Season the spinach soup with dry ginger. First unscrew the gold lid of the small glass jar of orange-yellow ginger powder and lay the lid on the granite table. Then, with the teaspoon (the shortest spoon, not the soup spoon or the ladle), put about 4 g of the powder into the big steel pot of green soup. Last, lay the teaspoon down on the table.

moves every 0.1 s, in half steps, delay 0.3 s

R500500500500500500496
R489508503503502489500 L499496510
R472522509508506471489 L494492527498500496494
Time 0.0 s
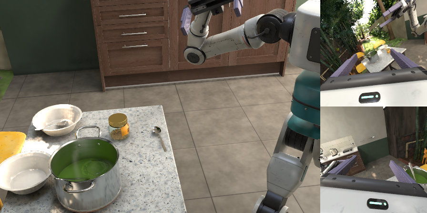C530 R525568466482513403410538522128e528627562 L577593411409507541541525588128e676652396

R451540514514510453500 L489488547498500493500
R433554522519516436492 L483484558498498490489
R422566528525524427500 L479486566498498490500
R416574531528530424493 L474492566498500490496
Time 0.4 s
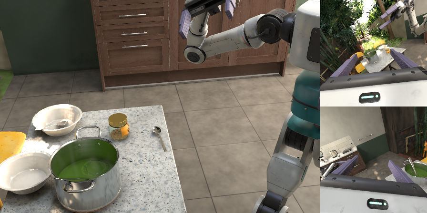C530 R521571467481520404417550526117e528626563 L576592415409509540541525588122e675651395

R416576533529534428500 L469498562498500490500
R418578538529536434492 L466506556498500490496e438482499
R420580540532540440500 L462514549500500492500
R422582542532544445495 L457520542500500492497
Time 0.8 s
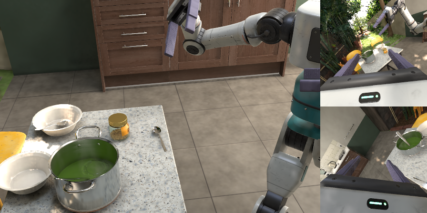C530 R503586473483547414461577550102e528620567 L571589429410516539542523588113e666646390

R425582542534546452500 L456526535498498493500
R428584542536546457500 L453532530498498493500
R429586543537546461500 L448538526498500493500
R433588544537546466500 L445546520498500493500
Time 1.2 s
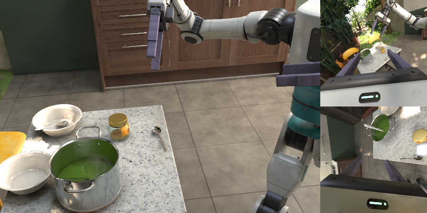C530 R488601480487570430508571570089e526609569 L563592438411522539543521588106e653643391

R438590546537548472500 L442552514498500493500
R442590544539548476500 L439554509500498494500
R446592543538544481500 L439558503500498494500
R450592541536542485500 L439562500
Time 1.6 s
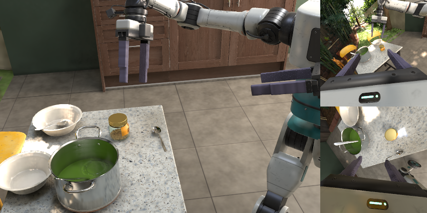C530 R471623491493591460556537574089e522596568 L550602445412528538544519588106e647644395

R460588536534536491500e473452444 L446556499500500497500
R470578526527526495500e477478451 L456544497500500497500
R482562516517516497500e485490464 L473528497
R492544509507508498500 L487512499
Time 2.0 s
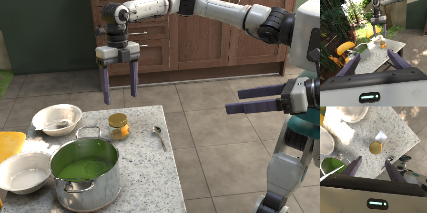C530 R460643500498599489582508557089e517581560 L537615445413531537544518588106e645647399

R497524503 L497504500
R499510501
hold
hold
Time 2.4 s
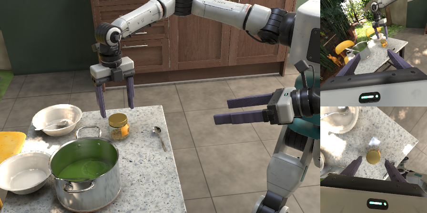C530 R456655504501600500588499548089e513577551 L531620445413532537544517588106e644648401

R501504499
R503510497
R504518498
R504522498
R501522499
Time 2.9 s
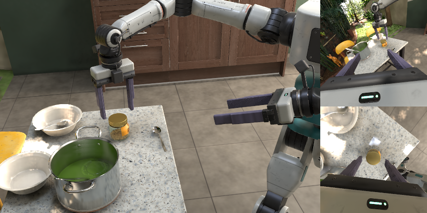C530 R456656504500600500588500548089e513578551 L532620445413532537544517588106e644648401

R501520499
R500516500
R500514500
hold
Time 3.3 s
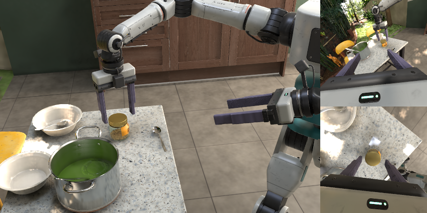C530 R457660503500600500588500548089e513578551 L532620445413532537544517588106e644648401

hold
R500498500500500500460
R500500500500500500460
R500500500500500500460
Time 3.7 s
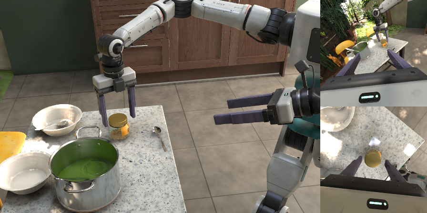C530 R457663503500600500588500548089e513579551 L532620445413532537544517588106e644648401

hold
R500500500500500500460
R500500500500500500460
R500500500500500500490
R500500500500500500490
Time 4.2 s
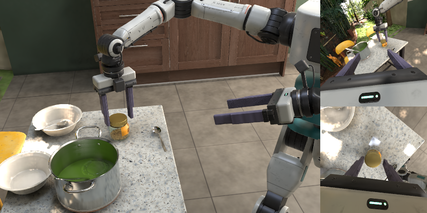C530 R457663503500600500588500548063e513579551 L532620445413532537544517588106e644648401

R500500500500500500490
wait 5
R501490499
R503478494
R511462486
R521450475499498501500 L500500500
R531442461499496501500 L499500501
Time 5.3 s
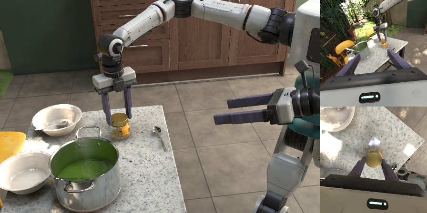C530 R457663503500600500588500548061e513579551 L532620445413532537544517588106e644648401

R542440449499496501500e503486500 L499502501
R551442443499494501500 L497502500
R556446443497494500500 L497502500
R559448440496494502500 L499502501
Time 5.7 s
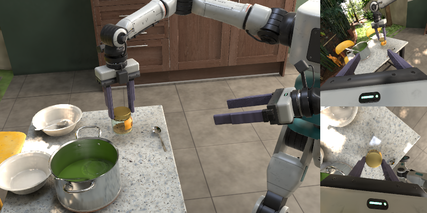C530 R460654499499600499587501549061e514576552 L531620445413532537544517588106e644648402

R562452440496494502500 L499502501
R566456442496494502500 L499502501
R566460442496494502500e500482486 L497502500499498499500
R569462441494494500500e500480483 L497502500
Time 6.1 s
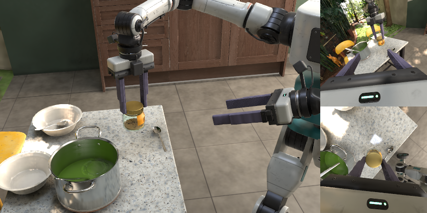C530 R473641485498600498585503553061e515572551 L531621445413532537544517588106e644648402

R571466443494494500500 L497502500500500500500
R572466444494494503500
R575468444494494503500 L500502500
R576472446494494503500 L499502501
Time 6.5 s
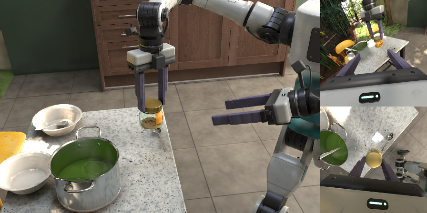C530 R488632473496600495582506557061e515566548 L530621445413533536544518588106e643648402

R576474448494494503500e505472474 L496502502
R575476453492494503500 L494504503
R570480458493494502500 L490506505
R553484467496496502500 L479512510
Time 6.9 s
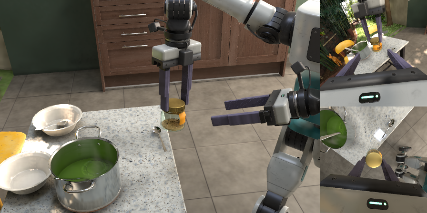C530 R504625461494599491579511560061e516558542 L530622445413533537544517588106e643648402

R535490478496498502500 L468520514
R518496490497498500500 L459524517
R506498497 L458524518
L462520517e478502526
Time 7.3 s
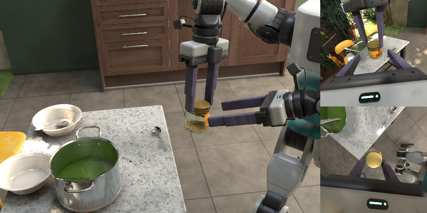C530 R519621452492599486577515562061e518552536 L527623447413533537544517588106e642648404

L471516514
L480510509
L487506505
L493504502
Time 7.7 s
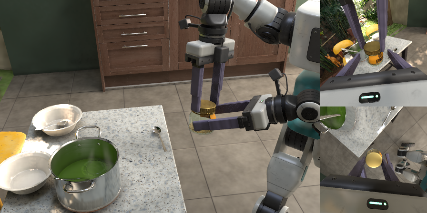C530 R521620450492599485576516563061e519551535 L519628450413533537544517588106e637648408

R500498500
hold
L500500500500500500460
L500500500500500500460
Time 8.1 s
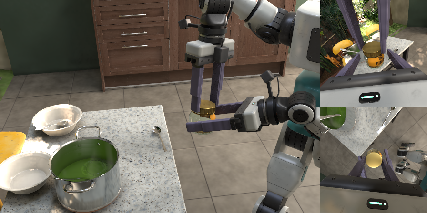C530 R521620450492599485576516563061e519551535 L515630452413533537544517588106e635648410

L500500500500500500460
L501498501500500500460
L501500501500500500460
L500500500500500500490
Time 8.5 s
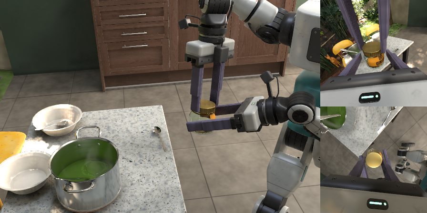C530 R521620450492599485576516563061e519551535 L515630452413533537544518588095e635648410

L500500500500500500490
L501500499500500500490
hold
hold
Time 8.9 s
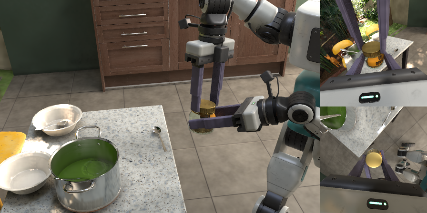C530 R521620450492599485576516563061e519551535 L515630452413533537544517588068e635648410

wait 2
R500500500501492501500
R500500500502484504500
R500500503503472506500
R500498503504460507500
R500500503506442508500e492514500 L502500504
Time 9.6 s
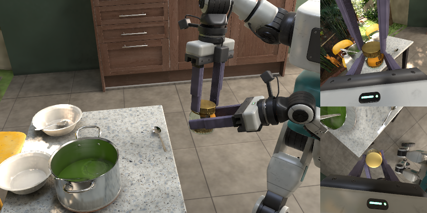C530 R521620450492598485575516564061e519551535 L515630452413533536543517588067e635648410

R500500503507426513500
R500500503509412514500
R500498500508402515500e492514500
R499496499508400515500
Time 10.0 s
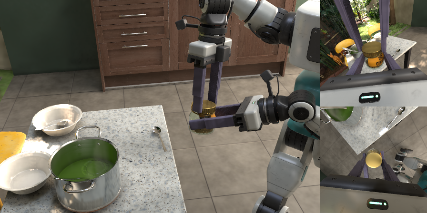C530 R521620450492598485559517579061e518552535 L515630451411532533539518590067e636649412

R499498499508400515500
R499498499508400515500e492516500
R500496497508400515500
R500496497506400514500 L502500504
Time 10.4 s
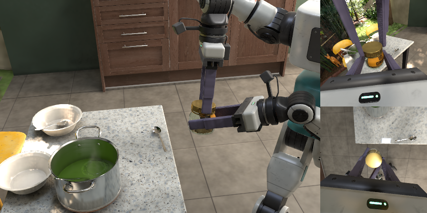C530 R521620451492599485503515599061e516555535 L515630451413533536544517588067e635648410

R501496496506398514500e494514500
R501496496507398513500
R501496496507400513500
R501496496507400513500e493514499
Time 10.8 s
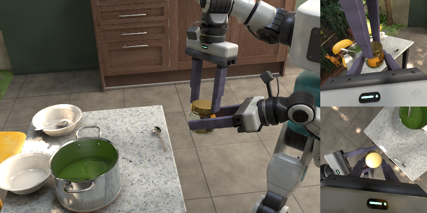C530 R521620451491599486434505575061e515557535 L515630451413533537543517588067e635648410

R504496496507398513500
R504498496507398513500
R504496496507400513500e494510497
R506496497509400511500
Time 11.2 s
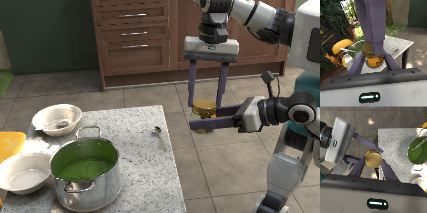C530 R521620451490598486400490500061e514559534 L515630451413533537544516589067e636648410

R506498497509398511500
R507498496509398511500e496510496
R508498497510400512500e498502496
R507498498510400512500e501496499
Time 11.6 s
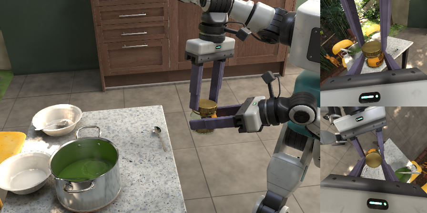C530 R521619451490598485429482432061e513561534 L516630451413532537544516588067e636648410

R507498498510398512500
R507498498510400512500
R507498498510404512500
R507496501510418510500
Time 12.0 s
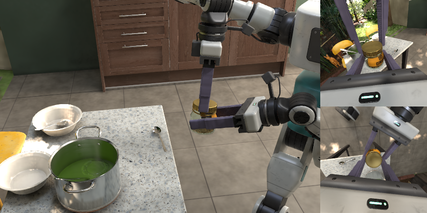C530 R520619451490598485497484401061e513562534 L516630451413532538544517588067e636648410

R507496501507434507500
R507496501504458504500e504490501
R504494501504478501500
hold
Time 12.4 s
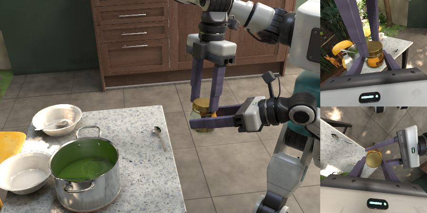C530 R521619450490598484557493418061e513562534 L516630452413532538544517588067e636648410

hold
R504500501499500499500
hold
hold
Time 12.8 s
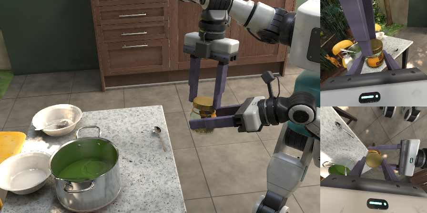C530 R521618451491598485577498437061e513561534 L516630452413532537544518588067e636648410

R503490503
R500478508501502499500
R491466524501506499500
R477462539501512496500
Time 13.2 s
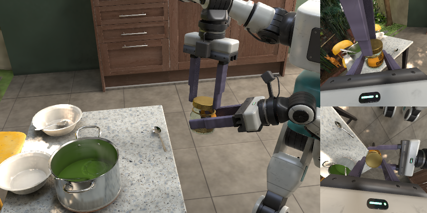C530 R521618451491598484578497437061e513561534 L516630452413532537544518588067e636648410

R462466558501516496500
R450476574503518494500
R444496585504520496500
R443514589504522496500e504558559
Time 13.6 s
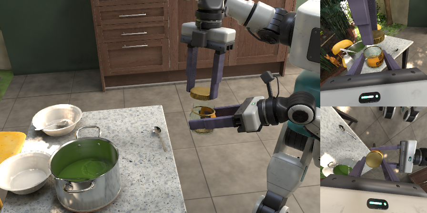C530 R519611456492599485575496434061e514561538 L515630452413533537544517588067e635648410

R446530589503522497500
R447542588504520496500
R450548585506518497500
R451556583506520497500
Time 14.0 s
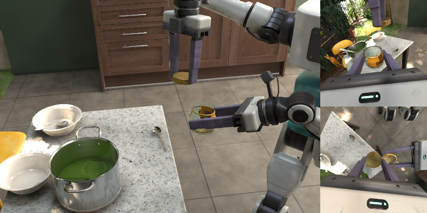C530 R507610473494599487564494423061e515570551 L515630452413533537544517588067e635648410

R454562581504520498500
R457566578504520498500
R461572573506522497500
R464576570504522496500
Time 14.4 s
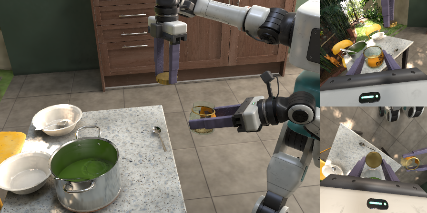C530 R496620492496599491552494415061e519584563 L515630452413533537544517588067e635648410

R465582566506522497500e531546529
R469584562504522498500e530534526
R473588557504524498500
R476592552504524498500
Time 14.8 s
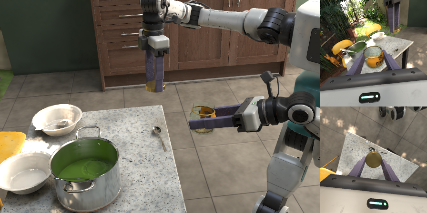C530 R487636508497600494537495407061e525598571 L515630452413533537544517588067e635648410

R481594543506524497500
R485592536506522497500
R491580527504518498500
R495566517503514500500
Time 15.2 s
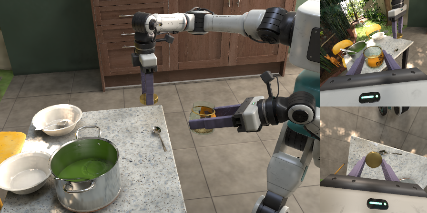C530 R481655520499600497520497402061e531605576 L515630452413533537544517588067e636648410

R497546509501508501500
R500530503500504500500
R501520501
R500514500499500501521
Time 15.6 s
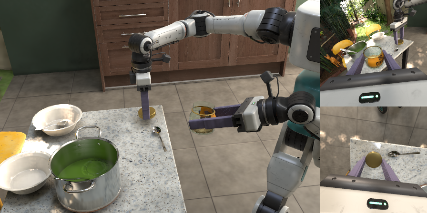C530 R478673527501600501506501400061e533607577 L515630452413533537544517588067e636648410

hold
hold
hold
hold
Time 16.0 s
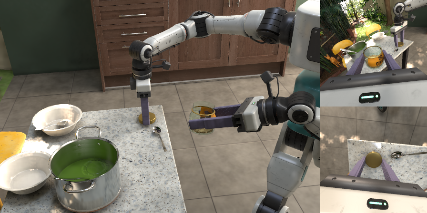C530 R478678527501600501505501400061e533608578 L515630452413533537544517588067e636648410

hold
R499488499500502500500 L500498500
R497476497500508500496 L501496499
R494466489501526499500 L503492494
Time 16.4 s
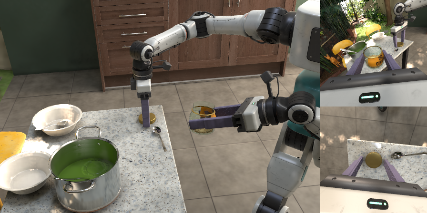C530 R478678527500600500505500400082e533608578 L515630452413533537544517588067e636648410

R490462482503546500488e478476488 L505488489
R487466476503570503500e474470484 L507482484
R486474471503588503490 L509476481
R486480465503596503500 L509474481
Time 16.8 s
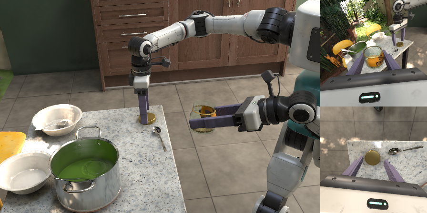C530 R477673525501600501491501400082e532607577 L516629451413533537544517588067e635647410

R490484461503598503492 L509476481
R495484462503600506500 L508476480
R499486463503600506493 L509476481
R503490462500600506500 L509478481
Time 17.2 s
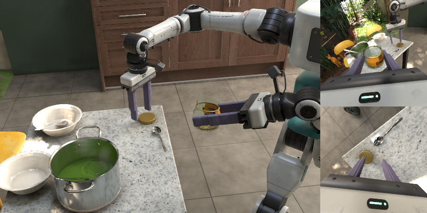C530 R475668519500600503432503427055e526600572 L518624447413533537544517588067e636646407

R505490460500602506494 L509478481
R509492462502602507500 L509478481
R512494461502600507493 L511478483
R515496464500600508500 L511480483
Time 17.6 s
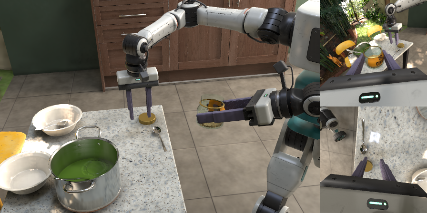C530 R474665511500600505401500484048e521593567 L519620443413533537544517588067e636644403

R516498466500600508497e488484481 L509480484
R519498466499600507500 L509480484
R520500467499602507500 L509480484
R522502468500602508500 L509480484
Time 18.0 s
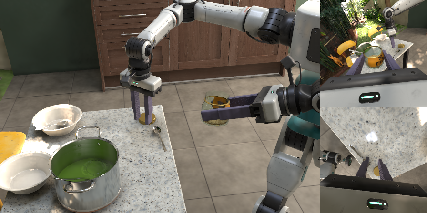C530 R477664502499600507423494563032e517587561 L522615439413533537544517588067e636641400

R523502470500600508500 L509482484
R526504472500600508500 L509482484
R529504475499600510500 L509482484
R529506478499600510500 L509482484
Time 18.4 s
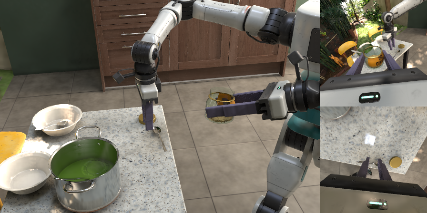C530 R482664495499600508488491599032e515583556 L524610436413533537544517588067e636639398

R529508481499600510500 L511484486
R528510482500596508500 L510484487
R528514485499590507500 L510484487
R522524491497572506500e497500494 L507488490
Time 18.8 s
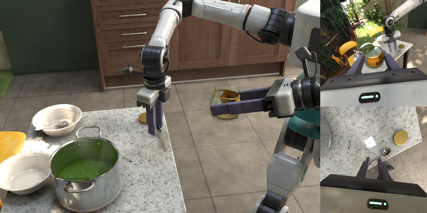C530 R488665490498600509559494580032e514579553 L526607432413533537544517588067e637637395

R517530494499550504500 L504492493
R508530497500528503500 L501496496
R503526500e497492489
R501514501500502500500
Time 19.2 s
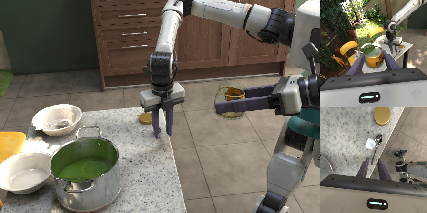C530 R493668487498600510593498537032e513577550 L528604430413533537544517588067e638636393

hold
hold
R497504503
R495510506499502501500
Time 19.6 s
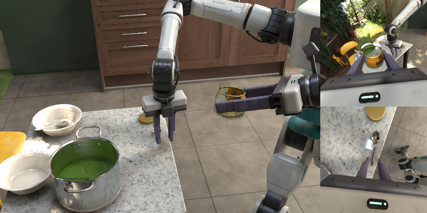C530 R494673487498599510597499525032e512576547 L528604429413533537544517588067e638635393

R496514507
R497516506
R496518504
R497518503
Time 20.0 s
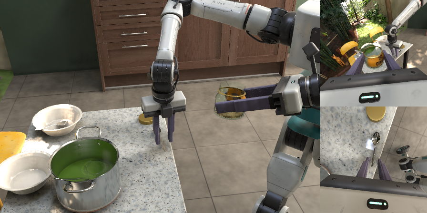C530 R494675488498600510597500524032e512577548 L528604429413533537544517588067e638635393

R499514501
R500508500e500494497
R500504500e500490494
Re500490494
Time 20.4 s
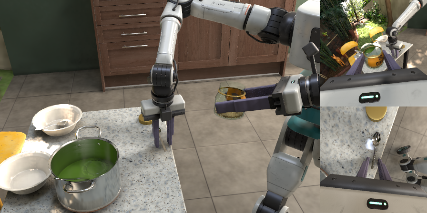C530 R493679488498600509597500524032e512577547 L528604429413533537544517588067e638635393

hold
hold
hold
R500502500499500499475
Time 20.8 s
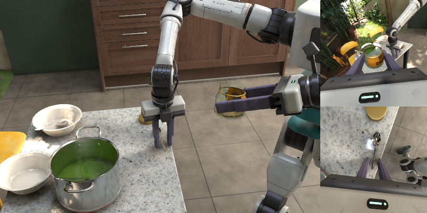C530 R493679489498600509597500524032e512576546 L528604429413533537544517588067e638635393

hold
hold
hold
hold
hold
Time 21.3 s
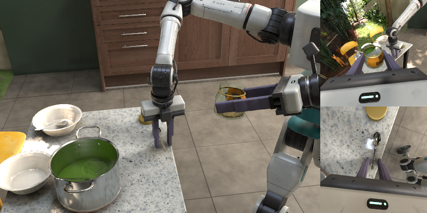C530 R493679489498600509597500524032e512576546 L528604429413533537544517588067e638635393

hold
hold
R501502501500502500497
hold
hold
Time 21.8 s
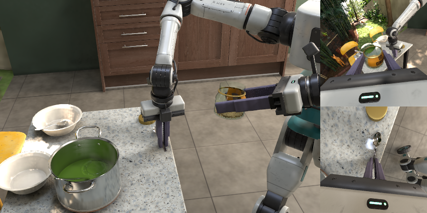C530 R493679489498600509597500524007e512576546 L528604429413533537544517588067e638635393

R501490501500498500500
R504474504501496499500 L499500499499500501500
R509450508501488499500 L493504496493502504500
R516430512501480499500 L486512492489504506500
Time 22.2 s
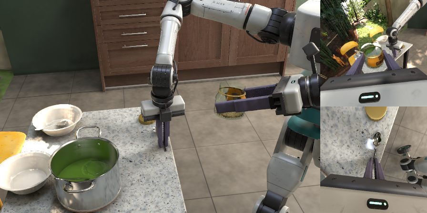C530 R493679489498600509597500523007e512576547 L528604429413533537544517588067e638635393

R525414518501468496500 L477518489483506509500
R533404523503458491500 L470524488478508512500
R540402522504446490500 L463530490472508515500
R544402517505436489500 L459536491469510518500e496508510
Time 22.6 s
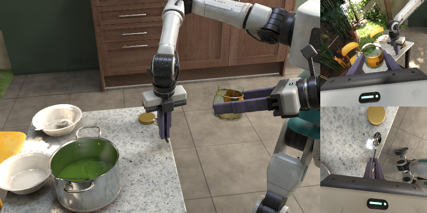C530 R495669490498600509595499532007e514576553 L526605428413532537545523587067e638635393

R548408510505428486500 L456546497467510518500
R550418500504420484500 L455554501464510518500
R548434487502414483500e498456479 L454558508462510519500
R546452477502412480500 L454562514464508518500
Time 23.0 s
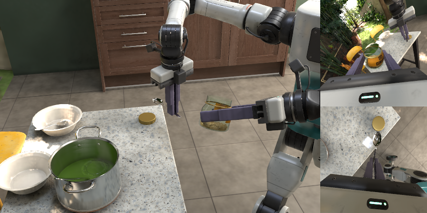C530 R503648494500599510575493566007e518580561 L518612426412530537547544577067e638636394

R540472469502412480500 L457566520465506517500
R533486459499412480500 L460568525465506517500
R526500453497412477500 L463570531466506515500
R518512446495414476500e484474438 L463568536468506514500
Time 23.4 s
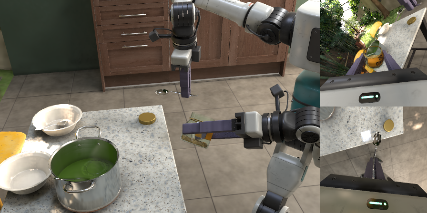C530 R514634492505599514521485597007e518571558 L508624428411528535544569558067e636638397

R513522443495418476500e481486433 L466566539472504512500
R508528445495424479500 L470564538475502512500
R504526455494438483500 L478552529480502509500
R500520467494456486500 L485534522486502506500
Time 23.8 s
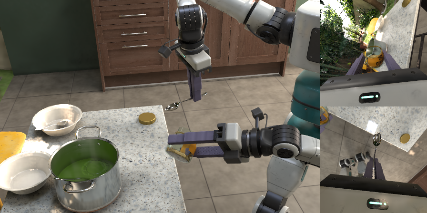C530 R520633482510598518455488588007e516561545 L499639434409526532537586536067e633640402

R500510483496478493500 L493518513492502503500
L499506504497500500500
hold
hold
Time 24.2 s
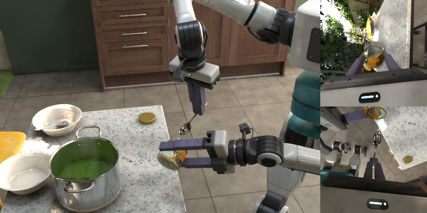C530 R521638473514597521419499558007e513560532 L494651441408524530531593521067e630642408

R500500500500500500500
R500500500
hold
hold
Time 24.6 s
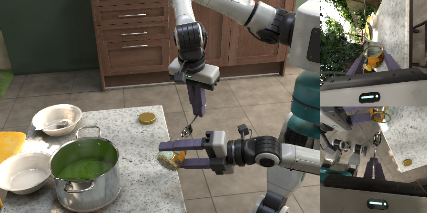C530 R521639472514597521417500556007e513560532 L494652441408525530531593520067e630642408

L500500500
hold
hold
hold
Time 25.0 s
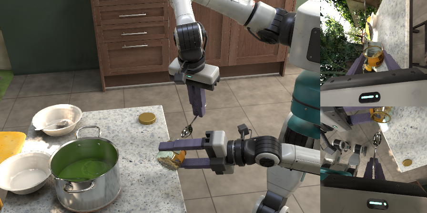C530 R521639472514597521417500556007e513560532 L494651441408525530531593520067e630642408

hold
R496502493501498499500
R490506485
R484512476503498497500
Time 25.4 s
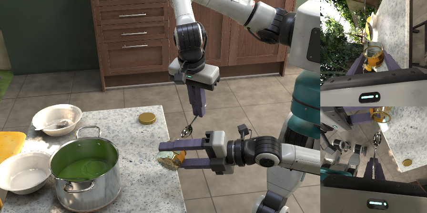C530 R521639472514597521417500556007e513560532 L494652441408525530531593520067e630642408

R479514469506498497500
R478516465507498496500
R476518464507498496500
R476518467508498494500
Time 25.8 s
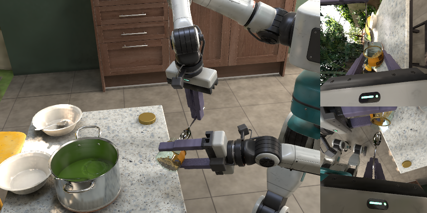C530 R519640469516596522416501555007e513559527 L494652441408525530531593520067e630642408

R479518469508500494500e497520442
R482516472507500496500
R484514476507500496500
R488510481
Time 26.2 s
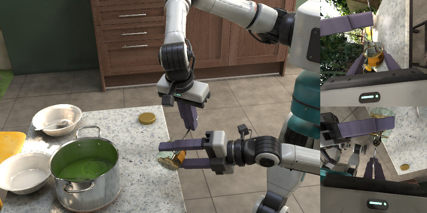C530 R514644461519594529416501554007e512560513 L494652441408525530531593520067e630642408

R491510486499500501500
R491508492493500504500
R494508495489500509500
R499508499485500510500
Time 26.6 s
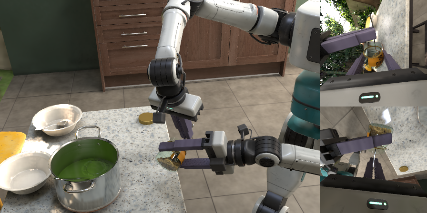C530 R510647456523591534416501554007e513564503 L494652441408525530531593520067e630642408

R501508501481500512500
R500508500479500513500
R500508500479500513500
R499506499482500513500
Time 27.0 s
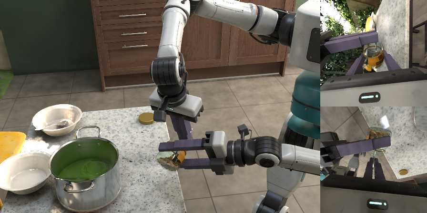C530 R509649455518595527416501554007e512563507 L494652441408525530531593520067e630642408

R499506499482500513500
R497508497481500512500e497508547
R497508497481500512500e497512547
R496506496479500513500e500510544
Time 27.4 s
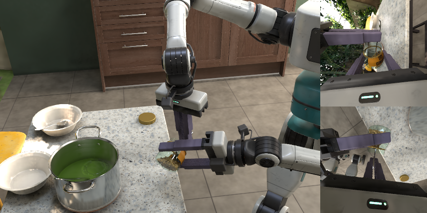C530 R509651455508599512416500553007e512562518 L494652441408525530531593520067e630642408

R497506494482500513500
R497504494482500513500
R497504494481500512500
R499500499486500509500
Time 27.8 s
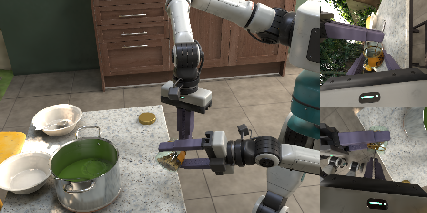C530 R509652454498600497415500553007e511563529 L494652441408525530531593520067e630642408

R503496506493500504500
R507494513500500500500
R513492518504500496500
R516490524507500496500
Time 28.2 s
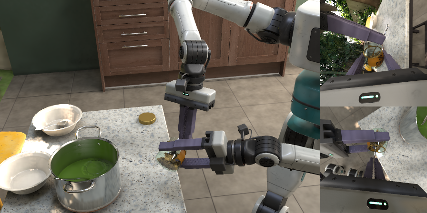C530 R508653453489598483415500553007e512565536 L494652442408525530531593520067e630642408

R519490529507500496500
R522490532507500496500
R524490533506500497500e504512525
R525488535
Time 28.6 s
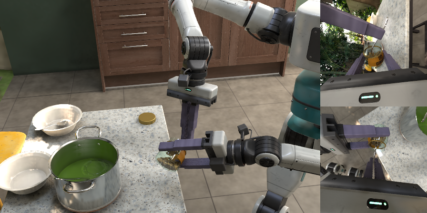C530 R511651457491598485415500553007e512566540 L494652441408525530531593520067e630642408

R524488536501500499500
R522488535
R522488532
R518490525
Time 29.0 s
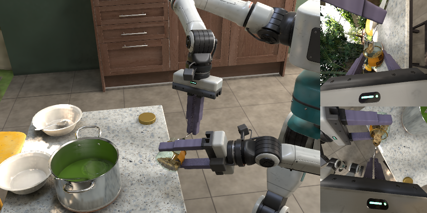C530 R516649464493599488415500553007e514568546 L494652441408525530531593520067e630642408

R512492519
hold
hold
hold
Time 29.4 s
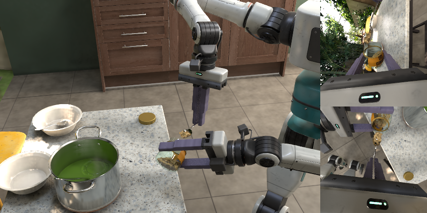C530 R520646471493599489415500553007e515572553 L494652441408525530531593520067e630642408

R500500497506500497500
R497498494508500494500
R493496490513498493500
R490494488514498491500
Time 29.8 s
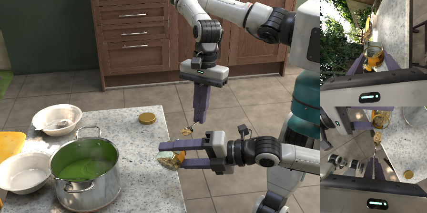C530 R521646472493599489415500553007e516573554 L494652441408525530531593520067e630642408

R490494485517498488500
R490494485518498487500
R490494485518498487500
R490494485517498488500
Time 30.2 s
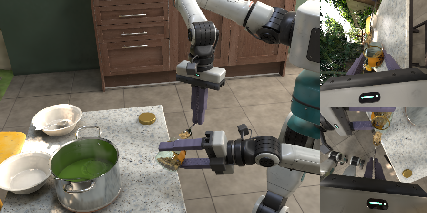C530 R520645470499600498415500553007e514566546 L494652441408525530531593520067e630642408

R490494485517498488500
R488494483518498487500
R488498481517496488500
R485502478515494490500
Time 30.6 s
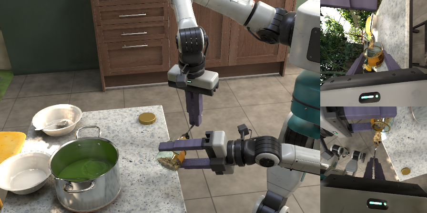C530 R518644468508599510414501552007e513560532 L494652441408525530531593520067e630642408

R482506475514494491500e497514434
R481510474511494491500
R482514475510494493500
R484512476507494496500
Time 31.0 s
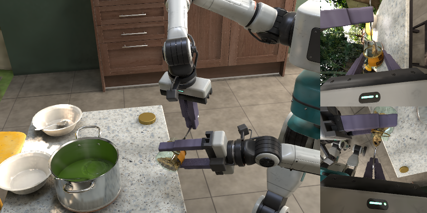C530 R515643463517595525413503549007e513559518 L494652441408525530531593520067e630642408

R487510482503496497500
R488510486
R493510490496498502500
R496508493490496505500
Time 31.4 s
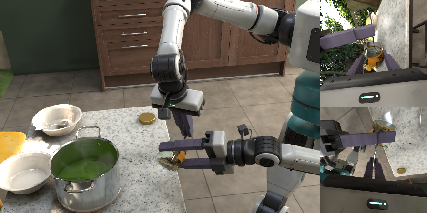C530 R511646457521592533411504545007e513563505 L494652441408525530531593520067e630642408

R497508500483496506500
R499510501479498508500
R500510503479498508500
R501508501479498508500
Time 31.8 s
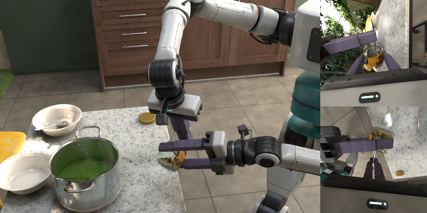C530 R509648455521592532410505544007e513564504 L494652441408525530531593520067e630642408

R500508500479498510500
R499508499479498510500
R500508497480500509500
R500508497480502509500e504494545
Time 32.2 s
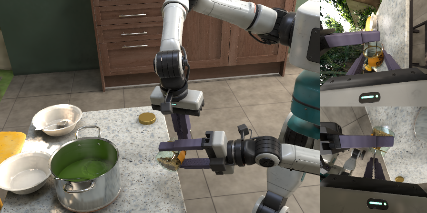C530 R509650455514598516409506541007e511563515 L494652441408525530531593520067e630642408

R500506497480502509500e505494544
R500504497480502509500
R497506497482504510500
R498504496483506509500
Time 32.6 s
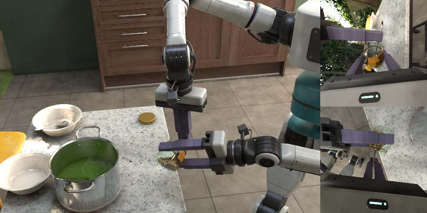C530 R509652455507600501408506540007e511562526 L494652441408525530531593520067e630642408

R503500500487506507500
R506496505492506506500
R509492511499506504500
R510492518503508503500
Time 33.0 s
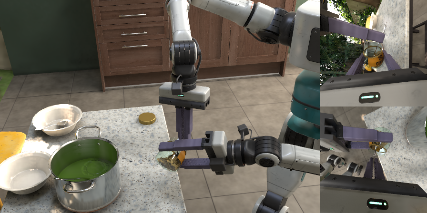C530 R509653454499599487409505542007e512564534 L494652441408525530531593520067e630642408

R515490522504508501500
R519490526506508500500
R522490532506508500500
R524488533504508501500
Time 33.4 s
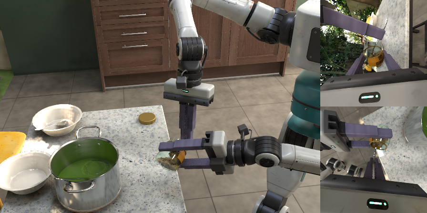C530 R510652456495599485411503546007e513564539 L494652441408525530531593520067e630642408

R525488535504508501500
R525488535
R522488532501502499500
R521488531
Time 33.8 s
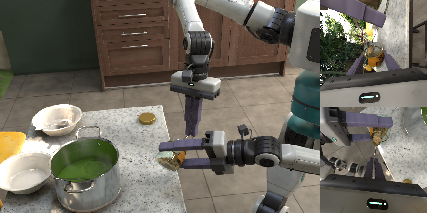C530 R514650462494599488414501551007e514564543 L494652441408525530531593520067e630642408

R518490525e505520527
R512494517e502518516
R506496508
hold
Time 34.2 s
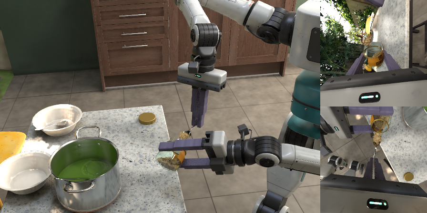C530 R520647470493599489416500554007e516567551 L494652441408525530531593520067e630642408

R500500500
hold
R500500500
R503496506501502501500
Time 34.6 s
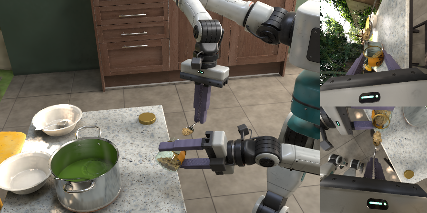C530 R521646472493599489416500554007e517569553 L494652441408525530531593520067e630642408

R503492511501506501500
R495488511500514500500
R483484509500522500500
R465482500500532500500
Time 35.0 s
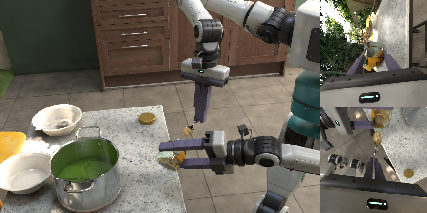C530 R522645473493599490416499555007e517569553 L494652441408525530531593520067e630642408

R450482489500540500500
R441484478499542501500
R434486471499542501500
R431488465501542501500
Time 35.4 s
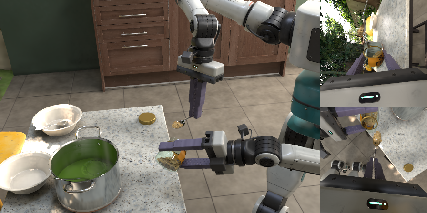C530 R516642474491599492429500570007e517569555 L494652441408525530531593520067e630642408

R430490461501542501500e491470445
R428492460499538501500e491480445
R427494461499536501500
R428494460499536501500
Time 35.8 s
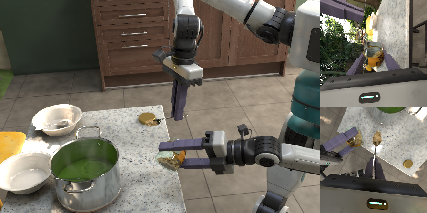C530 R502639467489599496455499589007e516561546 L494652441408525530531593520067e630642408

R429496458499536501500
R428498460500534503500
R427498461500534503500
R428496462497534503500
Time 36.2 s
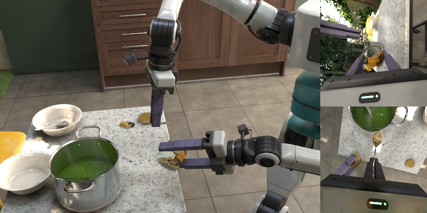C530 R486638458488599498481499598007e515556532 L494652441408525530531593520067e630642408

R430496464496532502500
R438496469489526500500e490526463
R450496477479520499500
R467492488465514497500
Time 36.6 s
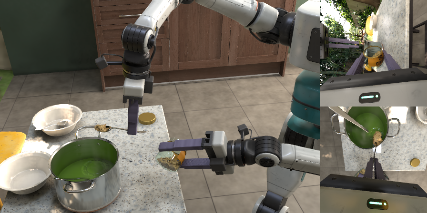C530 R471637450488599501507500600007e514557516 L494652441408525530531593520067e630642408

R484488493453508494500
R494486497446502493500
R499484499442500495500
R500486503442500495500
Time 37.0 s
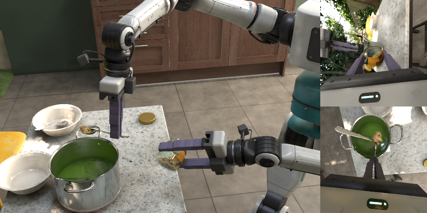C530 R462637445489599488520514597007e512561515 L494652441408525530531593520067e630642408

R502486504440500493500
R500486506442500492500e515560586
R500488506443498493500e519552570
R500488506445498494500e519550556
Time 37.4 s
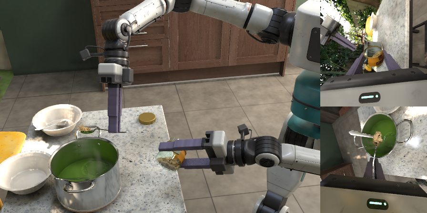C530 R461633445494583444523556580007e511571539 L494652441408525530531593520067e630642408

R500490508446500493500e517540541
R500492508450500494500e511532527
R499490507455500496500e505524513
R497492509459500494500e499512499
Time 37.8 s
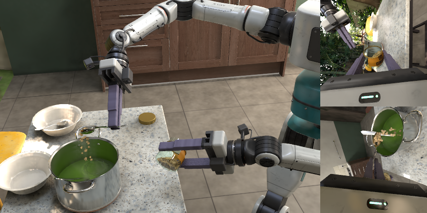C530 R461631446499552415527582550007e514583555 L494652441408525530531593520067e630642408

R497494509460500495500e494506489
R499494507465500497500e490504482
R500494506472500498500
R499494504479500499500
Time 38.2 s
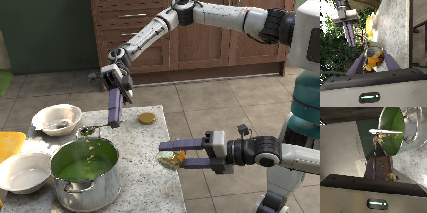C530 R461629448500522402531593521007e516588559 L494652441408525530531593520067e630642408

R499496501487500499500
hold
R500498500497500500500
hold
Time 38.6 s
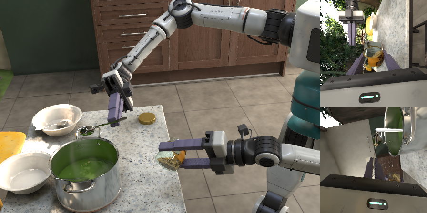C530 R460629450500503400533594503007e514589555 L494652441408525530531593520067e630642408

R500500500500500500500
R500500500
hold
hold
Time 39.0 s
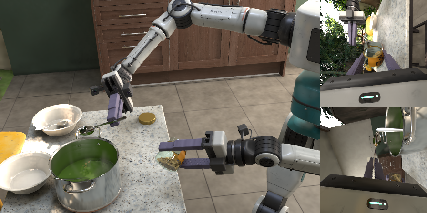C530 R460628450500501400533594501007e513588554 L494652441408525530531593520067e630642408

hold
hold
hold
hold
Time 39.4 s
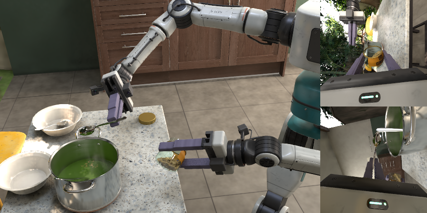C530 R460628450500501400533594501007e513588554 L494652441408525530531593520067e630642408

hold
hold
hold
hold
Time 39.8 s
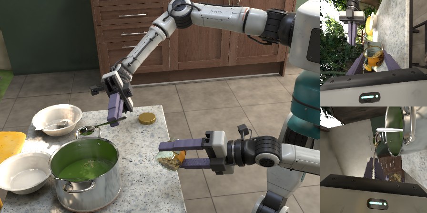C530 R460628450500501400533594501007e513588554 L494652441408525530531593520067e630642408

hold
hold
hold
hold
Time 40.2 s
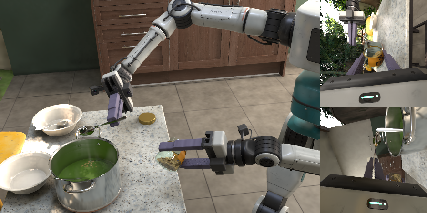C530 R460628450500501400533594501007e513588554 L494652441408525530531593520067e630642408

hold
hold
hold
hold
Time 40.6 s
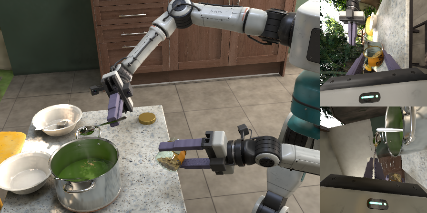C530 R460628450500501400533594501007e513588554 L494652441408525530531593520067e630642408

hold
hold
hold
hold
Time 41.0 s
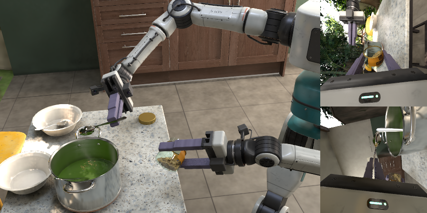C530 R460628450500501400533594501007e513588554 L494652441408525530531593520067e630642408

hold
hold
hold
hold
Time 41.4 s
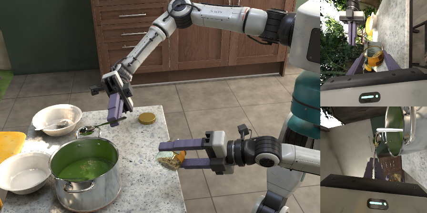C530 R460628450500501400533594501007e513588554 L494652441408525530531593520067e630642408

hold
hold
hold
hold
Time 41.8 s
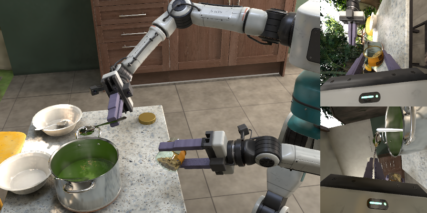C530 R460628450500501400533594501007e513588554 L494652441408525530531593520067e630642408

hold
hold
hold
hold
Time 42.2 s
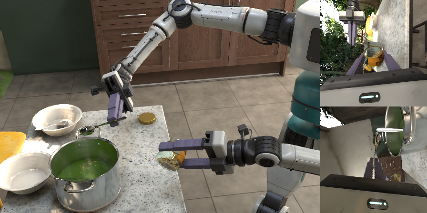C530 R460628450500501400533594501007e513588554 L494652441408525530531593520067e630642408

hold
hold
hold
hold
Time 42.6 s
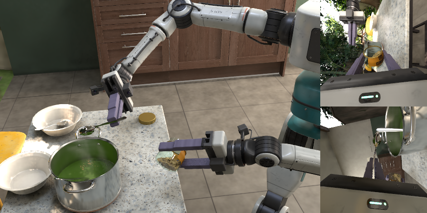C530 R460628450500501400533594501007e513588554 L494652441408525530531593520067e630642408

hold
hold
hold
hold
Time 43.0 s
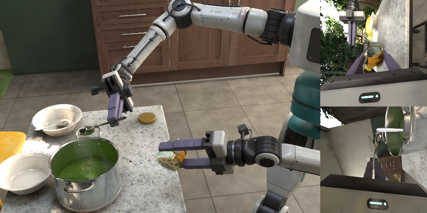C530 R460628450500501400533594501007e513588554 L494652441408525530531593520067e630642408

hold
hold
hold
hold
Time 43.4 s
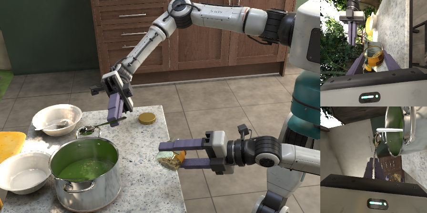C530 R460628450500501400533594501007e513588554 L494652441408525530531593520067e630642408

hold
hold
hold
hold
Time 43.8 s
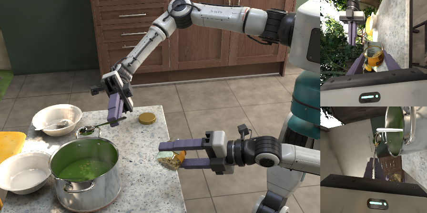C530 R460628450500501400533594501007e513588554 L494652441408525530531593520067e630642408

hold
hold
hold
hold
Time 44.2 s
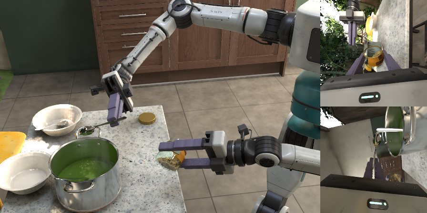C530 R460628450500501400533594501007e513588554 L494652441408525530531593520067e630642408

hold
hold
hold
hold
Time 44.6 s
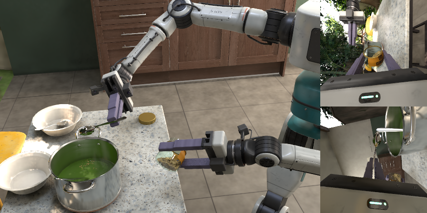C530 R460628450500501400533594501007e513588554 L494652441408525530531593520067e630642408

hold
hold
hold
hold
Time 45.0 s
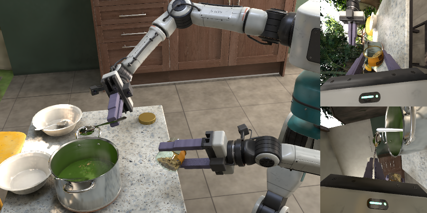C530 R460628450500501400533594501007e513588554 L494652441408525530531593520067e630642408

hold
hold
hold
hold
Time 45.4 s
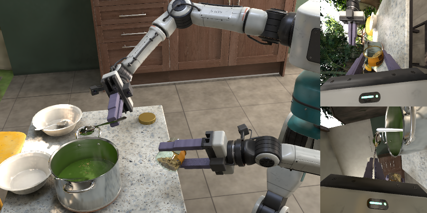C530 R460628450500501400533594501007e513588554 L494652441408525530531593520067e630642408

hold
hold
hold
hold
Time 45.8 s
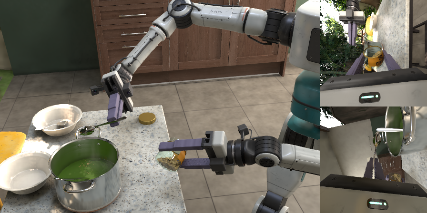C530 R460628450500501400533594501007e513588554 L494652441408525530531593520067e630642408

hold
hold
hold
hold
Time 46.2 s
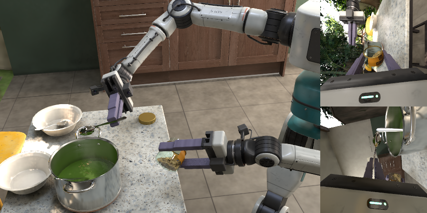C530 R460628450500501400533594501007e513588554 L494652441408525530531593520067e630642408

hold
hold
hold
hold
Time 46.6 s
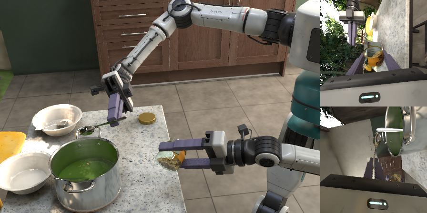C530 R460628450500501400533594501007e513588554 L494652441408525530531593520067e630642408

hold
hold
hold
hold
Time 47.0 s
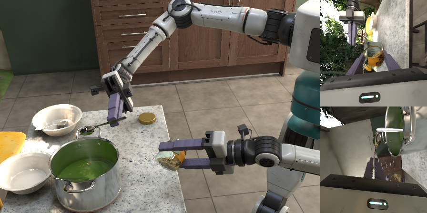C530 R460628450500501400533594501007e513588554 L494652441408525530531593520067e630642408

hold
hold
hold
hold
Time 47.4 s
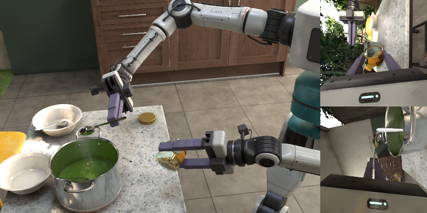C530 R460628450500501400533594501007e513588554 L494652441408525530531593520067e630642408

R513496498505500510500e507488510 L504498498508500497500
R527494498510498518500 L508496497517498494500
R540492499516496526500 L514492497522498491500
R544496500518496531500 L515492495525498488500
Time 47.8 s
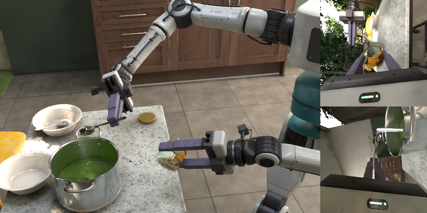C530 R461629450500502400532595502007e513588554 L494652441408525530532593521067e630642408

R544494500519496532500 L515492495527496489500
R541494503521494533500 L515494495527496489500
R541496509524492536500 L517494497528496488500
R544504514527490539500 L520494494532494486500e513516510
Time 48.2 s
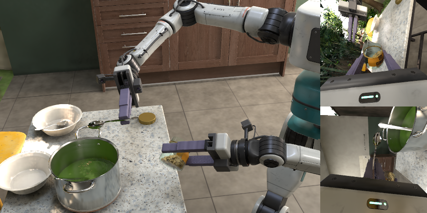C530 R469627449501514401512598514007e518590563 L497650440409526533538585537067e631643407

R549508521532486544500 L522492491536492485500
R553514528538480550500 L527492492541490483500
R549526538547474552500 L531494491542488482500
R545538548552468552500e504510501 L532496489543486480500
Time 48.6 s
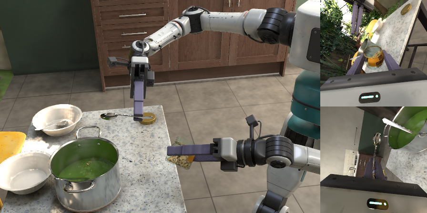C530 R479626451500531405484594531007e526601572 L501649439410527535543570557067e634646408

R533552558557464548500 L535496489543486480500
R520562566558462544500 L535498489539484482500
R509576569558460535500 L534500491535482483500
R496586571556462528500 L532500492531484485500
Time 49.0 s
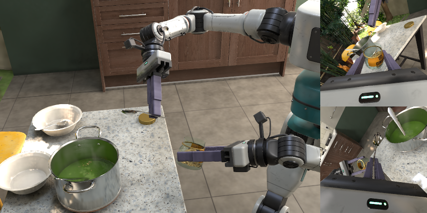C530 R489633461500562422443564551007e530604575 L508648437411528536545541580067e639650410

R484594570554464521500 L532502492525484488500
R476596569554466515500 L531502493521484490500
R471592560547472511500 L525500496514486491500
R470586552540478507500 L521500498510490493500
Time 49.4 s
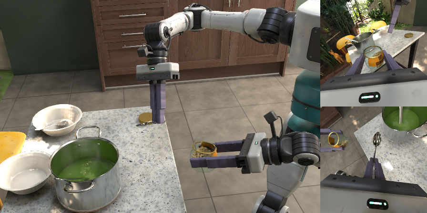C530 R490650476498589454417524550007e527600573 L515648435410530532537514592067e645656414

R476572537528484505500 L516502498507492496500
R482554525517490502500e479470467 L510502498506494497500e506508508
R490538513509496503500e488478478 Le502506507
R494526503e493490487 L501498501
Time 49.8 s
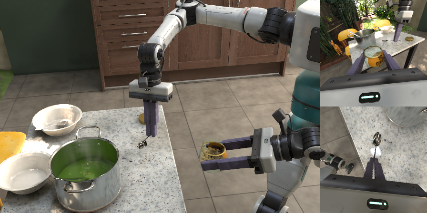C530 R484669488497599486407503536007e520591565 L521648434409533526528502596067e649659419

R501522501
R500514500499500499519
hold
R501500499500500500500
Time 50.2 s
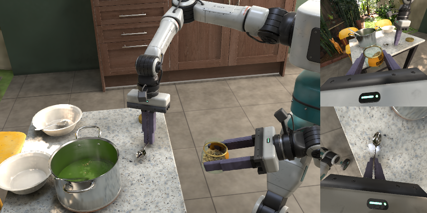C530 R482678490497600491406500533007e516586560 L522648434409533525526500596067e650660421

hold
hold
R500500500
hold
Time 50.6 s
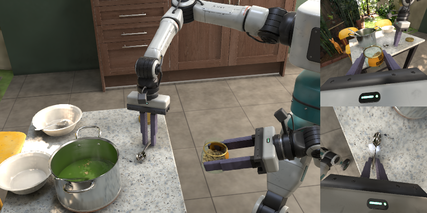C530 R482679490497600491406500533026e516586559 L522648434409533525527500596067e650660421

hold
hold
hold
hold
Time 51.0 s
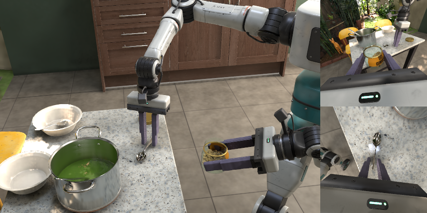C530 R482679490497600491406500533026e516586559 L522648434409533525527500596067e650660421

hold
hold
hold
hold
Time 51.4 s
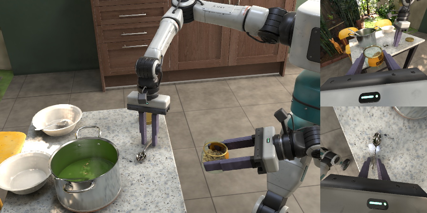C530 R482679490497600491406500533026e516586559 L522648434409533525527500596067e650660421

R500486500
R503468497497500500508
R511446491492496500500
R519430485487494499522
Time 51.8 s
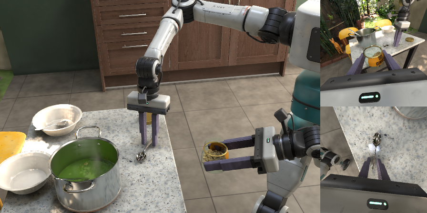C530 R482678490497600491406500533026e516586559 L522648434409533525527500596067e650660421

R533418471480490498500
R544414456473486499513
R552416445470486499500
R559420435473486499512
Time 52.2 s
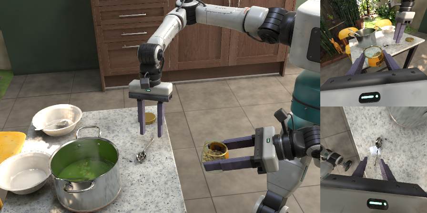C530 R485666488498599483405503530048e519591565 L522648434409533525527500596067e650660421

R562426429475486501500
R563432425475486501510
R564438420476486502500
R566442416476486502503
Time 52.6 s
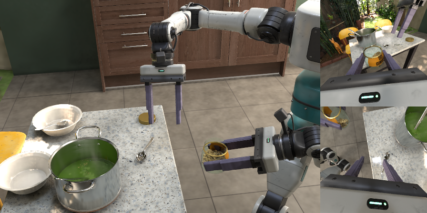C530 R497647475500593463402507518073e523598569 L522648434409533525527500596067e650660421

R567448415475486504500
R565454413475486506500
R561464412475484506500
R556472415475484506500e485452466
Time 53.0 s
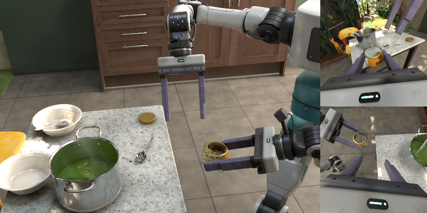C530 R511634458503585447401508507086e521592567 L522648434409533525527500596067e650660421

R543482428478488506500e486466468
R530490448483490506500
R515496473
R505500491
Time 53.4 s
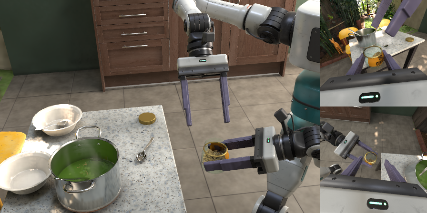C530 R524627440505575434400502495086e517580560 L522648434409533525527500596067e650660421

R501500499497500500500
R500500500
hold
hold
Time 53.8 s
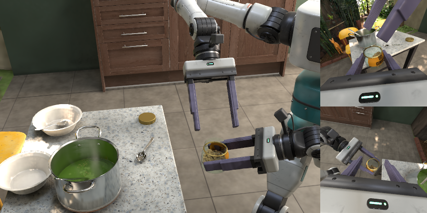C530 R527626434506571430400500491086e516576556 L522648434409533525527500596067e650660421

hold
hold
hold
hold
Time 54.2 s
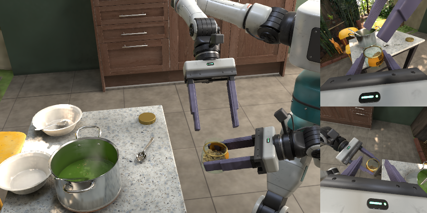C530 R527626434506571430400500491086e516577557 L522648434409533525527500596067e650660421

hold
hold
hold
hold
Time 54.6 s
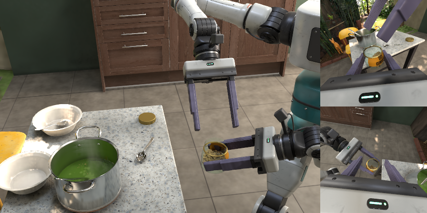C530 R527626434506571430400500491086e516577557 L522648434409533525527500596067e650660421

R499508499
R498516496
R500524492
R501530490
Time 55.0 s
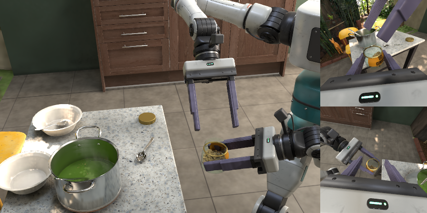C530 R527626434506571430400500491086e516577557 L522648434409533525527500596067e650660421

R501534490
R500534492
R500528492
R501518493
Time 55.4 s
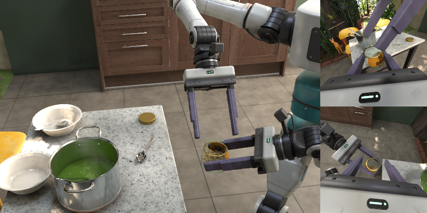C530 R527632433506571430400500491086e515576555 L522648434409533525527500596067e650660421

hold
R500502500
hold
R500500500500500500460
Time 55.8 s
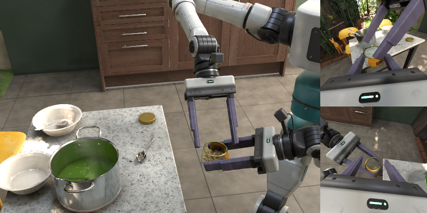C530 R527637431506571430400500491086e514575552 L522648434409533525527500596067e650660421

R501500501500500500460
R501500501500500500460
R500500500500500500460
R500500500500500500460
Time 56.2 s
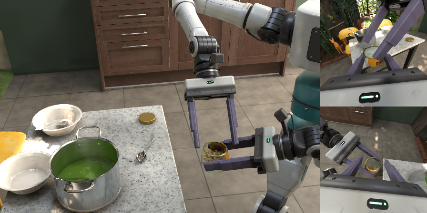C530 R527637431506571430400500491086e514574551 L522648434409533525527500596067e650660421

R503500500501500499490 L500500500
R501500501501500499490 L500500500503500500529
R500500500500500500490
L499500499500500500500
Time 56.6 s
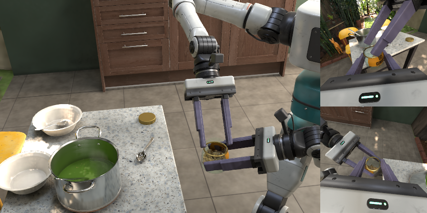C530 R527637431506571430400500491056e514575552 L522648434409533525527500596067e650660421

hold
hold
hold
hold
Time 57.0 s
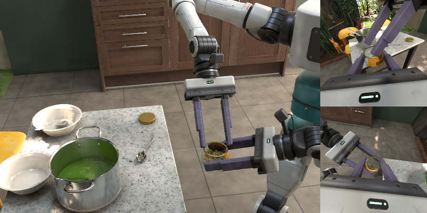C530 R527637431506571430400500492056e514574551 L522648434409533525527500596067e650660421

hold
R497498500 L507498498
R492498503 L518494495
R482500508 L532490492
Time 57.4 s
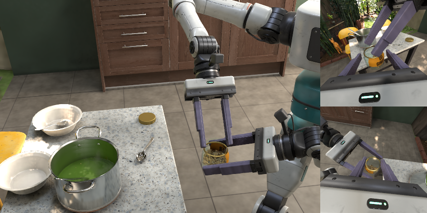C530 R527637431506571430400500491056e514574551 L522648434409533525527500596096e650660421

R472502512500502500500 L544484489
R461502524500504500500 L545482487
R456504538500508500500 L538484489
R446510554500512500500 L527488492
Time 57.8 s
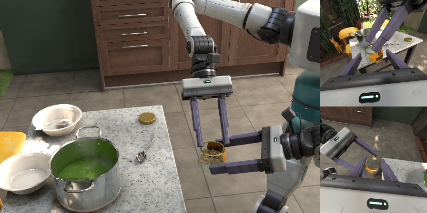C530 R524637432506571430400500492056e514575553 L527647433409533525527499596096e653661420

R440514564500516500500 L518490495
R436514571500518500500 L513490495
R436512574500516500500e549594550 L511490497
R434512575500516500500e551578540 L511492497
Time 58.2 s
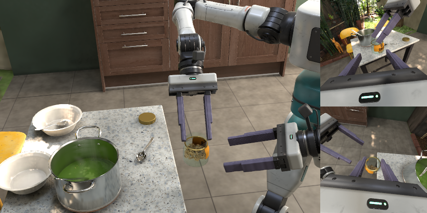C530 R514639441501571429400500499056e518586562 L534643430409533525527500596096e658662417

R433514577501516501500 L511492497
R433512574501514501500 L508492497
R433512574500514500500 L508492497
R431512573500514500500 L511492497
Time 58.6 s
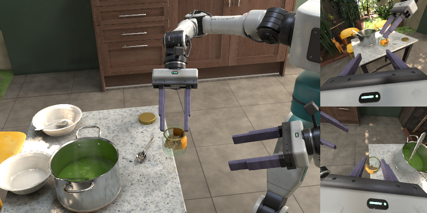C530 R499642457493571429401501511056e528606574 L537641430409533525527500596096e660662416

R431514573501514501500 L511490497
R431514573501514501500e521514509 L511492497
R431516573500512500500e516508507 L511492497
R433520571500512500500 L511490497
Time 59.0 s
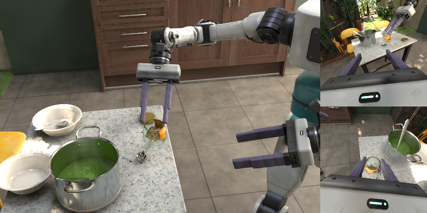C530 R485645473486570430402500521056e537617578 L539640429409533525527500596096e661662415

R433524568501514501500 L511490497
R435526565501514501500 L513490495
R441530560500512500500 L514490497
R450534547500508500500 L511490497
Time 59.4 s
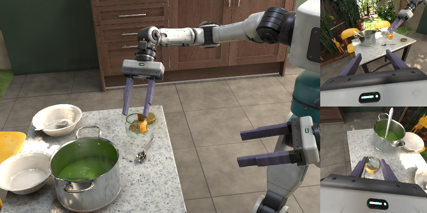C530 R470649489479570432404501530056e541620579 L541638428409533525527500596096e662661414

R464534532501506501500 L508492497
R481530518
R493526507
R499520501500502500500 L500500500
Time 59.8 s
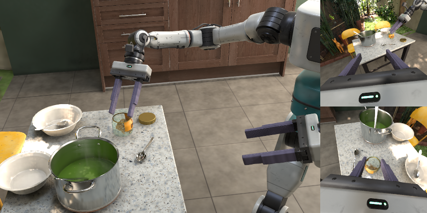C530 R458656500475570434407501536056e541621578 L544636428409533525527500596096e663661413

R500514500
R503508500500500500530
R501504501
hold
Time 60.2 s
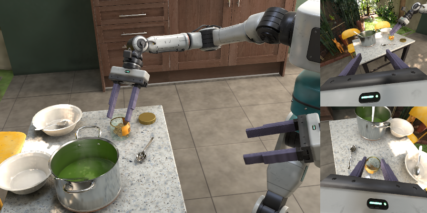C530 R456661502473571435407500538056e542623578 L544635428409533525527500596096e663661413

hold
hold
hold
hold
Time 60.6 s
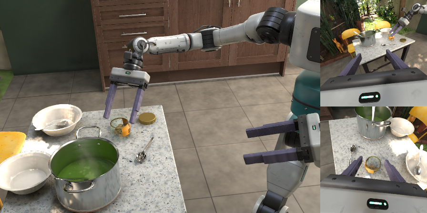C530 R456662502473571434407500538086e542623578 L544635428409533525527500596096e663661413

hold
hold
hold
hold
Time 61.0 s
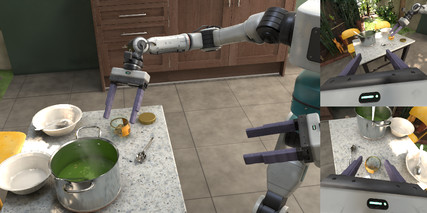C530 R456662502473571435407500538086e542623578 L545635428409533525527500596096e663661413

hold
hold
hold
hold
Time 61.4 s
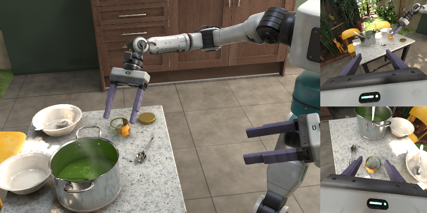C530 R456662502473571435407500538086e542623578 L545635428409533525527500596096e663661413

R500490503
R503476508
R507460513
R512450517
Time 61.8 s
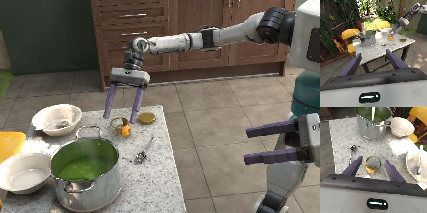C530 R456662502473571435407500538086e542623578 L544635428409533525527500596096e663661413

R518442519
R520442522
R519450518
R516462512
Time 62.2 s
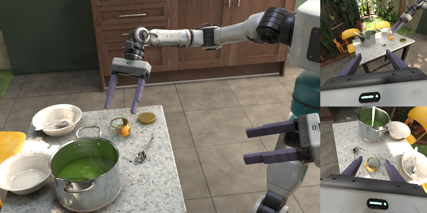C530 R458653505473571435407500538086e543622579 L544635428409533525527500596096e663661413

R510480507
hold
hold
hold
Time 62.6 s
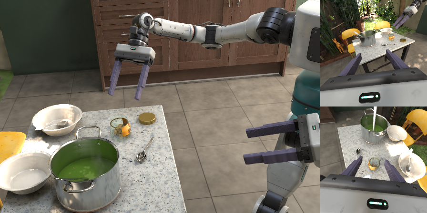C530 R462643509473571435407500538086e545622581 L545635428409533525527500596096e663661413

hold
hold
hold
hold
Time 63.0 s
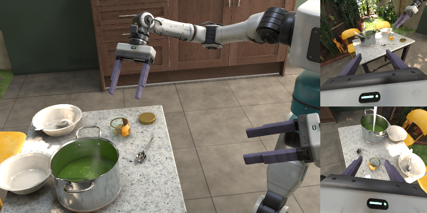C530 R462643509473571435407500538086e545622581 L545635428409533525527500596096e663661413

hold
hold
hold
hold
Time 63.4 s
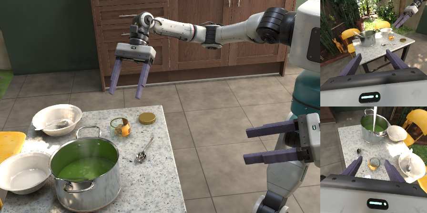C530 R462643509473571435407500538086e545622581 L545635428409533525527500596096e663661413

hold
hold
hold
hold
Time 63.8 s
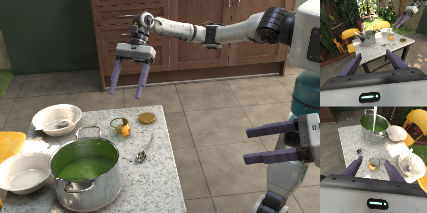C530 R462643509473571435407500538086e545622581 L544635428409533525527500596096e663661413

hold
hold
hold
hold
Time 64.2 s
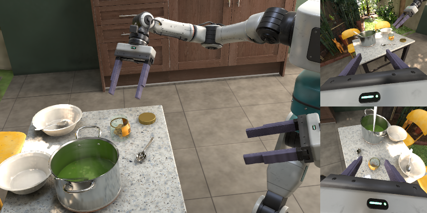C530 R462643509473571435407500538086e545622581 L544635428409533525527500596096e663661413

hold
hold
hold
hold
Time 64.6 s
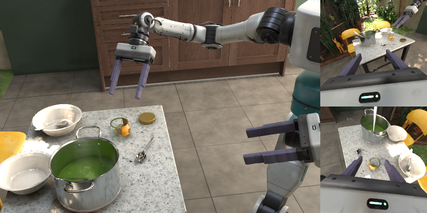C530 R462643509473571435407500538086e545622581 L544635428409533525527500596096e663661413

hold
hold
hold
hold
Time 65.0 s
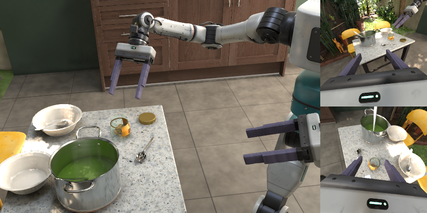C530 R462643509473571435407500538086e545622581 L544635428409533525527500596096e663661413

hold
hold
hold
hold
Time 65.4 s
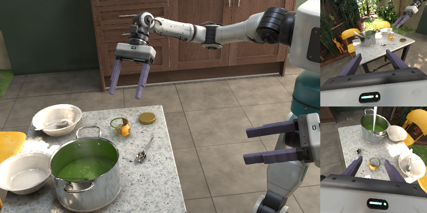C530 R462643509473571435407500538086e545622581 L544635428409533525527500596096e663661413

hold
hold
hold
hold
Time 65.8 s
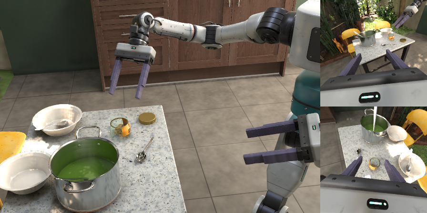C530 R462643509473571435407500538086e545622581 L544635428409533525527500596096e663661413

hold
hold
hold
hold
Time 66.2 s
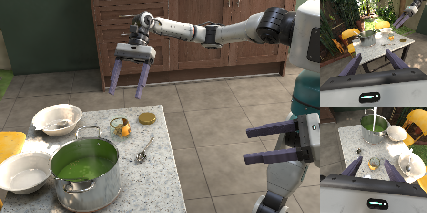C530 R462643509473571435407500538086e545622581 L544635428409533525527500596096e663661413

hold
hold
hold
hold
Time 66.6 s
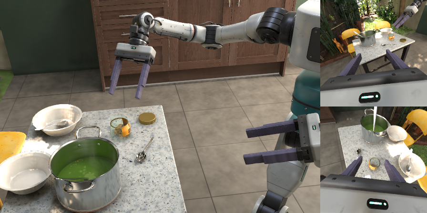C530 R462643509473571435407500538086e545622581 L544635428409533525527500596096e663661413

hold
hold
hold
hold
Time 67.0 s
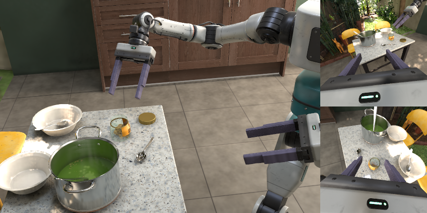C530 R462643509473571435407500538086e545622581 L544635428409533525527500596096e663661413

hold
hold
hold
hold
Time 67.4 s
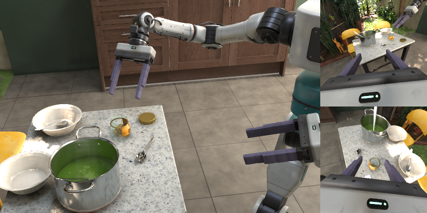C530 R462643509473571435407500538086e545622581 L544635428409533525527500596096e663661413

hold
hold
hold
hold
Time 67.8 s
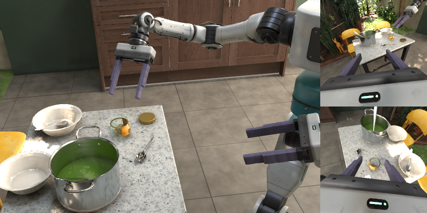C530 R462643509473571435407500538086e545622581 L544635428409533525527500596096e663661413

hold
hold
hold
hold
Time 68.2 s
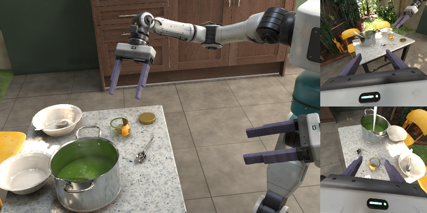C530 R462643509473571435407500538086e545622581 L544635428409533525527500596096e663661413

hold
hold
hold
hold
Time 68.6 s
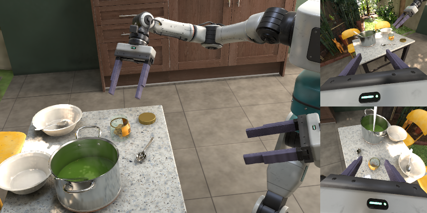C530 R462643509473571435407500538086e545622581 L544635428409533525527500596096e663661413

hold
hold
hold
hold
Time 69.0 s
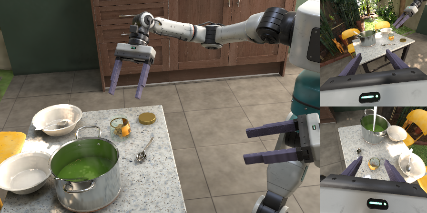C530 R462643509473571435407500538086e545622581 L544635428409533525527500596096e663661413

hold
hold
hold
hold
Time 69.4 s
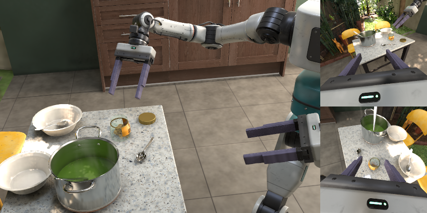C530 R462643509473571435407500538086e545622581 L544635428409533525527500596096e663661413

hold
hold
hold
hold
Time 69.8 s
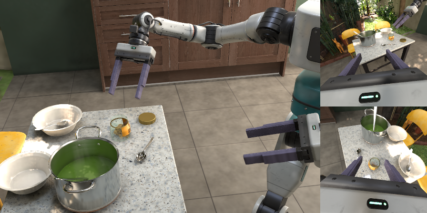C530 R462643509473571435407500538086e545622581 L544635428409533525527500596096e663661413

hold
hold
hold
hold
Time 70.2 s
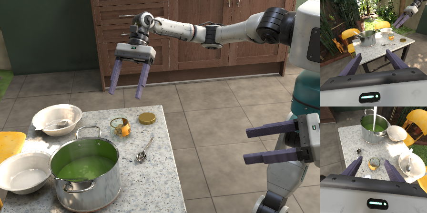C530 R462643509473571435407500538086e545622581 L544635428409533525527500596096e663661413

hold
hold
hold
hold
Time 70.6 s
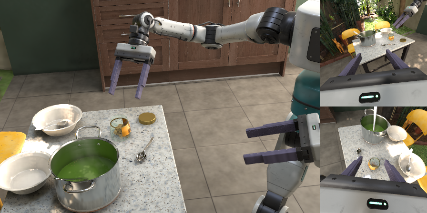C530 R462643509473571435407500538086e545622581 L544635428409533525527500596096e663661413

hold
hold
hold
hold
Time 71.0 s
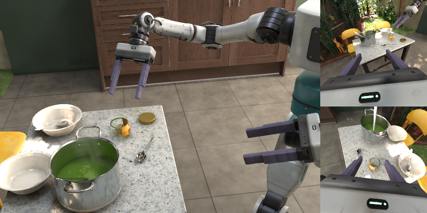C530 R462643509473571435407500538086e545622581 L544635428409533525527500596096e663661413

hold
hold
hold
hold
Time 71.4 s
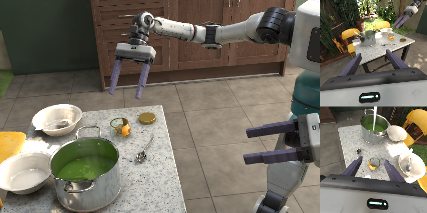C530 R462643509473571435407500538086e545622581 L544635428409533525527500596096e663661413

hold
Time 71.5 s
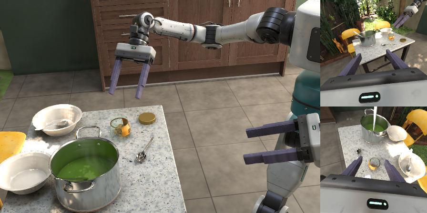C530 R462643509473571435407500538086e545622581 L544635428409533525527500596096e663661413

hold
hold
hold
hold
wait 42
done
